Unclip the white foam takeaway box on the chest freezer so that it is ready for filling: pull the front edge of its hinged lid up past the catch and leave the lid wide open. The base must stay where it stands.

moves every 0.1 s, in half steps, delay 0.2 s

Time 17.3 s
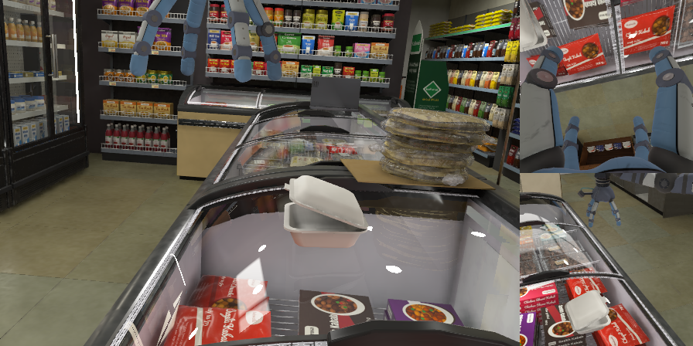C515 R490508388501600499412500452150t500414647i586500647m500586647r414500647e443461434

hold
Rt500498499i503500499m500503499r497500499
Rt500490495i510500495m500510495r490500495
Rt500481488i520500489m500520489r480500489
Rt500476482i524500484m500524484r476500484
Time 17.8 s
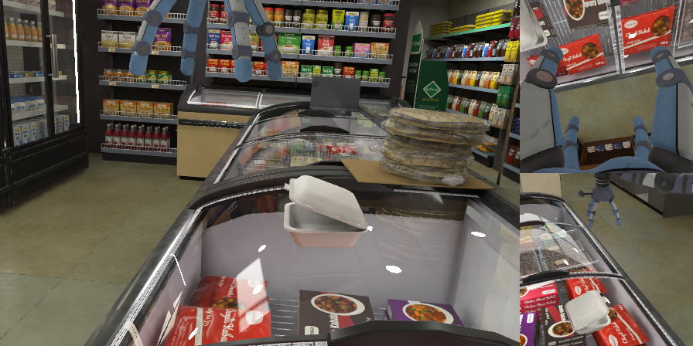C515 R490508388501600499412500452150t500413646i587500646m500587646r413500646e443461434

Ri520500486m500520486r480500486
hold
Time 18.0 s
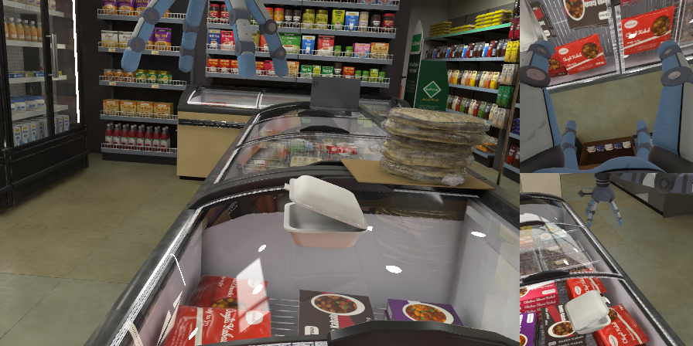C515 R490508388501600499412500452150t500400639i599500640m500599640r401500640e443461434

hold
hold
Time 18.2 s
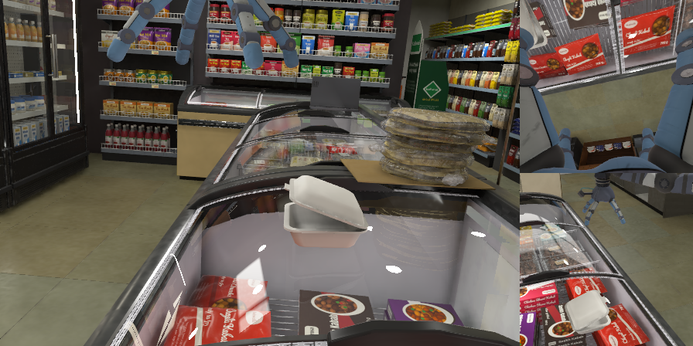C515 R490508388501600499412500452150t500388629i612500631m500612631r388500631e443461434

Rt500499499i499500500m500499500r501500500
Rt500508508i487500510m500487510r513500510
Rt500519515
Rt500519514i487500509m500487509r513500509
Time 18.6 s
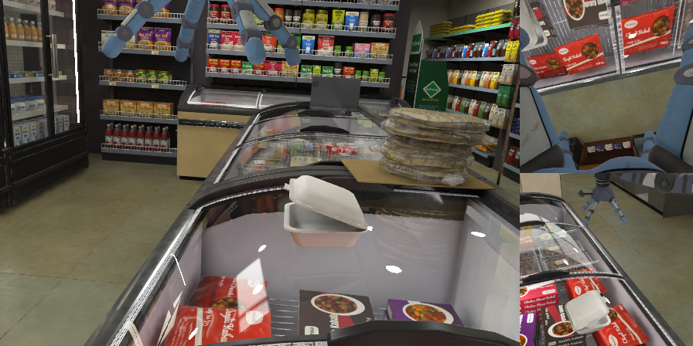C515 R490508388501600499412500452150t500387627i614500629m500614629r386500629e443461434

Rt500522513i486500508m500486508r514500508
Rt500523511i486500508m500486508r514500508
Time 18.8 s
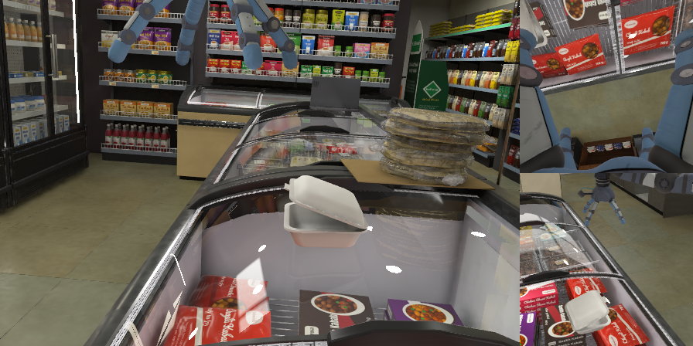C515 R490508388501600499412500452150t500395635i606500636m500606636r394500636e443461434

Rt500523509i485500507m500485507r515500507
Rt500524507i485500506m500485506r515500506
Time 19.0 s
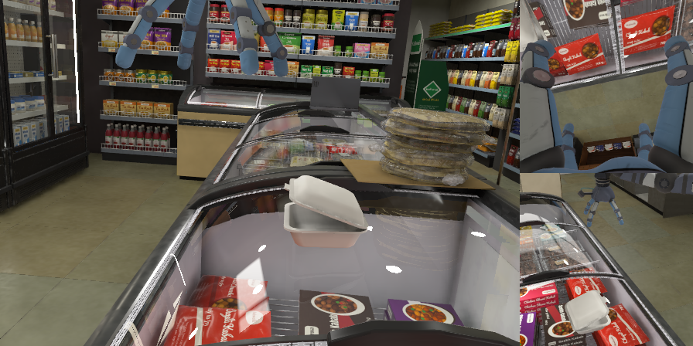C515 R490508388501600499412500452150t500408643i599500640m500599640r401500640e443461434

Rt500524505i485500505m500485505r515500505
Rt500525503i485500504m500485504r515500504
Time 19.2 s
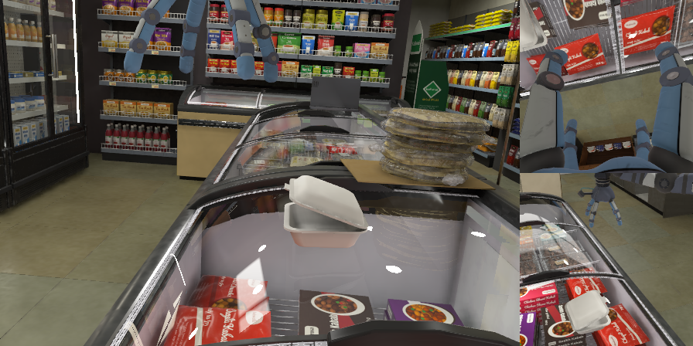C515 R490508388501600499412500452150t500424650i590500645m500590645r410500645e443461434

Rt500525501i484500504m500484504r516500504
Rt500524499i484500503m500484503r516500503
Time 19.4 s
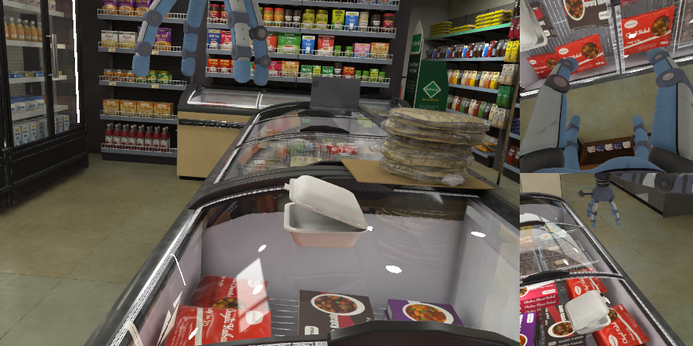C515 R490508388501600499412500452126t500438654i581500648m500581648r419500648e443461434

Rt500519498i484500502m500484502r516500502
R502502499499500498500t500513497i484500501m500484501r516500501
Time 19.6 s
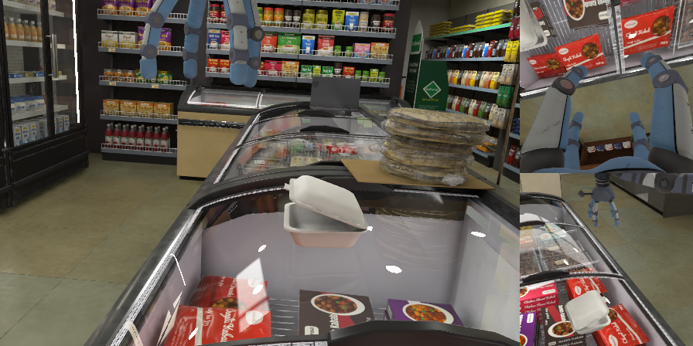C515 R490508388501600499412500452101t500454655i572500650m500572650r428500650e443461434

R507512492493498494500t500508497i484500500m500484500r516500500
R516526486488496488500t500508496i486500500m500484499r516500499
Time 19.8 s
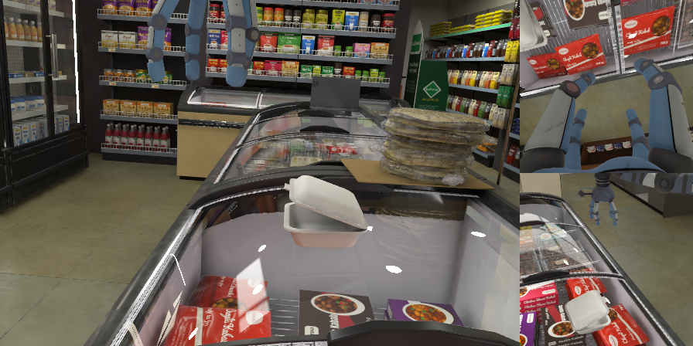C515 R490508388501600499412500452078t500468654i562500652m500562652r438500652e443461434

R518538487481492482500t500508495i488500500m500485499r515500499
R517544494477490478500t500507495i489500500m500485498r515500498
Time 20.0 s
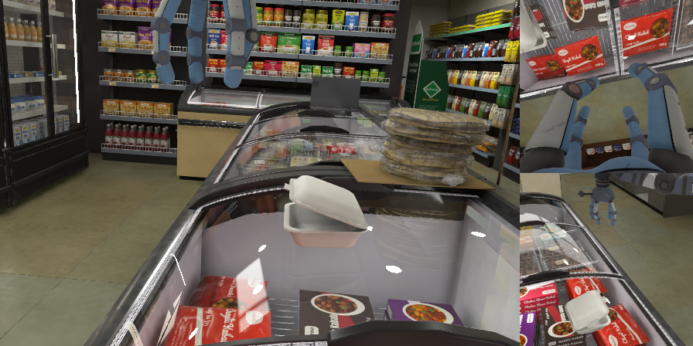C515 R491509387503600496413501452062t500475652i552500652m500552652r448500652e443464434

R509552511474490477500t500504497i489500500m500486498r515500497
R503556525474488477500i489500500m500487498r515500497
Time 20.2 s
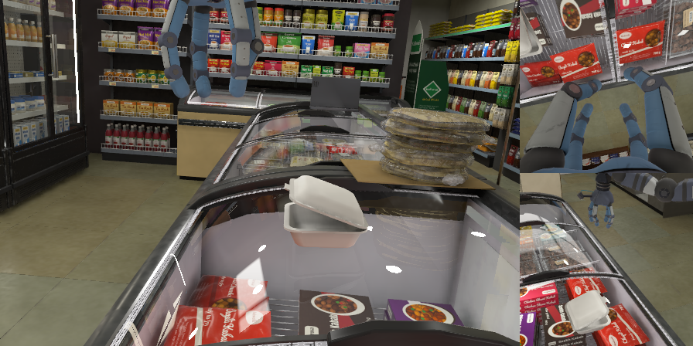C515 R493513385510599490414503449047t500480649i545500652m500543652r457500652e442474435

R492562541474486477500i489500499m500488498r515500496
R486564552474486477500i489500498m500488497r514500495
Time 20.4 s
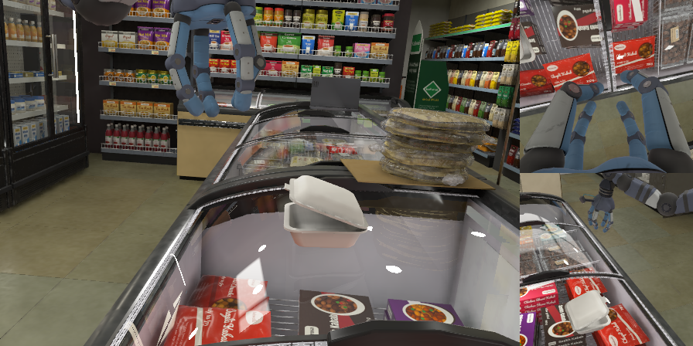C515 R495518386519596481417506445035t500484647i539500652m500534651r466500650e439488439

R485562559475486478500i489500498m500489497r514500494
R488556560475486478500i489500498m500492498r514500494
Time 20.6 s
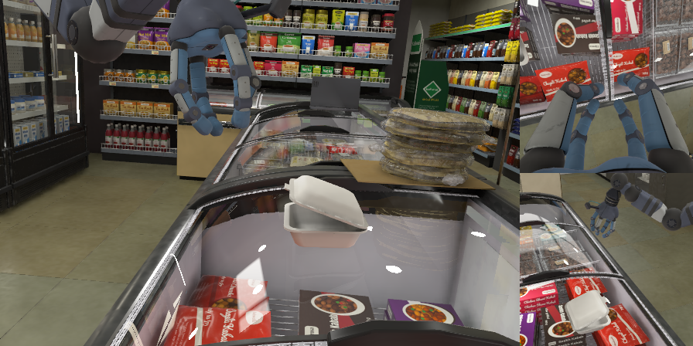C515 R494525390529592473420507440028t500484647i532500652m500527650r475500648e435503445

R488554562475486478500i490500498r513500493
R487554565476486476500i490500497r513500492
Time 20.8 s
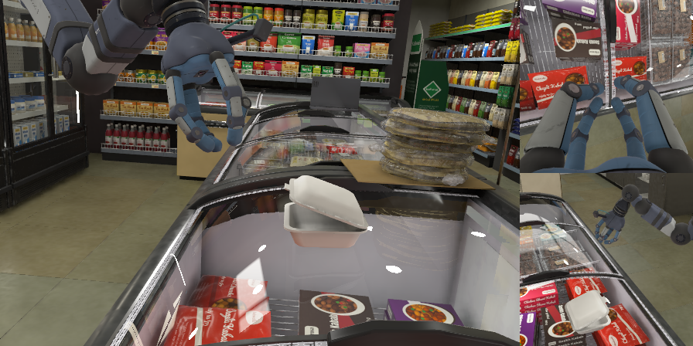C515 R493532396538586466424508435021t500484646i526500651m500520648r483500645e428516453

R486554567476484476500i490500497r512500492
R486554572477484478500i491500497r512500491
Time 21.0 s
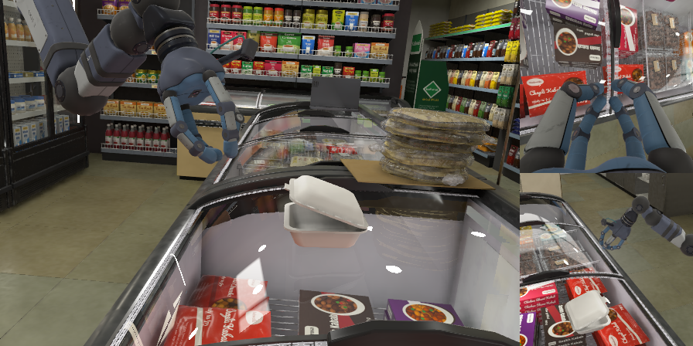C515 R492538403546579461428508431017t500484647i519500650m500517647r491500641e420526462

R488554571477484478500r511500491
R489554573478484475500i497500499r510500490
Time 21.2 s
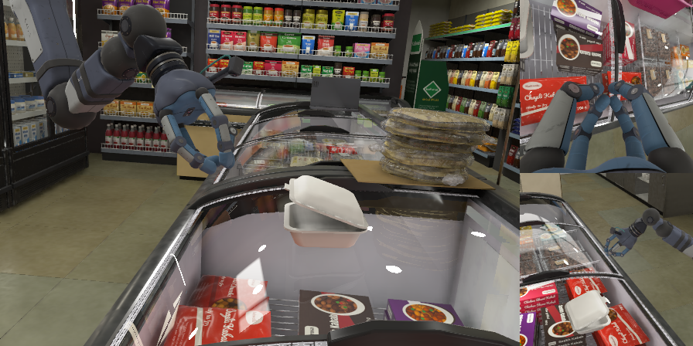C515 R491543410556571457433507426016t500484647i514500648m500516647r499500636e411534472

R488554576478484475500r510500490
R488554576478484475500r509500490
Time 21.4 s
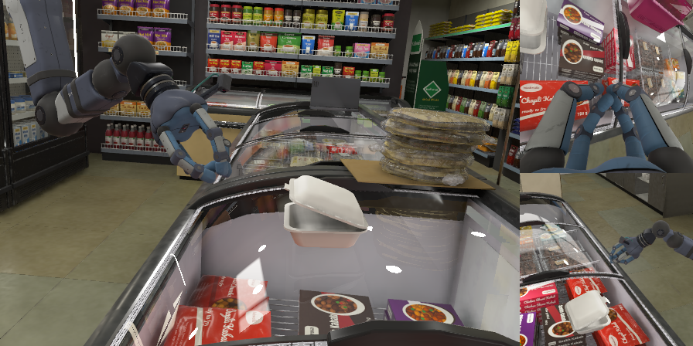C515 R489549418564562455438506421016t500484646i511500647m500516647r505500631e400539481

R488554576479484472500r509500489
R486552576479482472500r508500489
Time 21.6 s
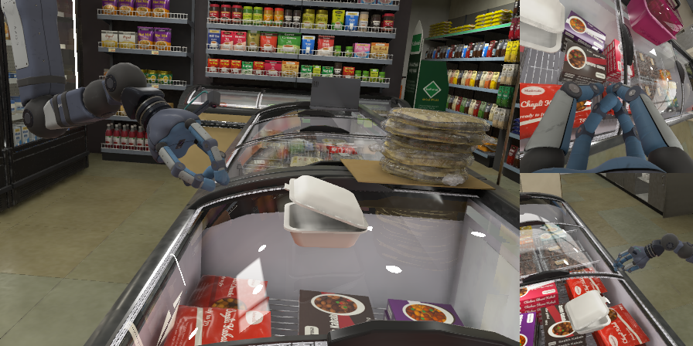C515 R488554426572552454444505417016t500484646i511500647m500516647r510500625e389542489

R486552576481482473500r507500489
R487550574483484472500r505500491
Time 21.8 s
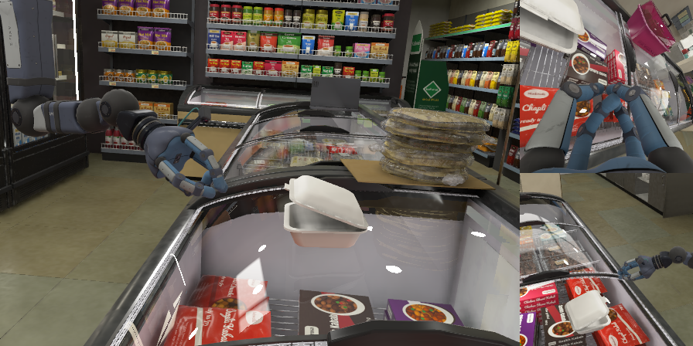C515 R487560434579541455449503414016t500484646i511500647m500516647r514500621e379542495

R487542565487486475500r504500492
R487532550489488481500r503500492
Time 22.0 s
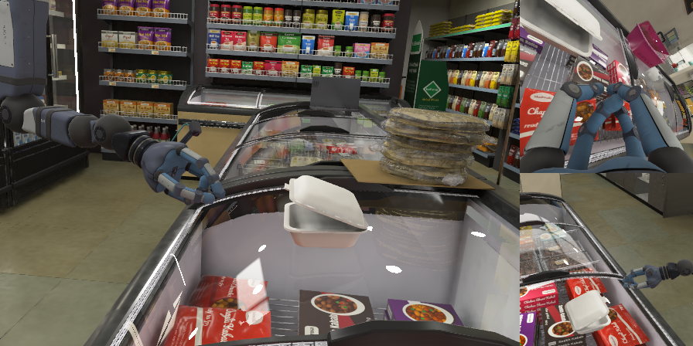C515 R486566443586530458455502411016t500484646i512500648m500516647r518500615e372541499

R494516527493492490500r502500493
R500504509r502500494
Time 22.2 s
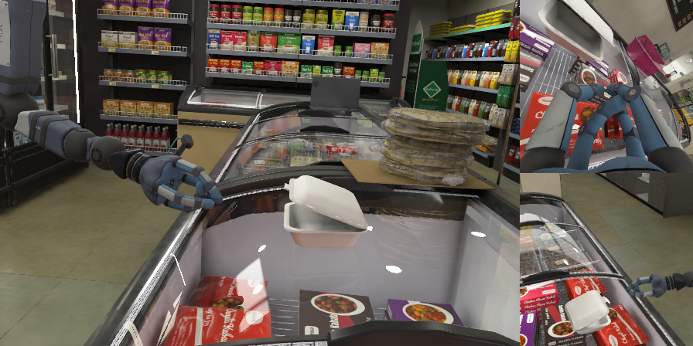C515 R484570450590520461460501408016t500484646i512500648m500516647r520500611e368541500

Rr501500494
Rr500500494
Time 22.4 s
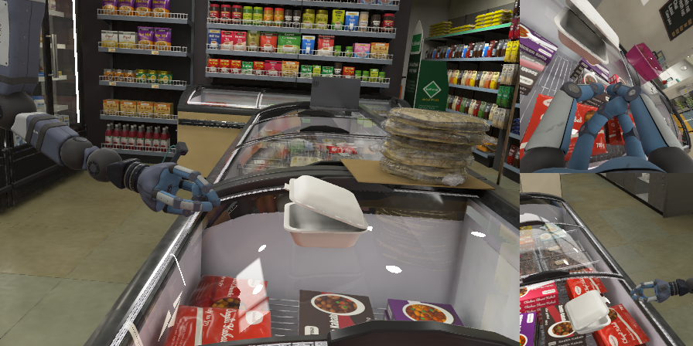C515 R483573454592515464463500407016t500484646i511500647m500516647r521500607e367540500

Rr500500495
Rr500500495
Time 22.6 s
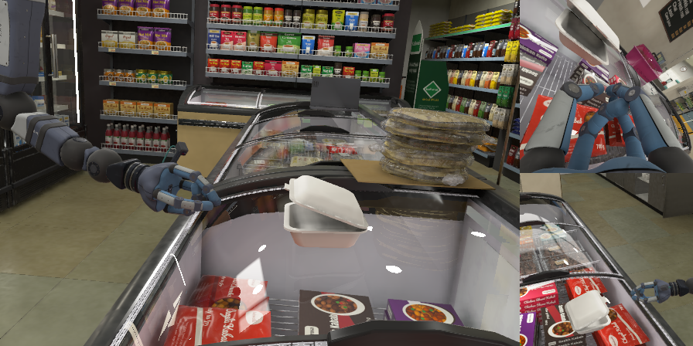C515 R483572454592515464463500407016t500484646i510500647m500516647r521500604e367540500

Rr499500495
R502500499r499500495
hold
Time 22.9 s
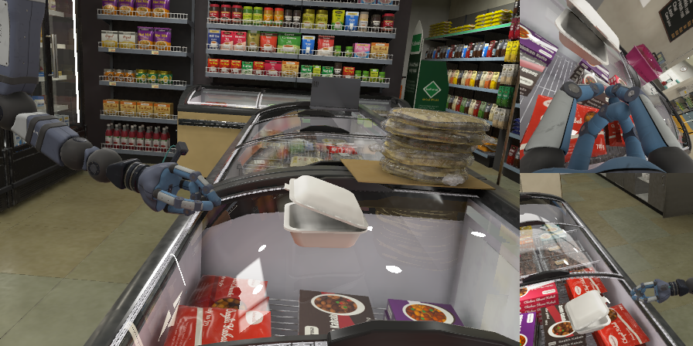C515 R483572454592515464463500407016t500484646i509500647m500516647r521500598e367540500

Rr500500499
hold
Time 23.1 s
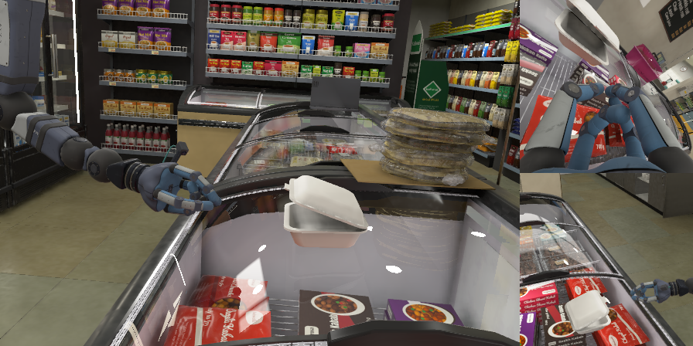C515 R484572454592515464463500407016t500484646i509500647m500516647r521500595e367540500

hold
B501497504
B505488517
B510476535
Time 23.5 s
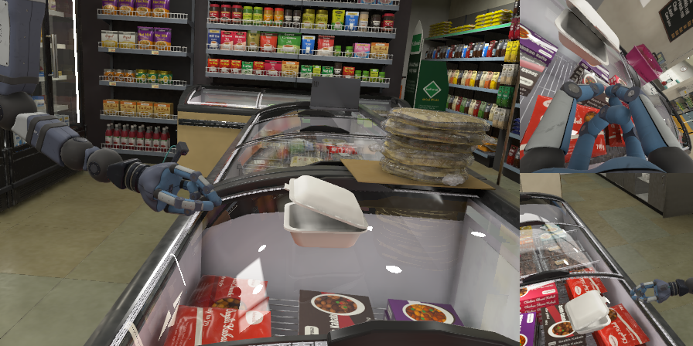C515 R484572454592515464464500407016t500484646i509500647m500516647r521500594e367540500

B515465550
B518458560
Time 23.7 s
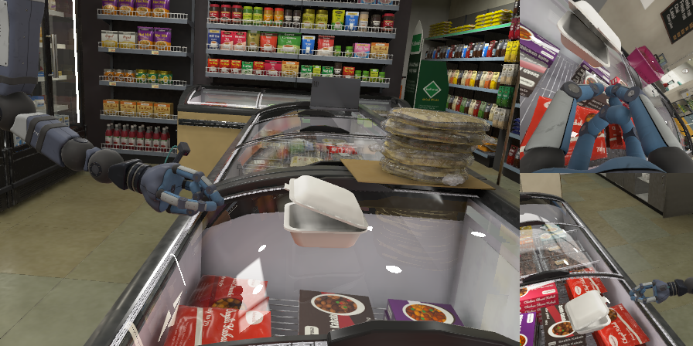C515 R486572454593515467467500406016t500484646i509500647m500516647r521500594e368540497

B519456564
B518458561
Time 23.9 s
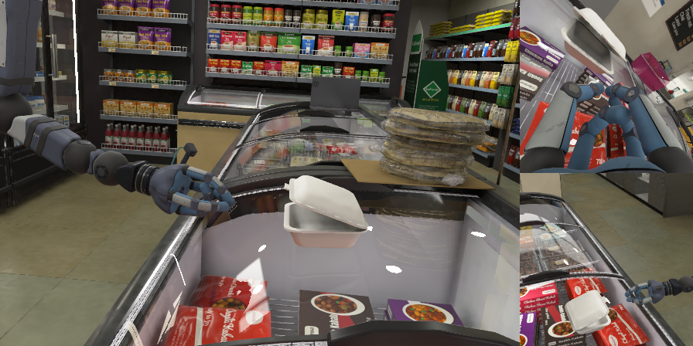C515 R492572454596515475474500403016t500484646i509500647m500516647r521500594e370540489

B515464552
B511474539
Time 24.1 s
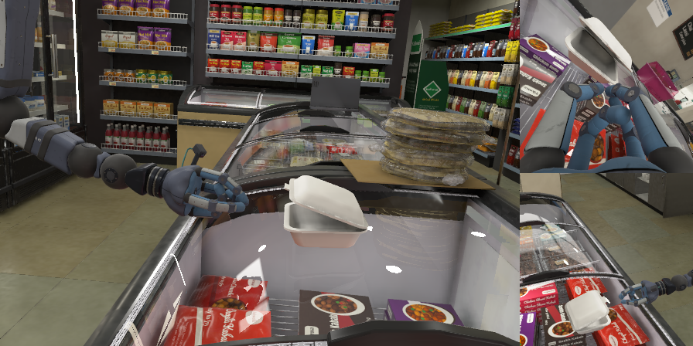C515 R499572455598515484484500401016t500484646i509500647m500516647r521500594e374540478

B506486521
hold
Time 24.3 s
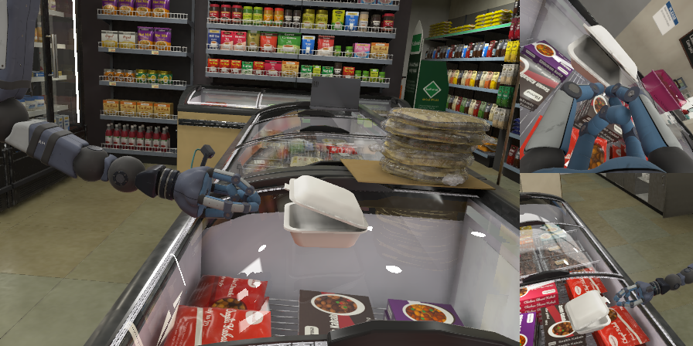C515 R504572456599515492492500400016t500484646i509500647m500516647r521500594e379540468

R498500501
hold
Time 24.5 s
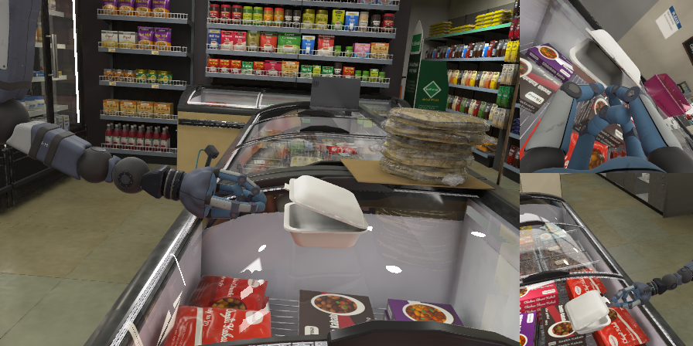C515 R506572457599515494494500400016t500484646i509500647m500516647r521500594e381540464

hold
hold
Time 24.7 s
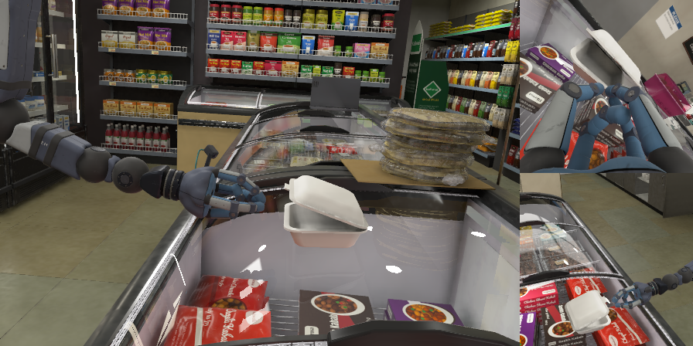C515 R506572457599515494494500400016t500484646i509500647m500516647r521500594e381540465

R520504504500498496500
R541508508500498491500
R554508504
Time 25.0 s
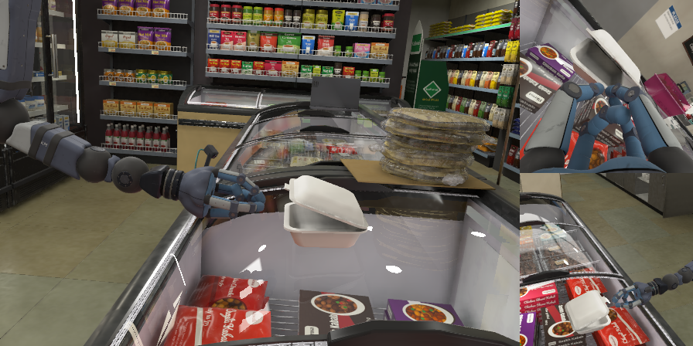C515 R506572457599515494494500400016t500484646i509500647m500516647r521500594e381540465

R553508500
R545506497
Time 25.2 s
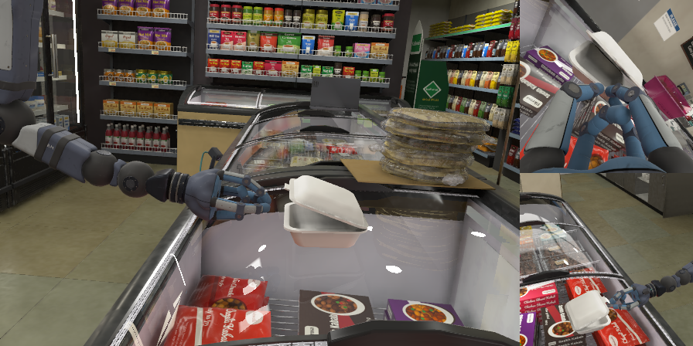C515 R510573458599511495495500400016t500484646i509500647m500516647r521500594e386541464

R532504499
R522504499500500500500
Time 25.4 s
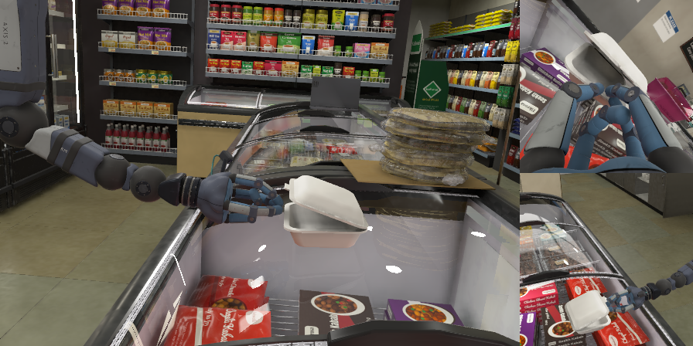C515 R516574458599511495495500400016t500484646i509500647m500516647r521500594e392542464

R515502500
hold
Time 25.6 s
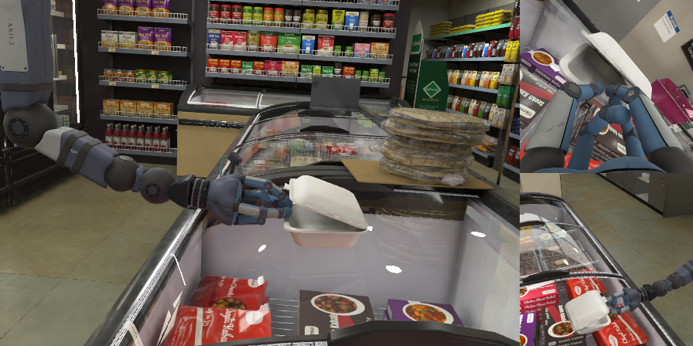C515 R520574458599511495495500400016t500484646i509500647m500516647r521500594e396542464

hold
hold
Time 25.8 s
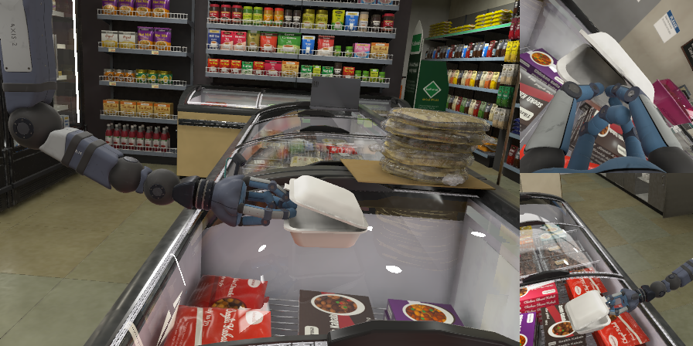C515 R522575458599510495495500400016t500484646i509500647m500516647r521500594e398542464

hold
hold
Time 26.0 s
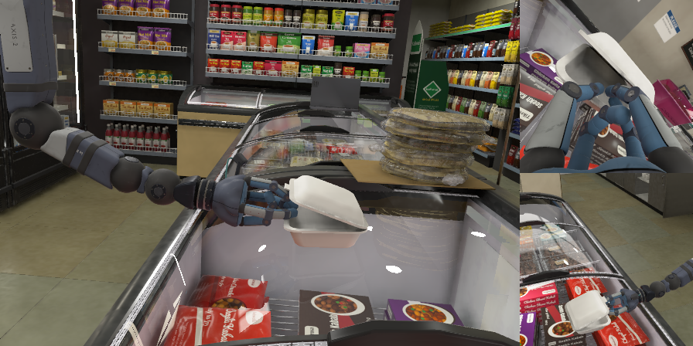C515 R522575458599510495495500400016t500484646i509500647m500516647r521500594e398542464

hold
R500502500
R498502501
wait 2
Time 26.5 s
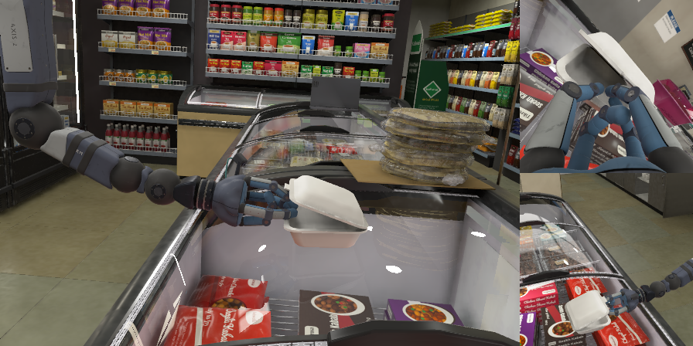C515 R522575458599511495495500400016t500484646i509500647m500516647r521500594e398542464

hold
Ri506500500
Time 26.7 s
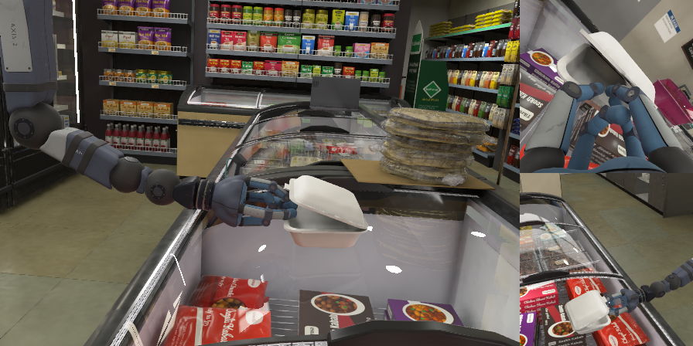C515 R521575458599510495495500400016t500484646i509500647m500516647r521500594e398542464

hold
Ri515500505
Ri515500505
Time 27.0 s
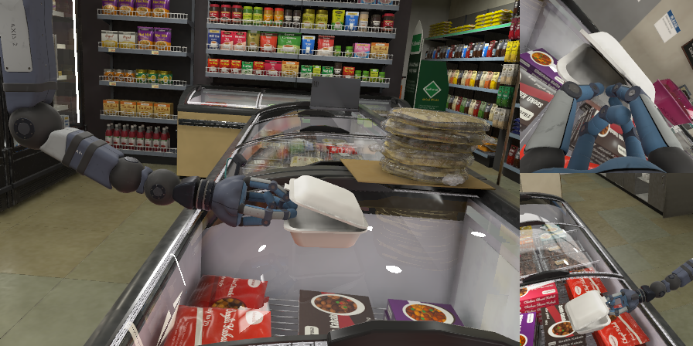C515 R521575458599510495495500400016t500484646i511500646m500516647r521500594e398542464

Ri515500505
Ri515500504
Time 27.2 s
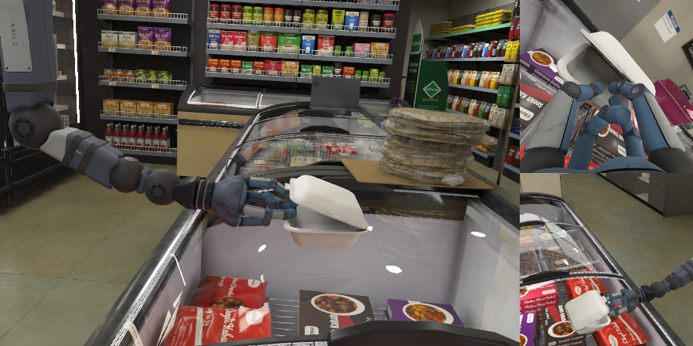C515 R521575458599511495495500400016t500484646i518500649m500516647r521500594e398542464

Ri515500503
Ri516500502
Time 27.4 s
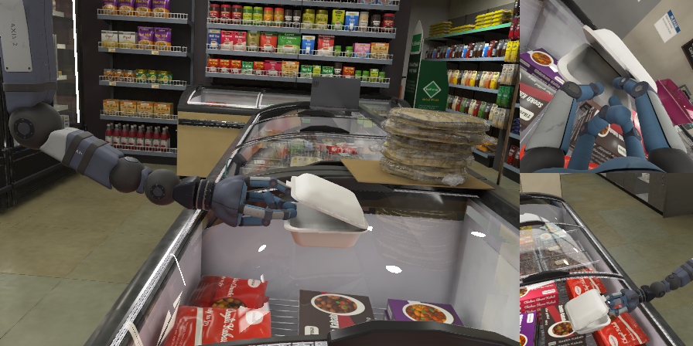C515 R521575458599511495495500400016t500484646i527500652m500516647r521500594e398542464

Ri516500501
Ri516500501
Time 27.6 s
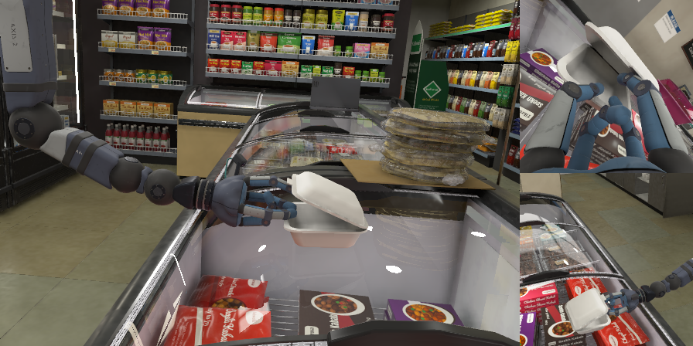C515 R521575458599511495495500400016t500484646i536500654m500516647r521500594e398542464

Ri516500500
Ri516500499
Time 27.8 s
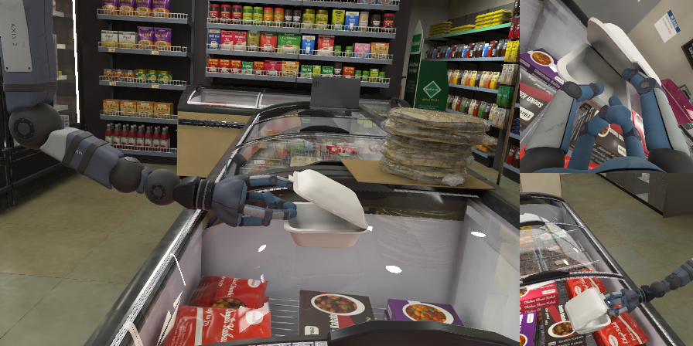C515 R521575458599511495495500400016t500484647i546500655m500516647r521500594e398542464

Ri516500498
Ri514500497
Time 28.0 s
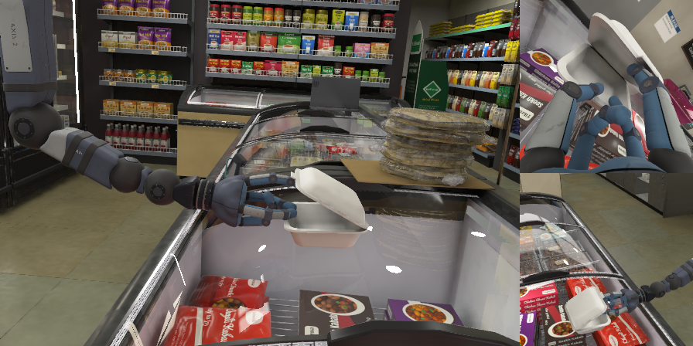C515 R521575458599511495495500400016t500484647i555500655m500516647r521500594e398542464

Ri513500497
R500500500499500503500i512500497
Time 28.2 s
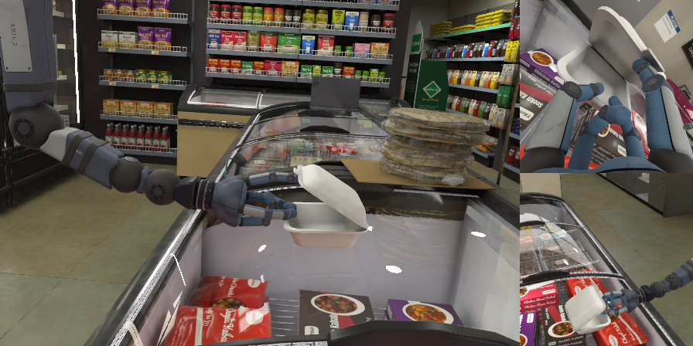C515 R521575458599511495495500400016t500484647i564500654m500516647r521500594e398542464

R502498499499498507500i512500496
R502498499500498509500i511500496
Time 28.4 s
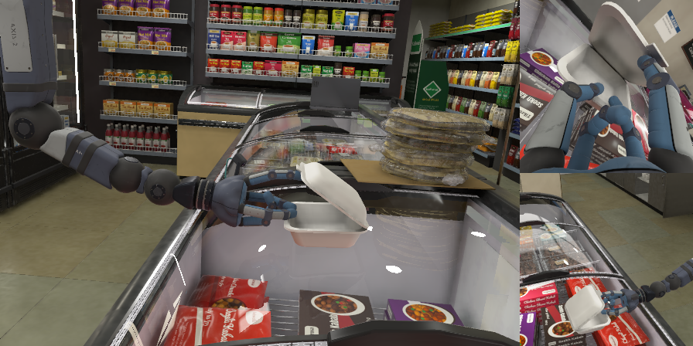C515 R521575458599511495495500400016t500484647i572500652m500516647r521500594e398542464

R500498500502500510500i510500496
R499498503502500510500i510500496
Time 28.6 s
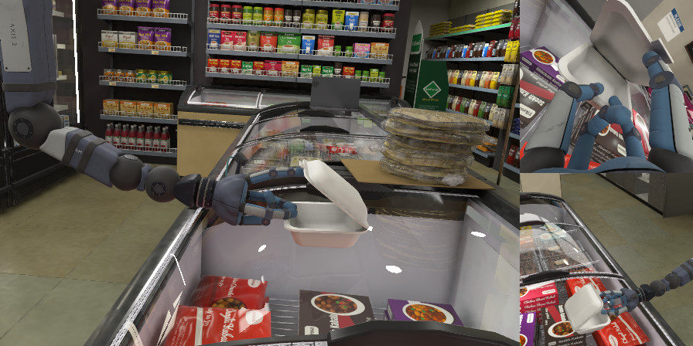C515 R522575458599514495495499400016t500484647i579500650m500516647r521500594e397542464

R500498500500500509500i507500497
R502498499499500507500
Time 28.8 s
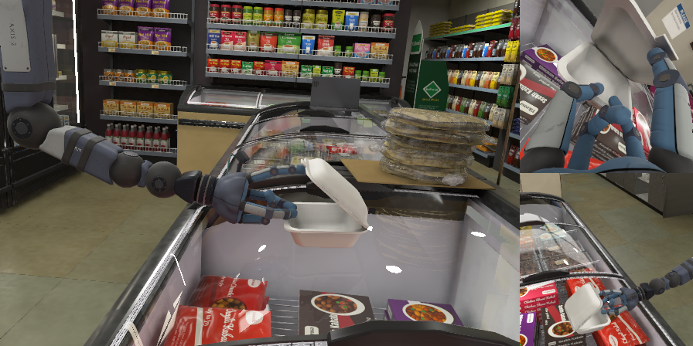C515 R522575458598518496495500400016t500484647i584500648m500516647r521500594e397542464

R500500500501500506500
R492492501
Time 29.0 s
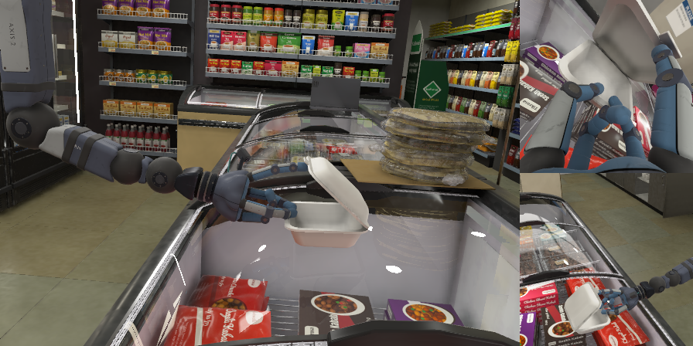C515 R522575458598521496495500400016t500484647i589500646m500516647r521500594e397542464

R478484501
R480486500
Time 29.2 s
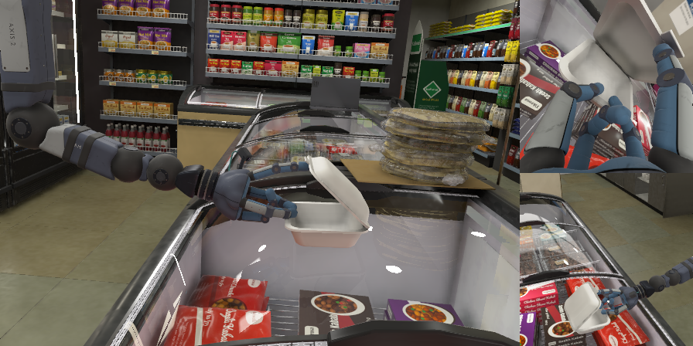C515 R521574458597523496496500400016t500484647i590500645m500516647r521500594e396542464

R491494500
hold
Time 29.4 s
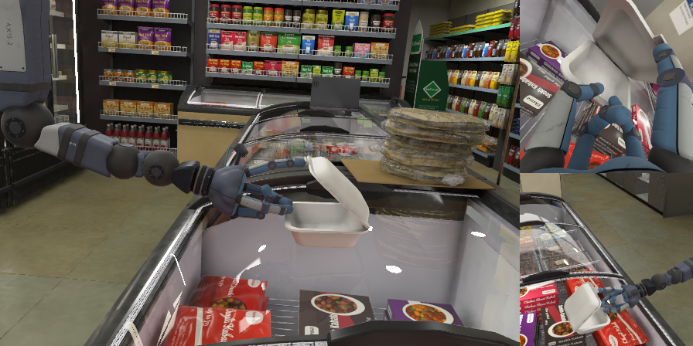C515 R519573458597523496496500400016t500484647i590500645m500516647r521500594e394542464

hold
R496494500500500504500t500502500i494500501m500498500r482500536
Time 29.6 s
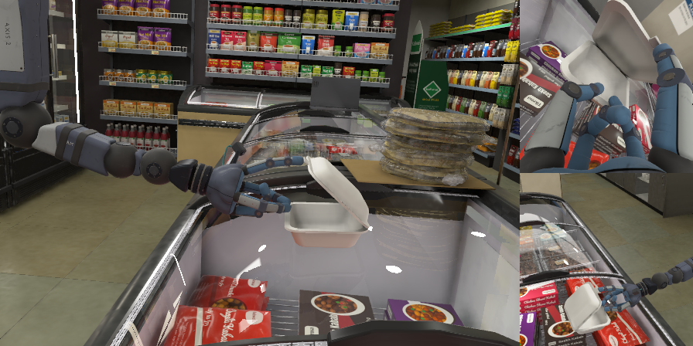C515 R518572458597523496496500400016t500484647i590500645m500516647r521500594e393542464

R491488500500500509500i490500501r462500552
R498492501500502511500i488500501
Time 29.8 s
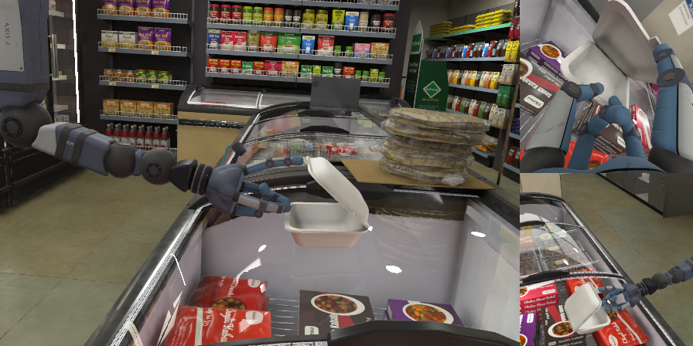C515 R518572458597523496496500400016t500484647i590500645m500516647r520500595e393542464

R511496500502502510500i489500500r476500522
R517496499501500508500i490500500r493500506
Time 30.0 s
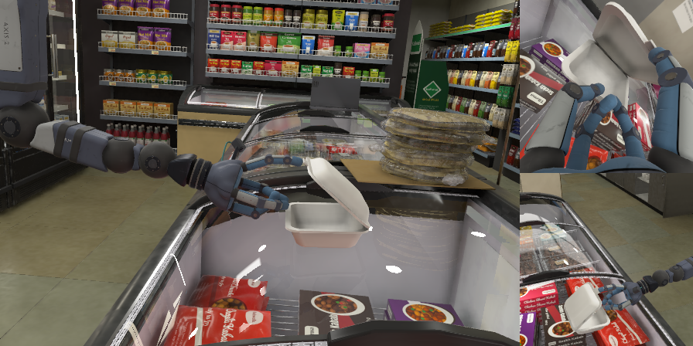C515 R517571458596527495495500400013t500485647i582500647m500515647r500500634e391542464

R513498499500500509500i490500500
R511500500500500509500i489500500
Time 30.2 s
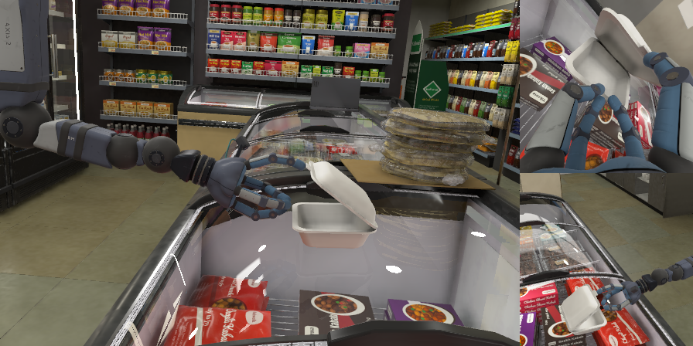C515 R519571458595530495495500400013t500486647i575500647m500514647r485500646e393542464

R511498500500500509500i489500500
R510498498500500511500i488500500
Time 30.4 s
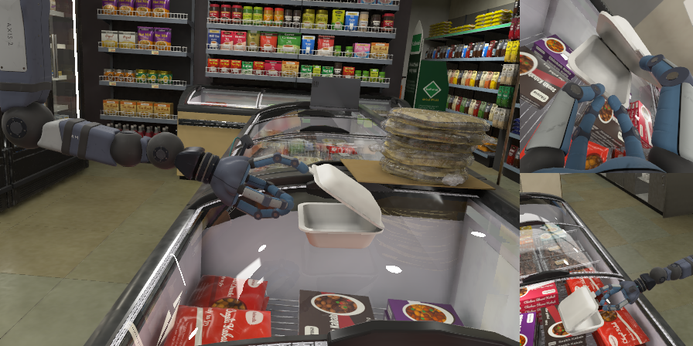C515 R520571458594534495495500400012t500486647i569500647m500514647r486500646e394542464

R511496500500500511500i488500500
R511496500501500508500i488500500
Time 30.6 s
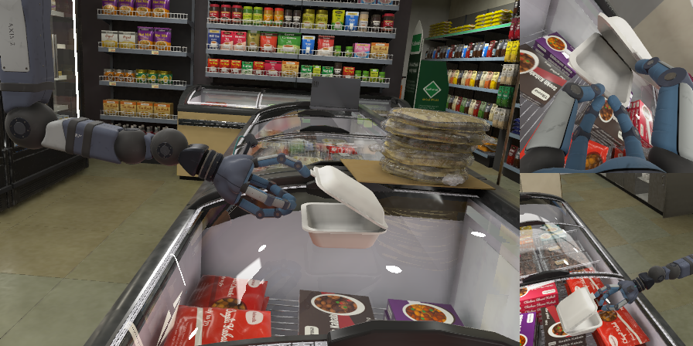C515 R521571458593537495495500400012t500486647i562500647m500514647r486500646e396542464

R509498500501500508500i488500500
R511498500500500511500i488500500
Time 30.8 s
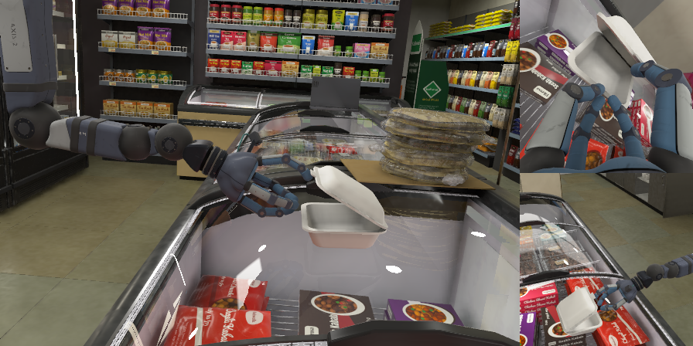C515 R522570458591540495495500400012t500486647i555500647m500514647r486500646e398542464

R513496499500500511500i488500500
R511498500500500509500i488500500
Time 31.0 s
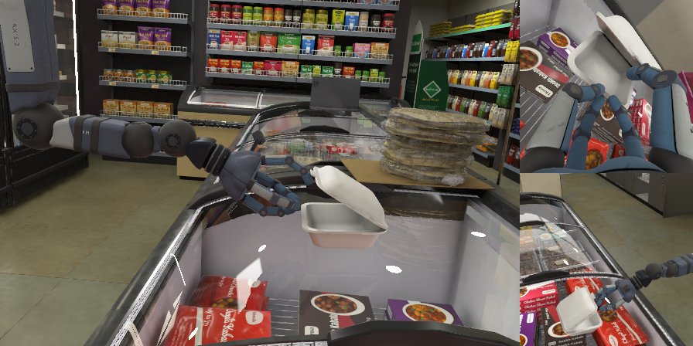C515 R523570458590543495495500400012t500486647i548500647m500514647r486500646e399542464

R509498500500500509500i488500500
Ri488500500
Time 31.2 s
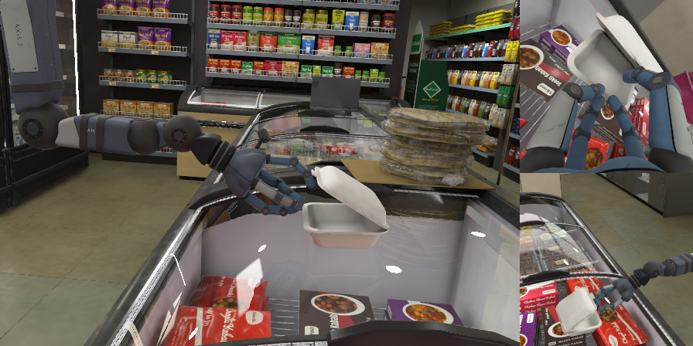C515 R525570457588547495495500400012t500486647i541500647m500514647r486500646e402542464

Ri488500500
R500500500i488500500
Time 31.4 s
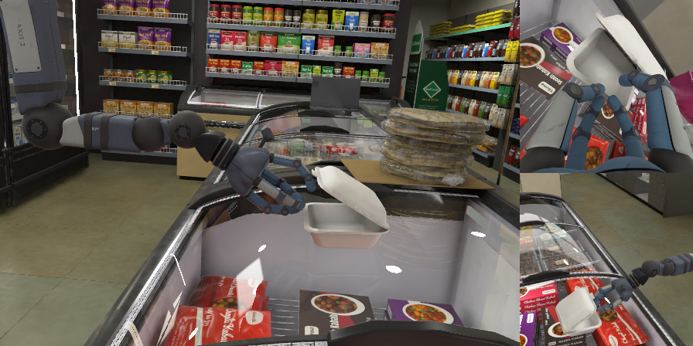C515 R525570458587549495495500400012t500486647i534500647m500514647r486500646e404542463

Ri488500500
Ri488500500
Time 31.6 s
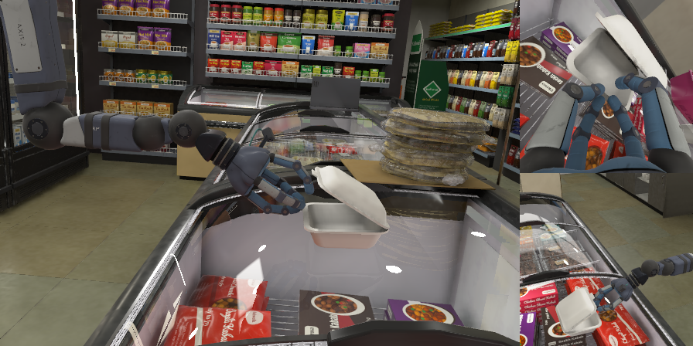C515 R525570458587550495495500400012t500486647i527500647m500514647r486500646e404542463

Rt500503499i497500498m500495498r504500499
Ri494500500r513500493
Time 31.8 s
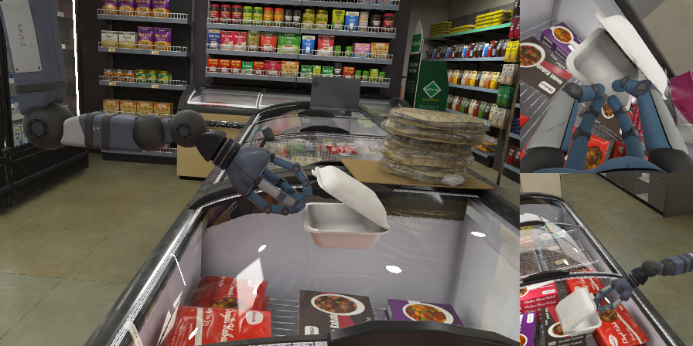C515 R525570458587550495495500400012t500486647i521500647m500514647r486500646e404542463

Ri494500500m500496498r513500493
Ri494500500r513500492
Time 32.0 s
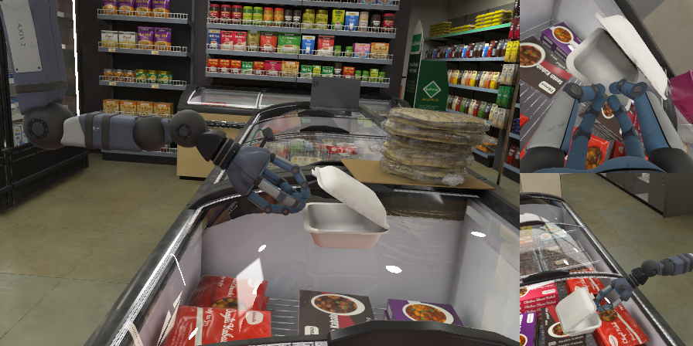C515 R525570458587550495495500400009t500487646i517500646m500512646r488500646e404542463

Ri493500499r512500491
Rr512500491
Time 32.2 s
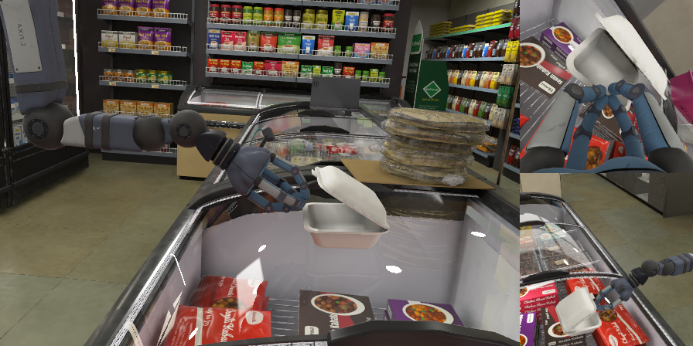C515 R525570458587550495495500400007t500488646i514500647m501511645r494500642e404542463

Ri497500500r512500491
Rr511500490
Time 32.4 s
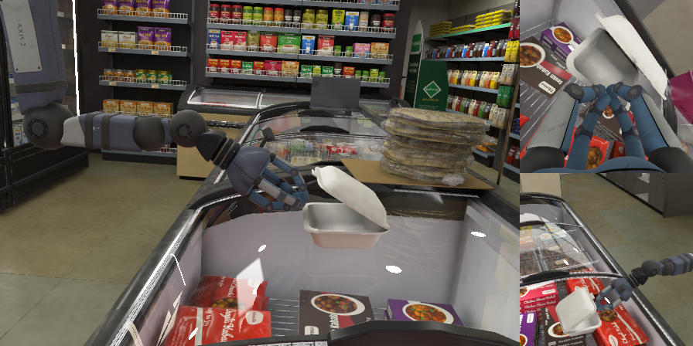C515 R525570458587550495495500400008t500487646i511500647m501512646r500500638e404542463

Rr511500490
Ri495500498r510500490
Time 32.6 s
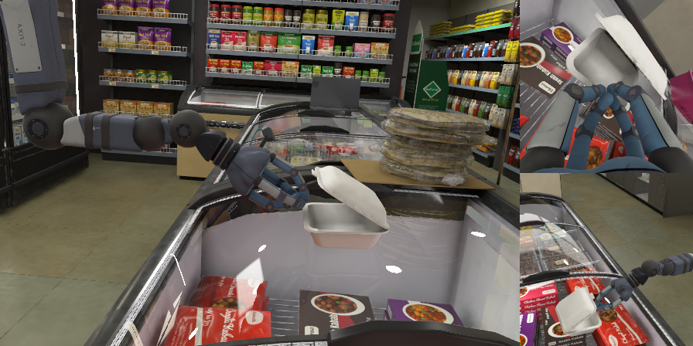C515 R525570458587550495495500400007t500488646i513500648m500511645r505500634e404542463

Rr510500489
Rr509500489
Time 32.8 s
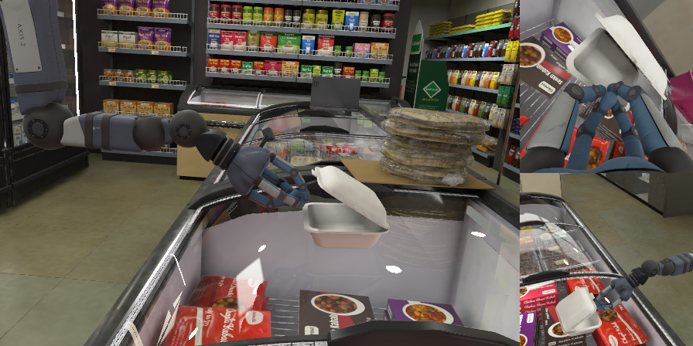C515 R525570458587550495495500400005t500488646i513500648m500510645r510500629e404542463

Rr507500491
Rr506500491
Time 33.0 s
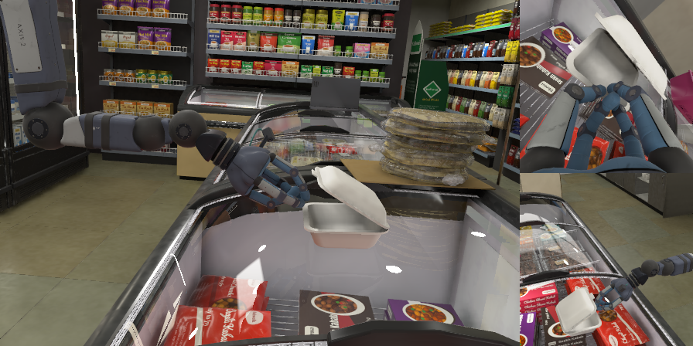C515 R525570458587550495495500400005t500489646i513500648m500510645r515500624e404542463

R508504499501500502500r505500492
R520510495r504500492
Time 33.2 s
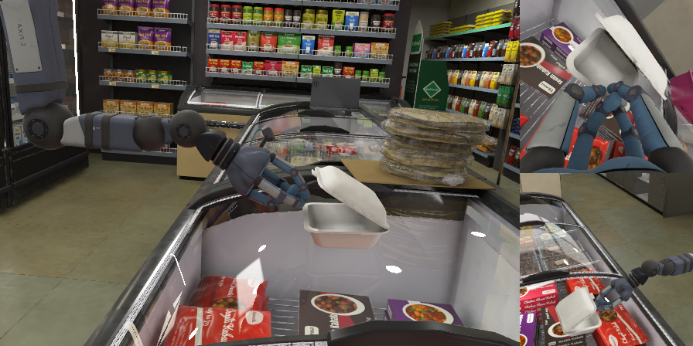C515 R525570458587550495495500400005t500489646i513500649m500510645r517500621e404542463

R529516496502500504500r504500492
R532522499501500506500r504500492
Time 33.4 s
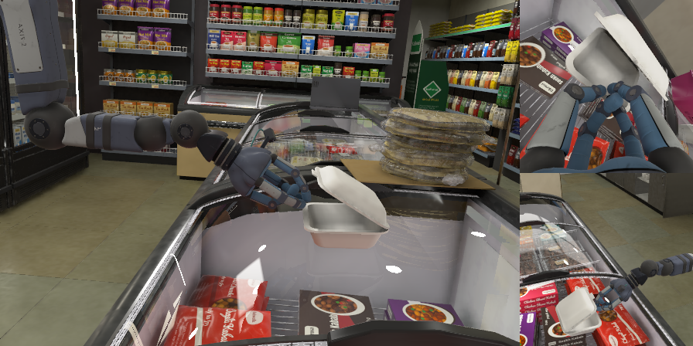C515 R527570457586550496495500400005t500489646i513500649m500510645r518500618e405542463

R532522499r503500493
R526520499500500504500r503500493
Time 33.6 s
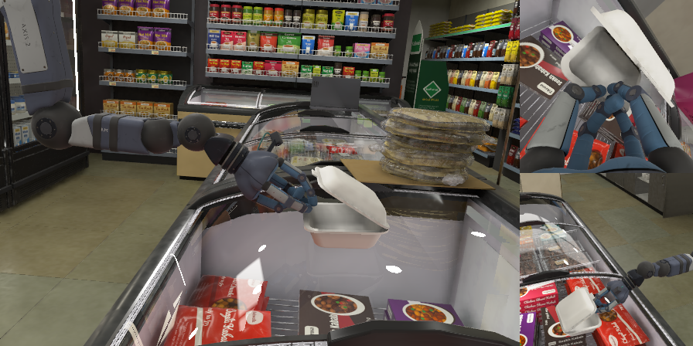C515 R530573457586552496495500400005t500489646i513500648m500510645r519500615e409541463

R511514500r502500493
R496506500r502500493
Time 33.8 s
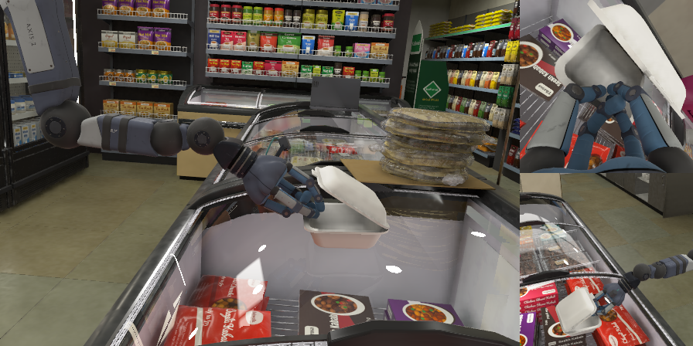C515 R533575457585553496495500400005t500489646i512500648m500510645r520500612e413540463

R482504499r501500494
R477502502r501500494
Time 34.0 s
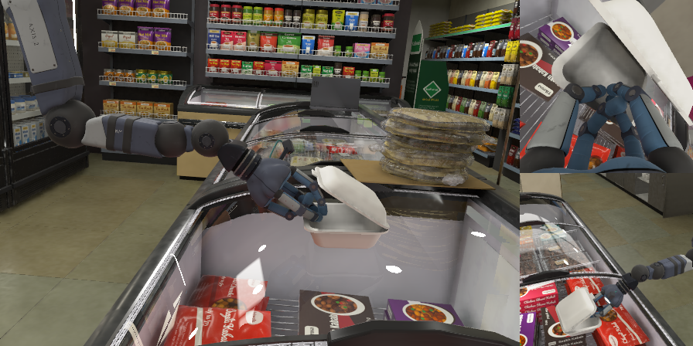C515 R534576457584554496495500400005t500489646i511500648m500510645r521500608e415540463

R472502502r500500494
R472502502r500500495
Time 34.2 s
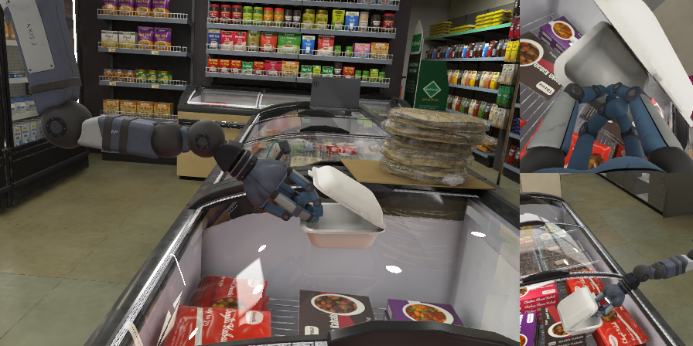C515 R532577457584554496495500400005t500489646i510500648m500510645r521500604e413540463

R476502500r500500495
R481500502r500500495
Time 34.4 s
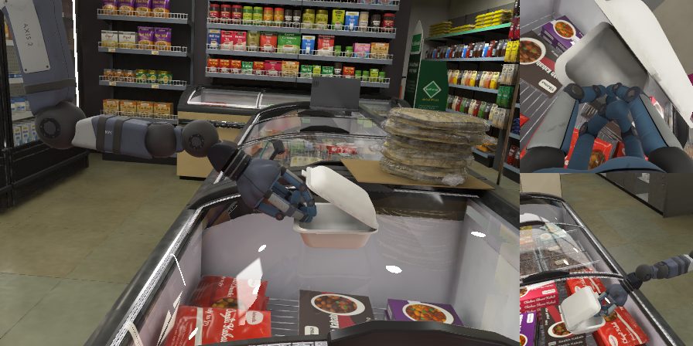C515 R529577457584554496495500400005t500489646i510500647m500510645r521500600e410541463

R487500501499500494500r499500496
R494496501499500478500
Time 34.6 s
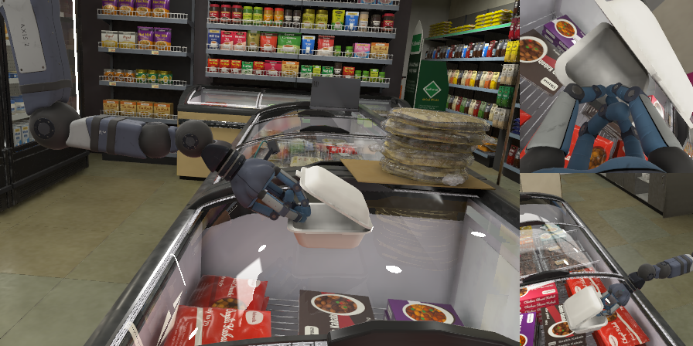C515 R526577457584554496495500400005t500489646i510500647m500510645r521500598e407541463

R491496500498500466500
R487496499498500461500
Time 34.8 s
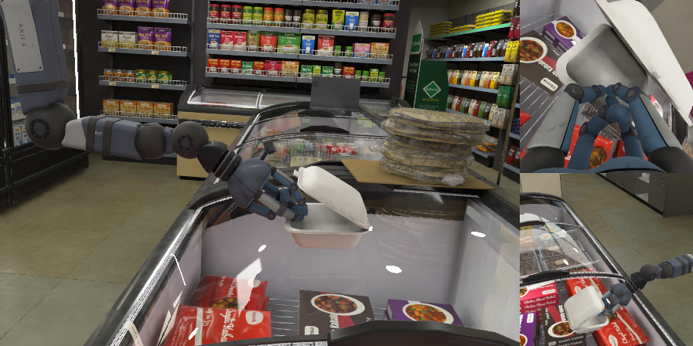C515 R526577457586550496495500400005t500489646i510500647m500510645r521500595e405542463

R485498500499500463500
R486500502499500463500
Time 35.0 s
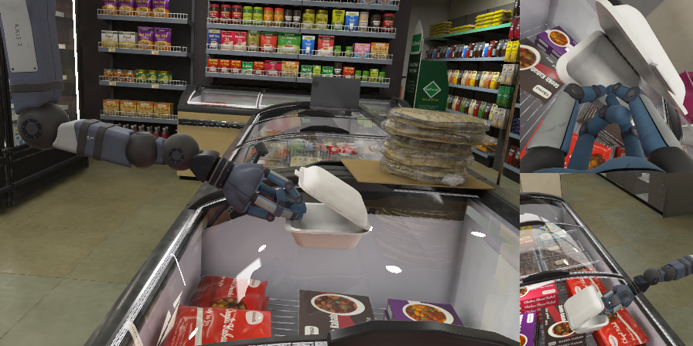C515 R525576457592538495495500400005t500489646i510500647m500510645r520500594e402542464

R487500501498500470500
hold
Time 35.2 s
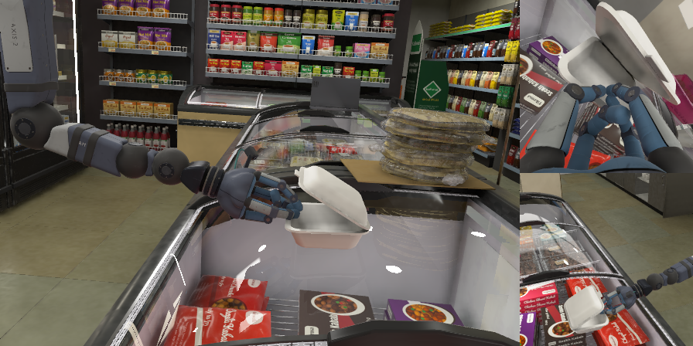C515 R523575457597525495495500400005t500489646i510500647m500510645r520500594e398542464

R500498500500500496500
hold
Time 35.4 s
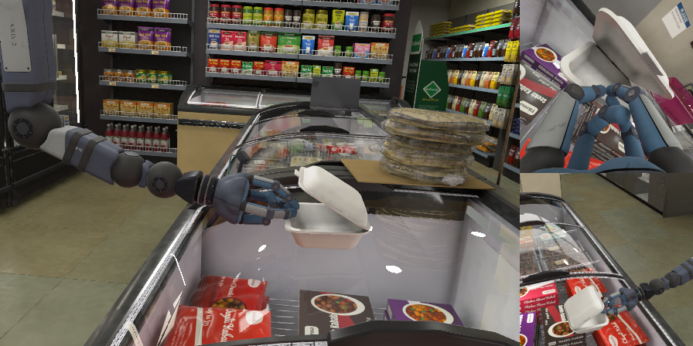C515 R522575457599516495495500400005t500489646i510500647m500510645r520500594e397542464

R500500500
Ri506500500
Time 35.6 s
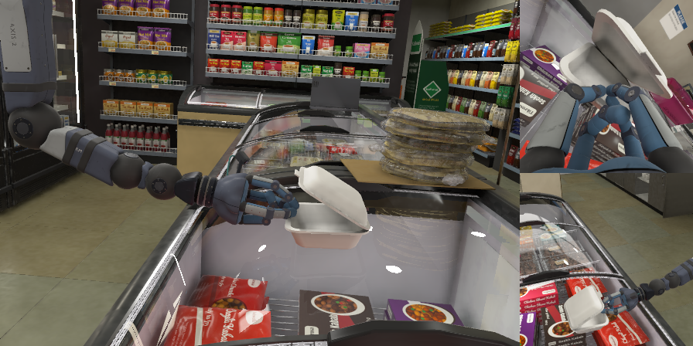C515 R522575457599515495495500400005t500489646i510500647m500510645r520500594e397542464

hold
Ri515500505
Ri515500505
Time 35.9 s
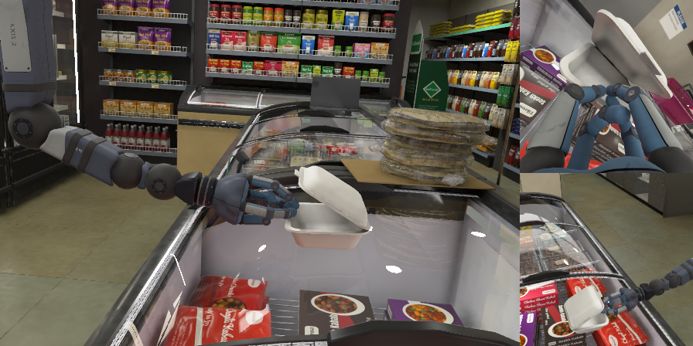C515 R522575457599515495495500400005t500489646i511500647m500510645r520500594e397542464

Ri515500505
Ri515500503
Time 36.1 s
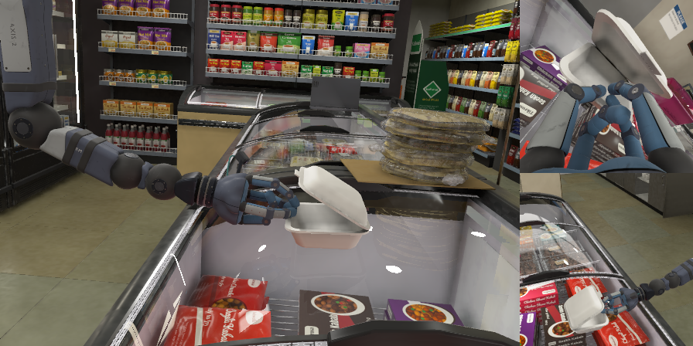C515 R522575457599515495495500400005t500489646i516500648m500510645r520500594e397542464

Ri516500503
Ri516500502
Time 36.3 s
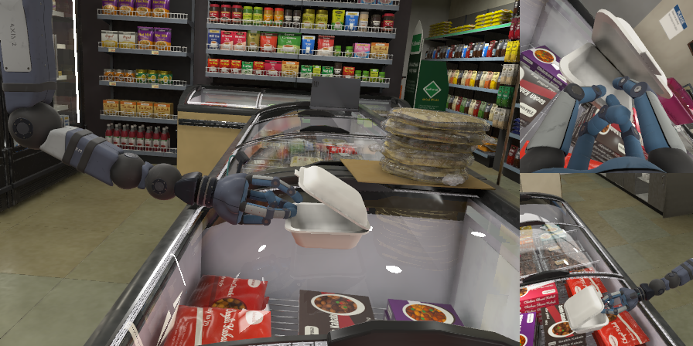C515 R522575457599515495495500400005t500489646i526500652m500510645r520500594e397542464

Ri516500501
Ri516500500
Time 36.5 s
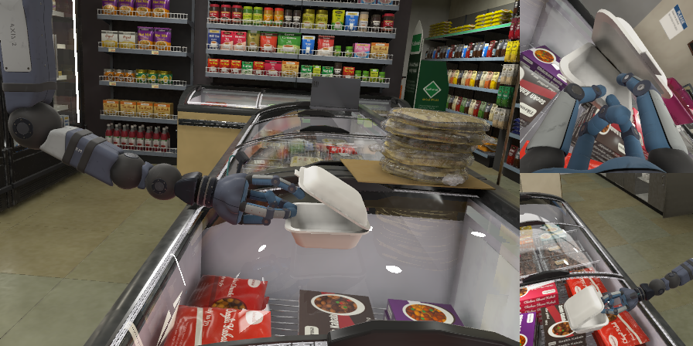C515 R522575457599515495495500400005t500489646i535500654m500510645r520500594e397542464

Ri516500500
Ri516500499
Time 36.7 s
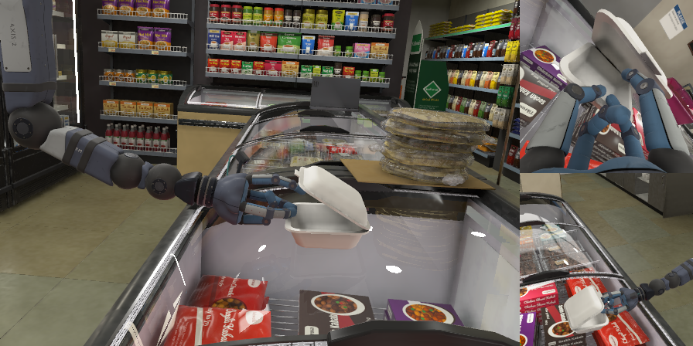C515 R522575457599515495495500400005t500489646i545500655m500510645r520500594e397542464

Ri514500498
R500500500499500503500i511500498
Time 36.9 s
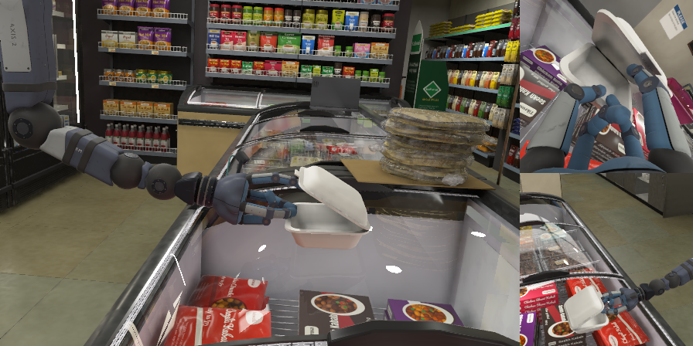C515 R522575457599515495495500400005t500489646i555500655m500510645r520500594e397542464

R503500501500500504500i510500497
R504498500501500506500i510500497
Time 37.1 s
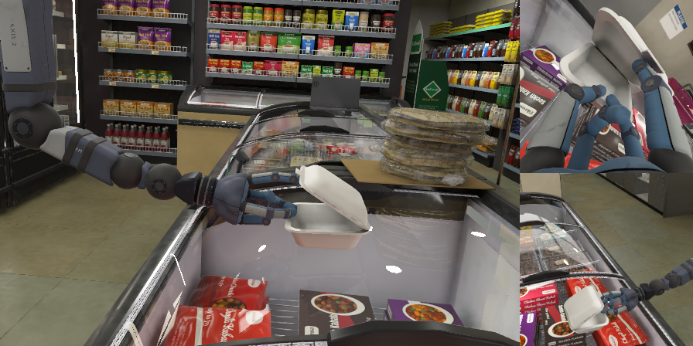C515 R522575457599515495495500400005t500489646i564500654m500510645r520500594e397542464

R504498500500500509500i509500497
R500498500500500509500i510500496
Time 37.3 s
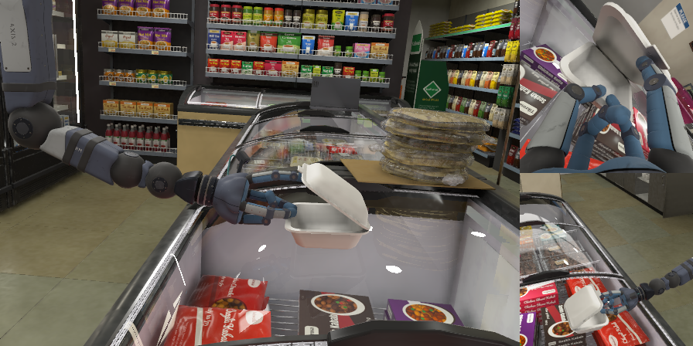C515 R522575457598517495495500400005t500489646i569500653m500510645r520500594e397542464

R500498500501500508500i510500496
R500500500501500506500i510500496
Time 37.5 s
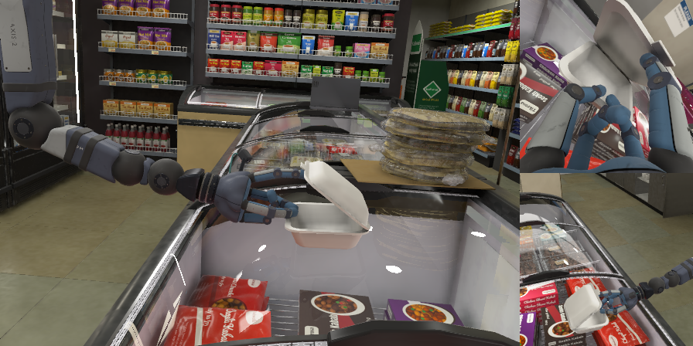C515 R523575457598520495495500400005t500489646i575500651m500510645r520500594e398542464

R500498500500500504500i509500496
R494494501
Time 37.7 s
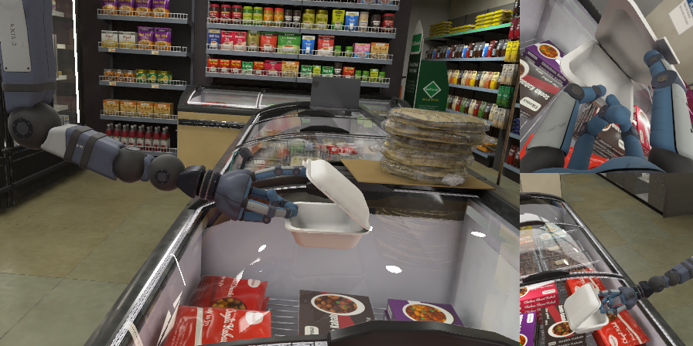C515 R522575457597523495495500400005t500489646i580500649m500510645r520500594e397542464

R480486500501500502500
R478486501
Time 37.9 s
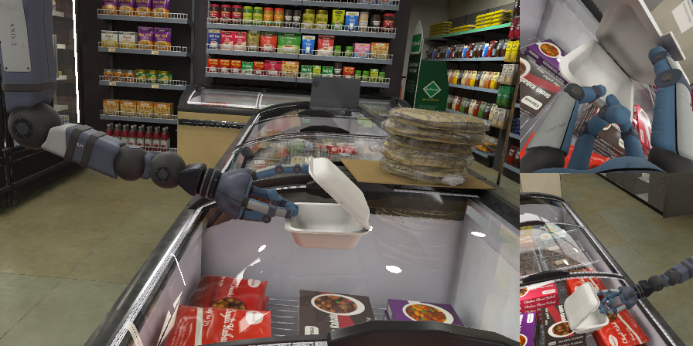C515 R522575458597525495495500400005t500489646i586500647m500510645r520500594e397542464

hold
R498498501
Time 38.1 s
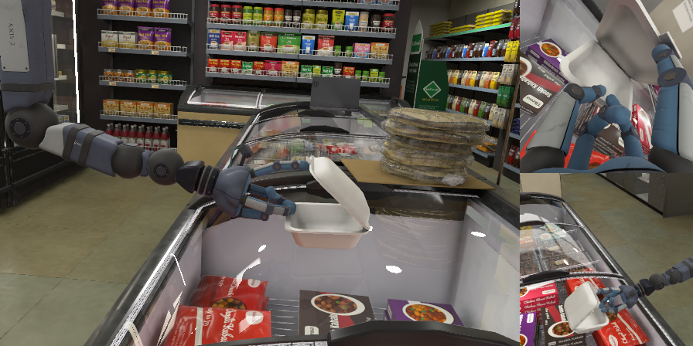C515 R521573458597525495495500400005t500489646i589500645m500510645r520500594e395542464

hold
R500500500
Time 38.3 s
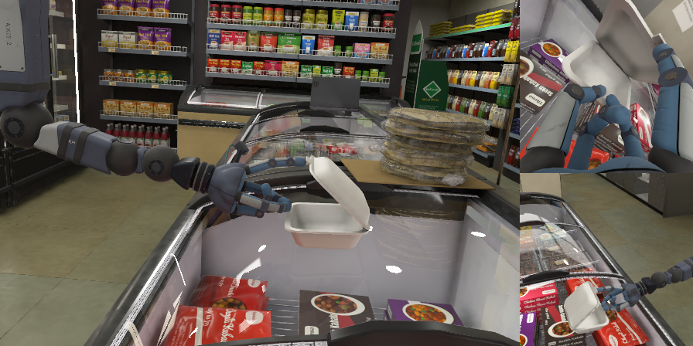C515 R519572458597526495495500400005t500489646i589500645m500510645r520500594e393542464

R497496499t500497501i495500501m500504502r469500547
R491490500i491500502r463500552
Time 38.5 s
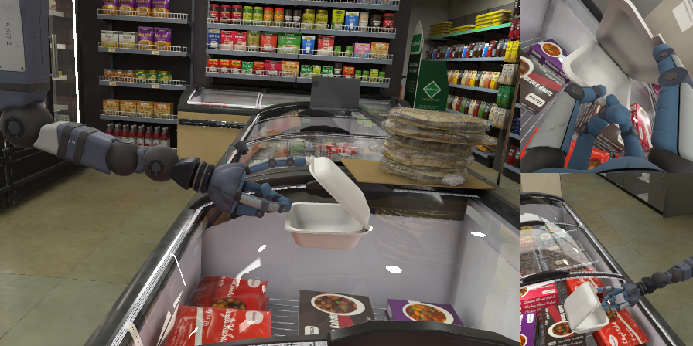C515 R519572458597525495495500400005t500489646i589500645m500510645r520500594e393542464

R491488500t500498501i489500501
R496494500i489500500r482500515
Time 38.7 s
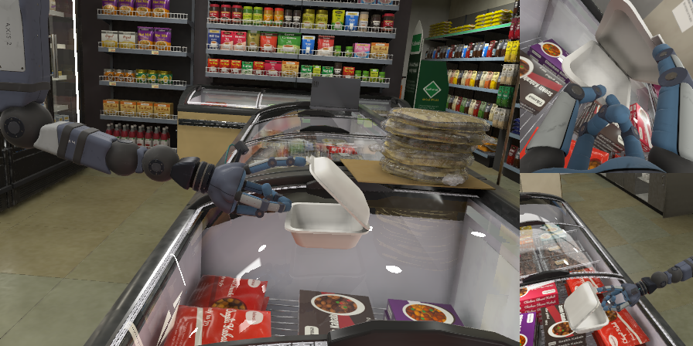C515 R519572458597525495495500400006t500488646i588500645m500510645r518500605e393542464

R498498501499500503500i490500500r496500504
R498500501500500504500i490500500
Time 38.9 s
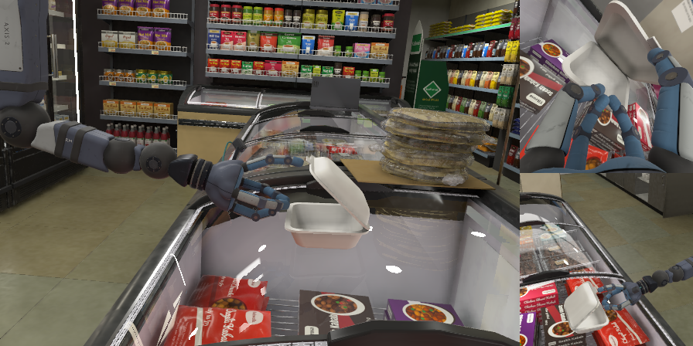C515 R518571458597526495495500400011t500486647i581500647m500513646r490500643e392542464

R500500500501500506500i490500500
R502500499501500506500i489500500
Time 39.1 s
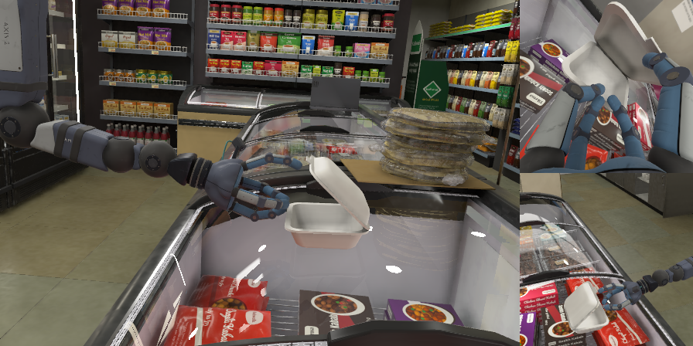C515 R517570458596526495495500400011t500486647i574500647m500513646r485500646e391542464

R503498501501500506500i488500500
R500500500501500506500i488500500
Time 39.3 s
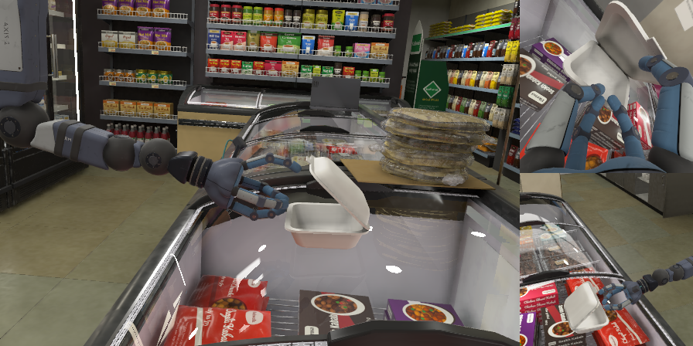C515 R517571458596529495495500400011t500486647i568500647m500513646r486500647e391542464

R500500500501500506500i488500500
R502500499501500506500i488500500
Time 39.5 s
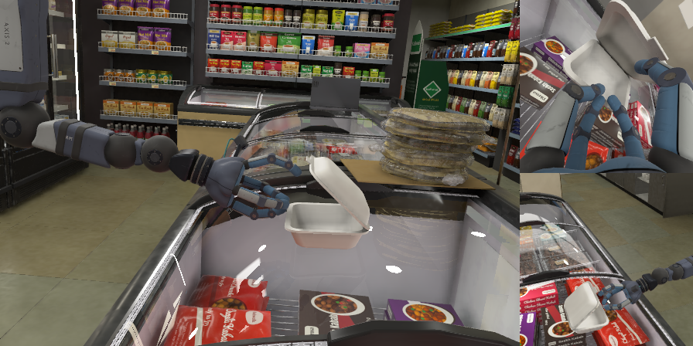C515 R518570458595531495495500400011t500486647i561500647m500513646r486500647e392542464

R503500501501500506500i488500500
R502500499499500507500i488500500
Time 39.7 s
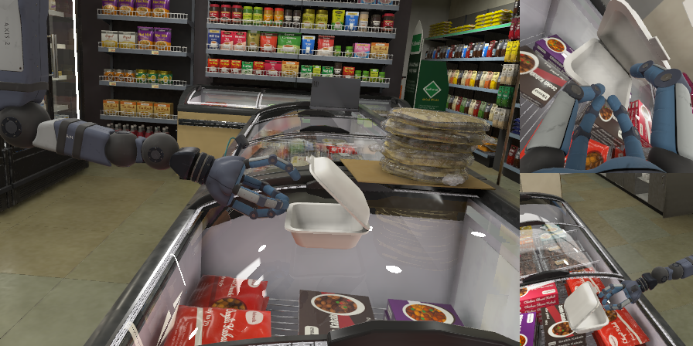C515 R518571458594533495495500400011t500486647i554500647m500513646r486500647e392542464

R503500501499500507500i488500500
R504498500501500506500i488500500
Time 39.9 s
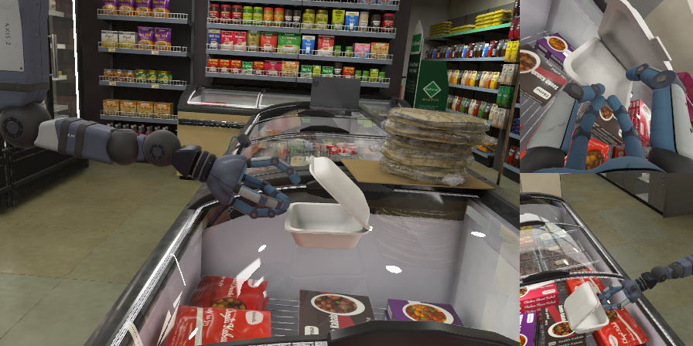C515 R518571458593535495495500400011t500486647i547500647m500513646r486500647e393542464

R506498499501500506500i488500500
R506500499501500506500i488500500
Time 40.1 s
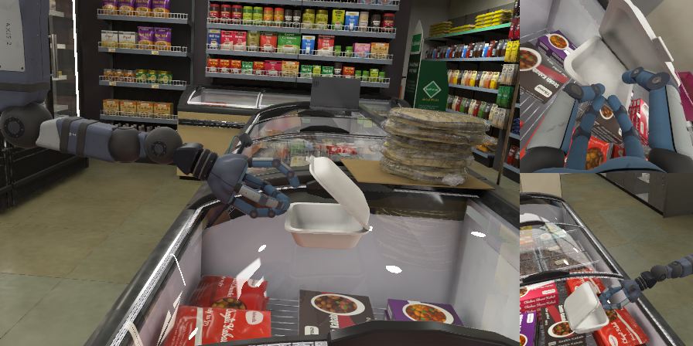C515 R518571458592538495495500400011t500486647i540500647m500513646r486500647e393542464

R504500500i488500500
Ri488500500
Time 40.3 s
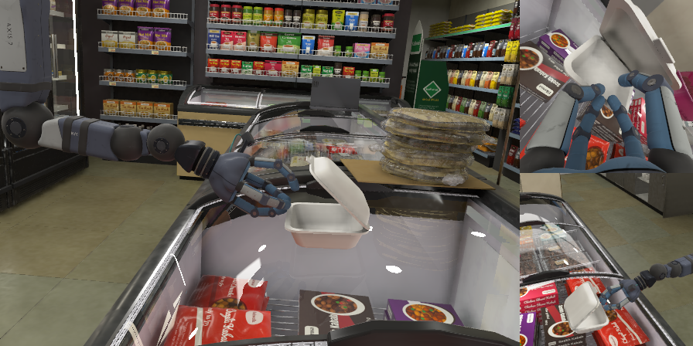C515 R519571458592540495495500400011t500486647i533500647m500513646r486500647e395542464

Ri488500500
Rt500502499i498500499m500497499r503500499
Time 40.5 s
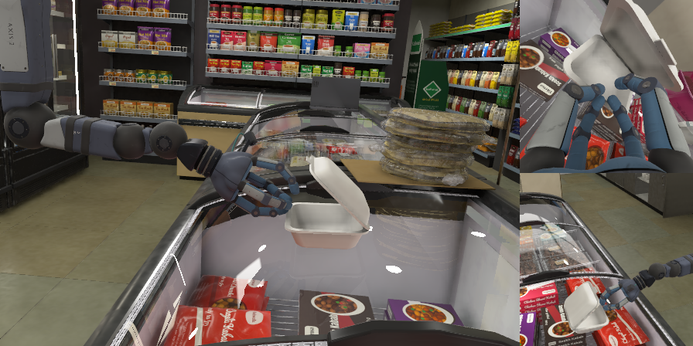C515 R519571458591541496495500400011t500486647i526500647m500513646r486500647e395542464

Rt500500499i494500499m500501500r500501500
R504500500499500503500t500499500r499500500
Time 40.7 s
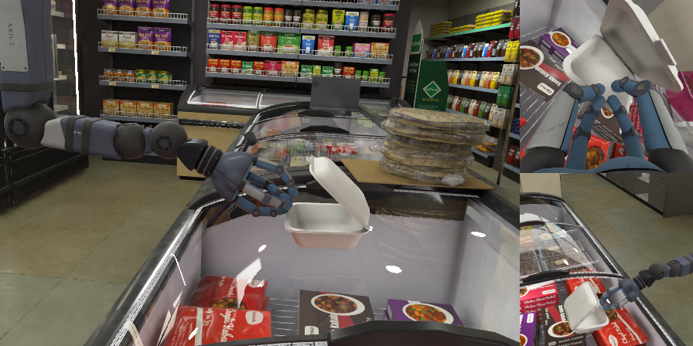C515 R519571458591541496495500400011t500486647i520500647m500513646r486500647e395542464

R514500498501500506500t500499500i496500500
R523498498501500508500
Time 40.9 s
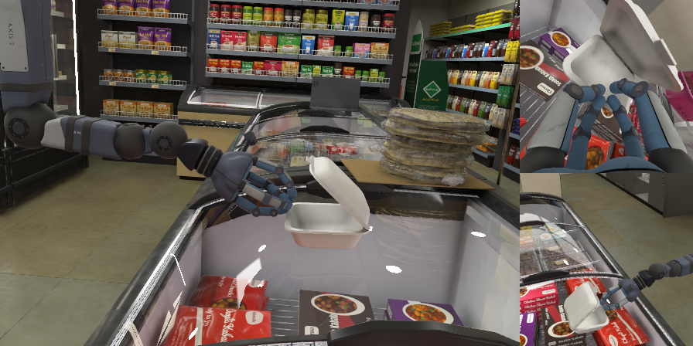C515 R519571458591541496495500400009t500487646i518500646m500512646r487500646e395542464

R528494498501500508500
R526494499500500509500
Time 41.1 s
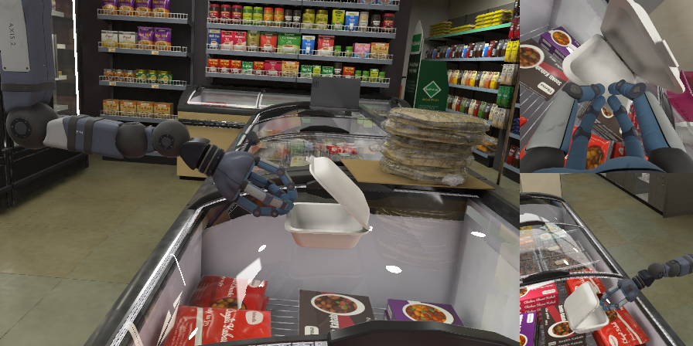C515 R521571458590543496495500400012t500486646i515500646m500514646r486500646e397542464

R519494498
R511496500500500504500
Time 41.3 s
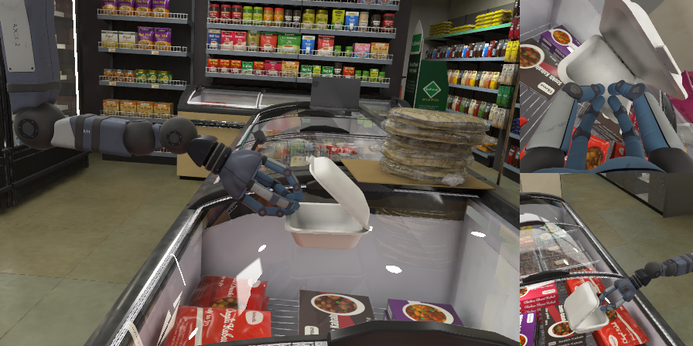C515 R523570457589546496495500400012t500486646i514500646m500514646r486500646e401542464

hold
R502500499
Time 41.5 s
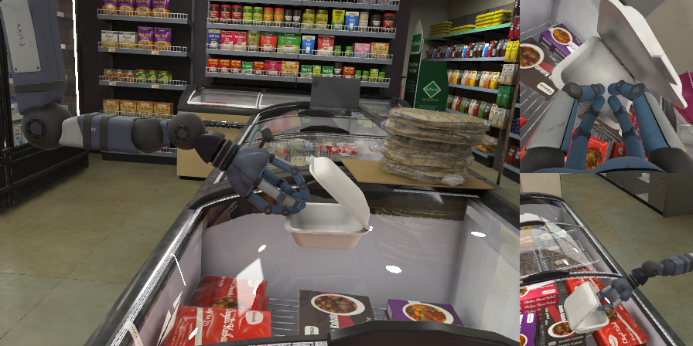C515 R526570457588548496495500400012t500486646i514500646m500514646r486500646e404542463

hold
hold
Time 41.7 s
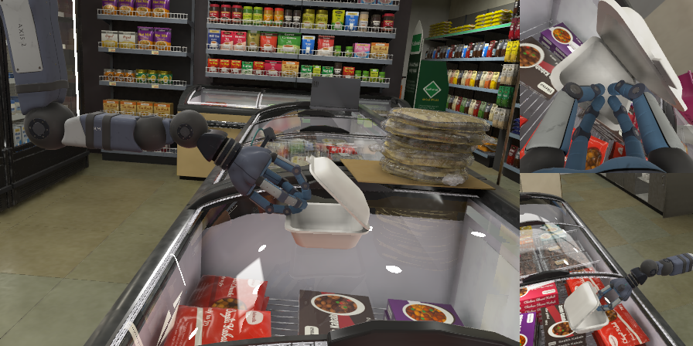C515 R526570457587549496495500400012t500486646i514500646m500514646r486500646e405542463

R507500501501500513500t500496500i504500500m500504500r496500500
R512498501502500523500t500492500i508500500m500507500r492500500
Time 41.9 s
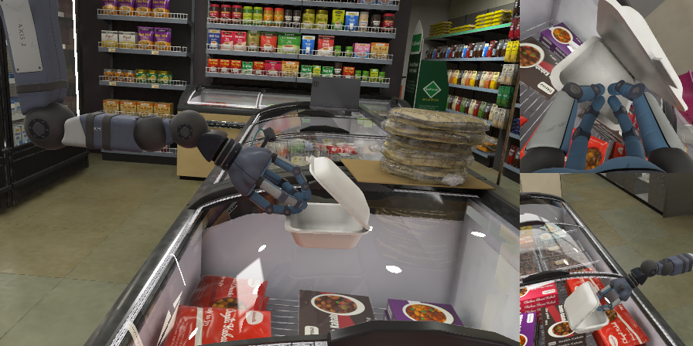C515 R526570457587549496495500400012t500486646i514500646m500514646r486500646e405542463

R515490500502500519500t500490500i511500500m500510500r490500500
R510490498t500489500i512500500m500512500r488500500
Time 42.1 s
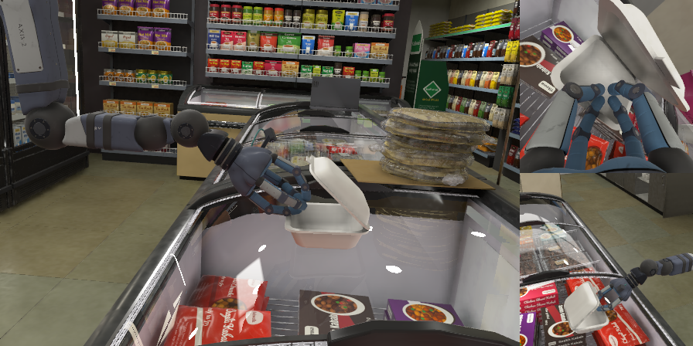C515 R526570457585553496495500400014t500485646i515500646m500515646r485500646e407541463

R510490498500500504500t500489500i512500500m500512500r488500500
R509490500t500489500i512500500m500512500r488500500
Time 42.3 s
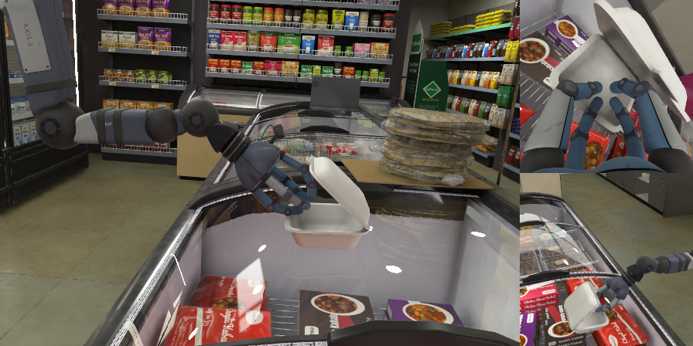C515 R528569457581559496495500400025t500479646i520500646m500520646r480500646e411541463

R512488501499500503500t500489500i512500500m500512500r488500500
R511490500500500504500t500489500i512500500m500512500r488500500
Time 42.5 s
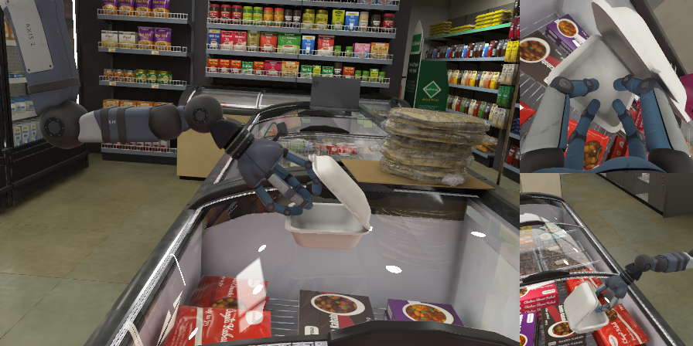C515 R529568457580560496495500400039t500472646i527500646m500527646r473500646e413540463

R514490498502500504500t500489500i512500500m500512500r488500500
R513492499502502505500t500489500i512500500m500512500r488500500
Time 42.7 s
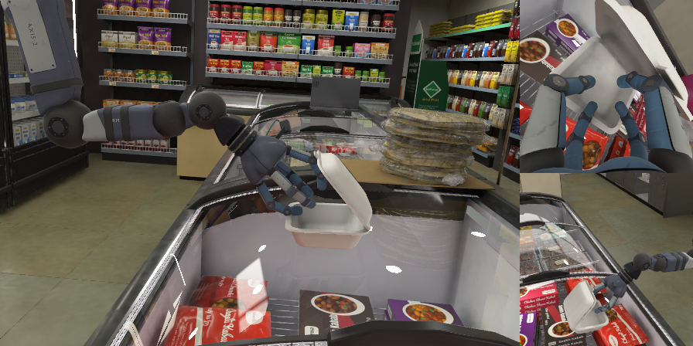C515 R530567457579561496495500400053t500465646i534500646m500534646r466500646e415540463

R513492501501500506500t500489500i512500500m500512500r488500500
R513490501500500504500t500488500i512500500m500512500r488500500
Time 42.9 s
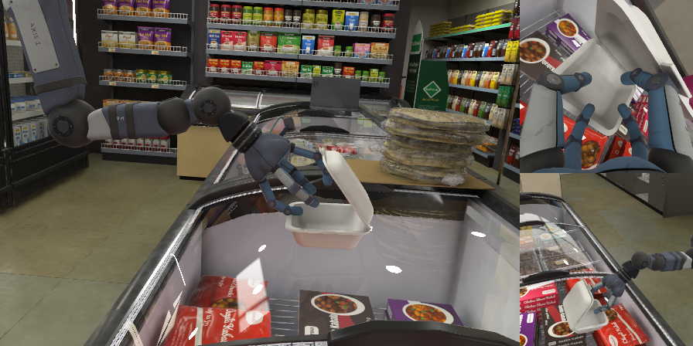C515 R532566457578562496495500400067t500458646i541500646m500541646r459500646e417540463

R512492497500500504500t500488500i512500500m500512500r488500500
R513492501501500506500t500489500i512500500m500512500r488500500
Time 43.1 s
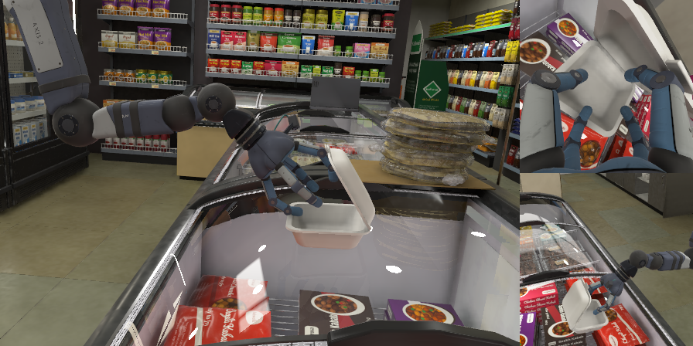C515 R533565457577564496495500400080t500451646i548500646m500548646r452500646e420539463

R514492498501500506500t500489500i512500500m500512500r488500500
R513492501500500504500t500489500i512500500m500512500r488500500
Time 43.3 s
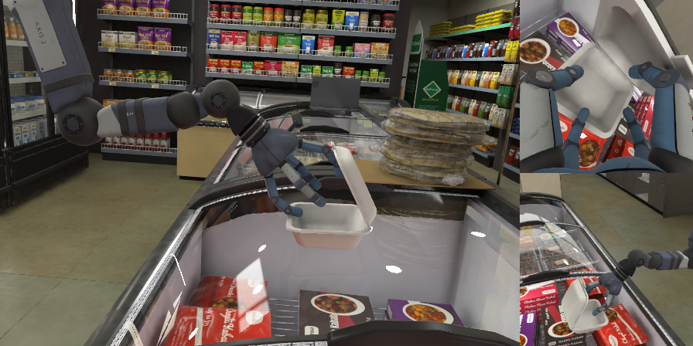C515 R534564457576565496495500400095t500444646i555500646m500555647r445500646e422538462

R513494499t500488500i512500500m500512500r488500500
R513494501t500491500i512500500m500512500r488500500
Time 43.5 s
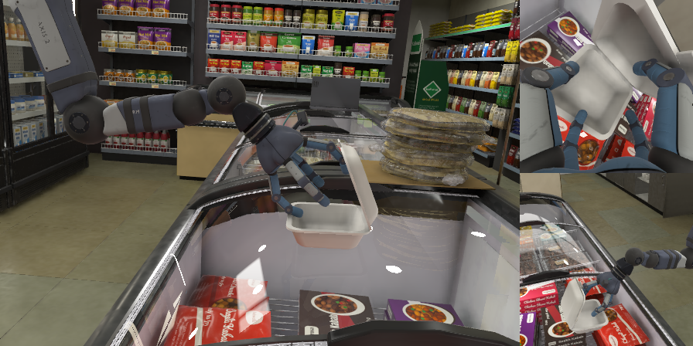C515 R536563457574567496495500400109t500437646i562500647m500562647r438500647e425537462

R513494499500500504500t500491501i512500500m500512500r488500500
R515498500501500506500t500489500i511500500m500511500r489500500
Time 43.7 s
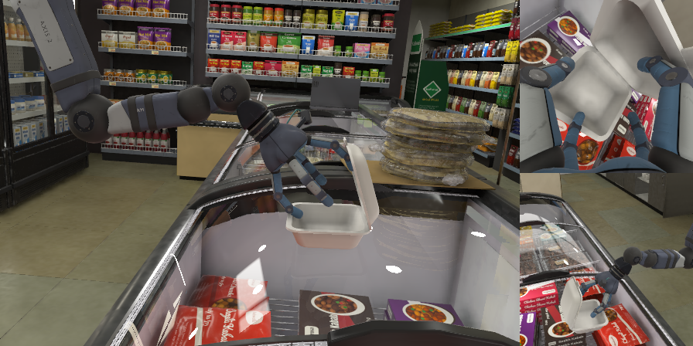C515 R537563457574568496495500400124t500430646i570500647m500570647r430500647e426537462

R523506498500500509500t500489499i511500498m500511498r489500498
R528516498501500513500t500488497i510500497m500510497r490500497
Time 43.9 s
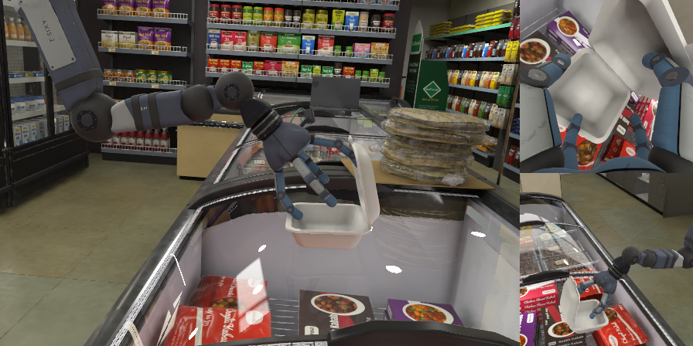C515 R539562457573569496495500400138t500424647i577500647m500577647r423500647e428536462

R534522498502500514500t500491496i511500495m500511495r489500495
R536530497501500517500t500488493i512500493m500512493r489500493
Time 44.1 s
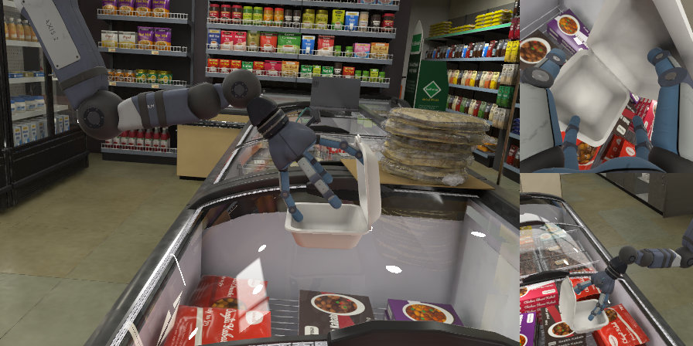C515 R541563456570571496495500400150t500416647i584500646m500584646r416500646e432534462

R537530499499500518500t500489492i512500492m500512492r488500492
R535524500500500520500t500487491i512500492m500512492r488500492
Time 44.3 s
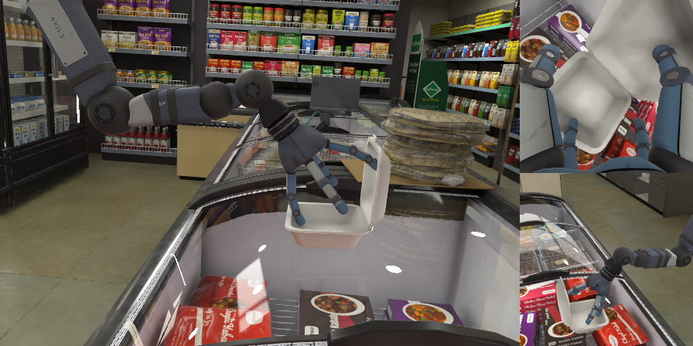C515 R545566456566575497495500400150t500409644i590500644m500590644r410500644e437532462

R530520500502500523500t500490492i511500493m500511493r488500493
R527516497502500523500r492500495
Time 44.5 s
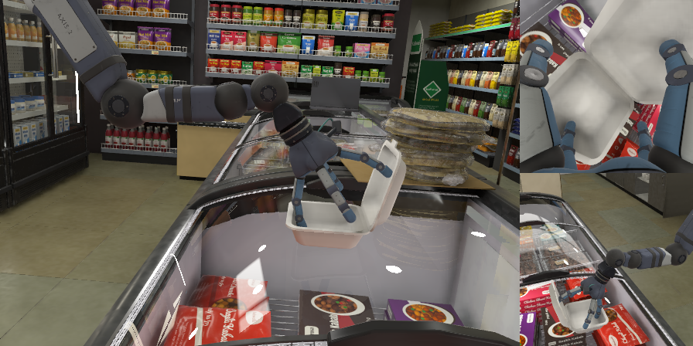C515 R549569456561579497495500400150t500402639i597500640m500597640r403500640e444528462

R519516498501500522500i504500497m500504497
R511514500502500519500
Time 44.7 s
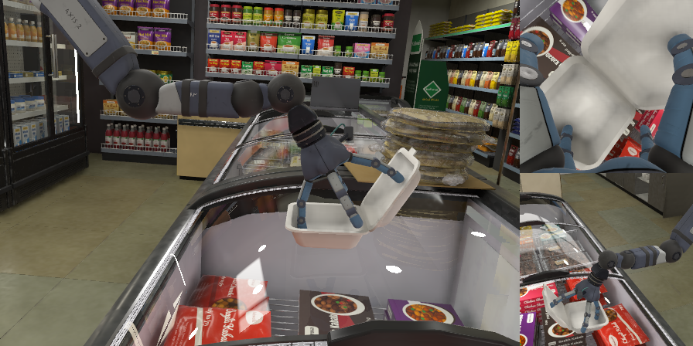C515 R552572456554584497495500400150t500395634i604500635m500604635r396500635e451522461

R507512501502500514500
R504508498500500511500
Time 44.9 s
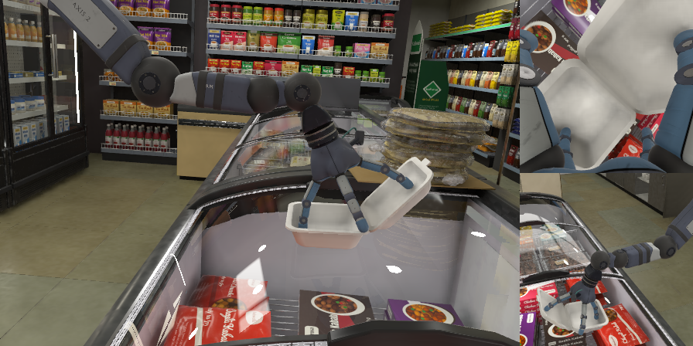C515 R554574456547588497495500400150t500392632i608500633m500608633r392500633e458517461

R500504500501500506500
hold
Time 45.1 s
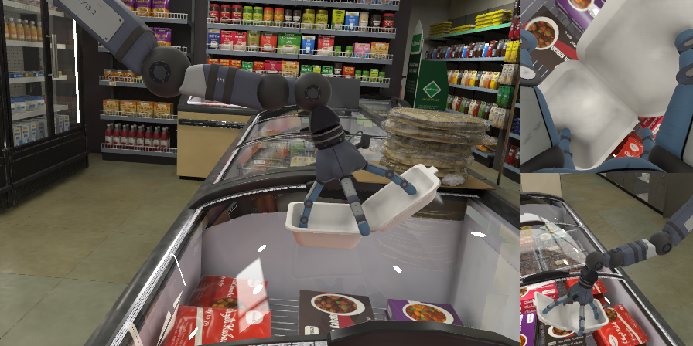C515 R555575456542591498495500400150t500392631i608500632m500608632r391500632e462512460

hold
hold
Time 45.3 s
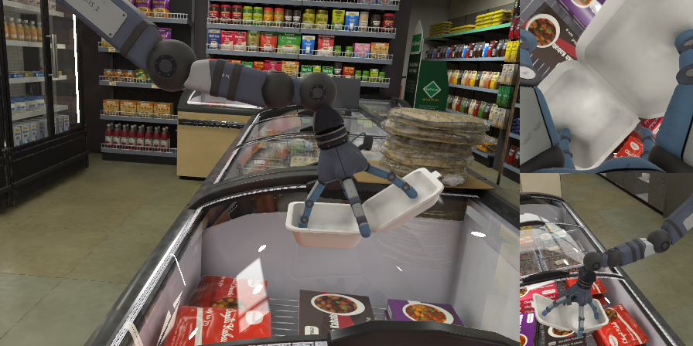C515 R555575456540592498495500400150t500392631i608500632m500608632r391500632e463510460

R503494501
R503484503499498498500
R502462504498498496500
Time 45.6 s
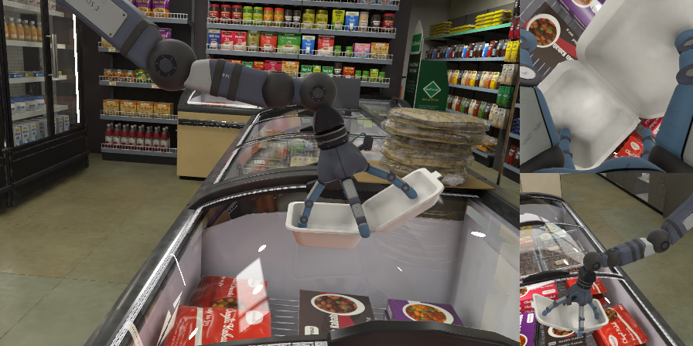C515 R555576456539592498494500400150t500392631i608500632m500608632r391500632e463510460

R496440502499500492500
R492418501500500489500
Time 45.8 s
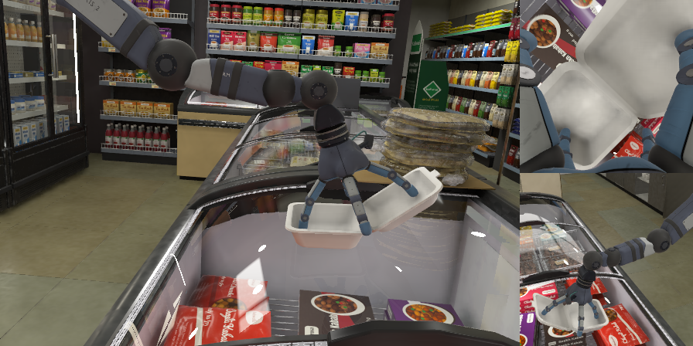C515 R555574456540592498495500400150t500392631i608500632m500608632r391500632e463510460

R485406500500500489500
R482412499500500489500
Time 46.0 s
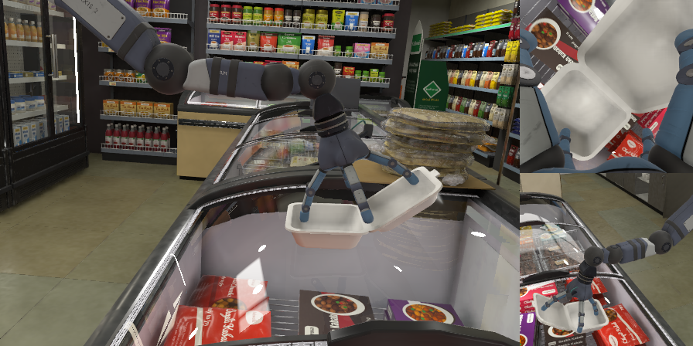C515 R555567456543590498495500400150t500392631i608500632m500608632r391500632e461513461

R480432500500500491500
R487464499
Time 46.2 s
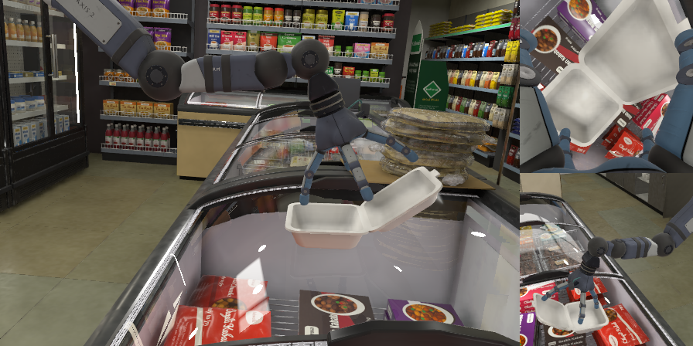C515 R553557456547588498495500400150t500392631i608500632m500608632r391500632e459515461

hold
R502498499
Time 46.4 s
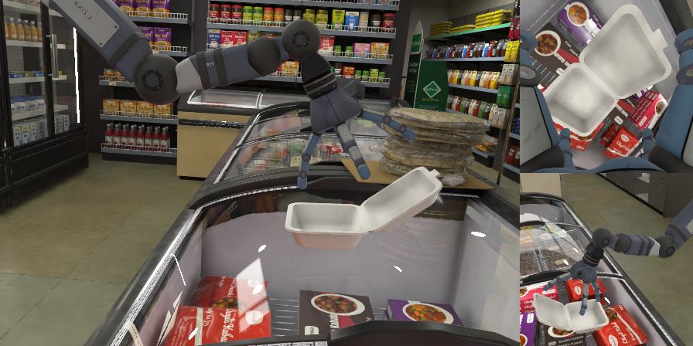C515 R551549456550587498495500400150t500392631i608500632m500608632r391500632e457517461

hold
hold
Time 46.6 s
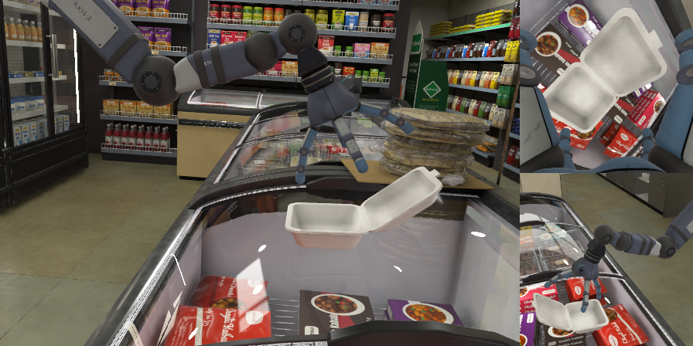C515 R551548456550586498495500400150t500392631i608500632m500608632r391500632e457517461

hold
hold
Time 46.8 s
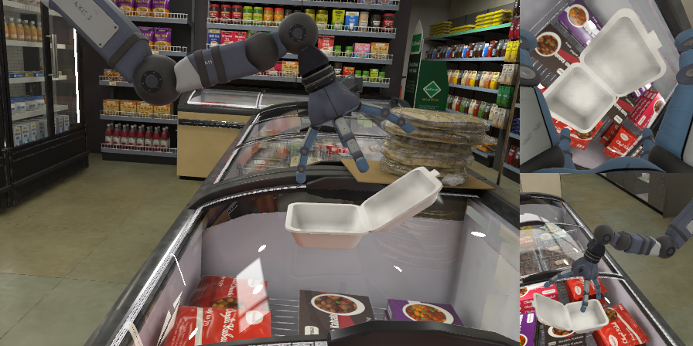C515 R551547456550587498495500400150t500392631i608500632m500608632r391500632e457517461

hold
hold
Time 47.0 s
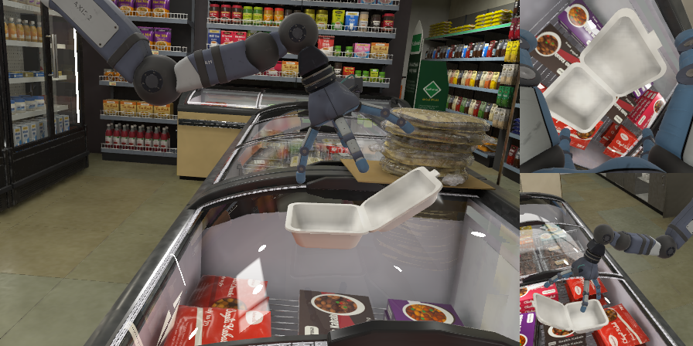C515 R551548456550587498495500400150t500392631i608500632m500608632r391500632e457517461

hold
hold
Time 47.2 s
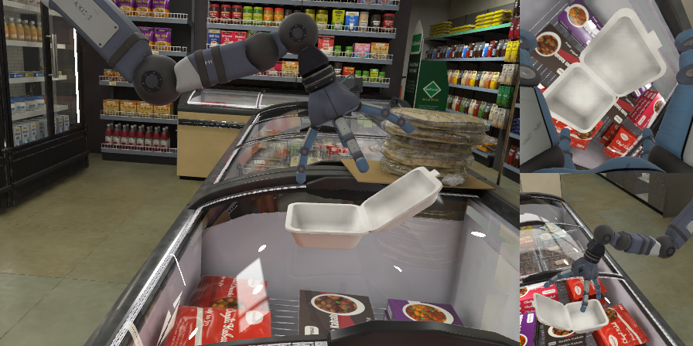C515 R551548456550587498495500400150t500392631i608500632m500608632r391500632e457517461

hold
hold
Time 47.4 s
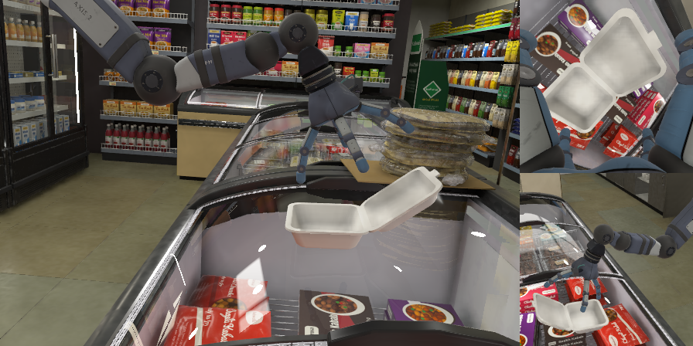C515 R551548456550587498495500400150t500392631i608500632m500608632r391500632e457517461

done
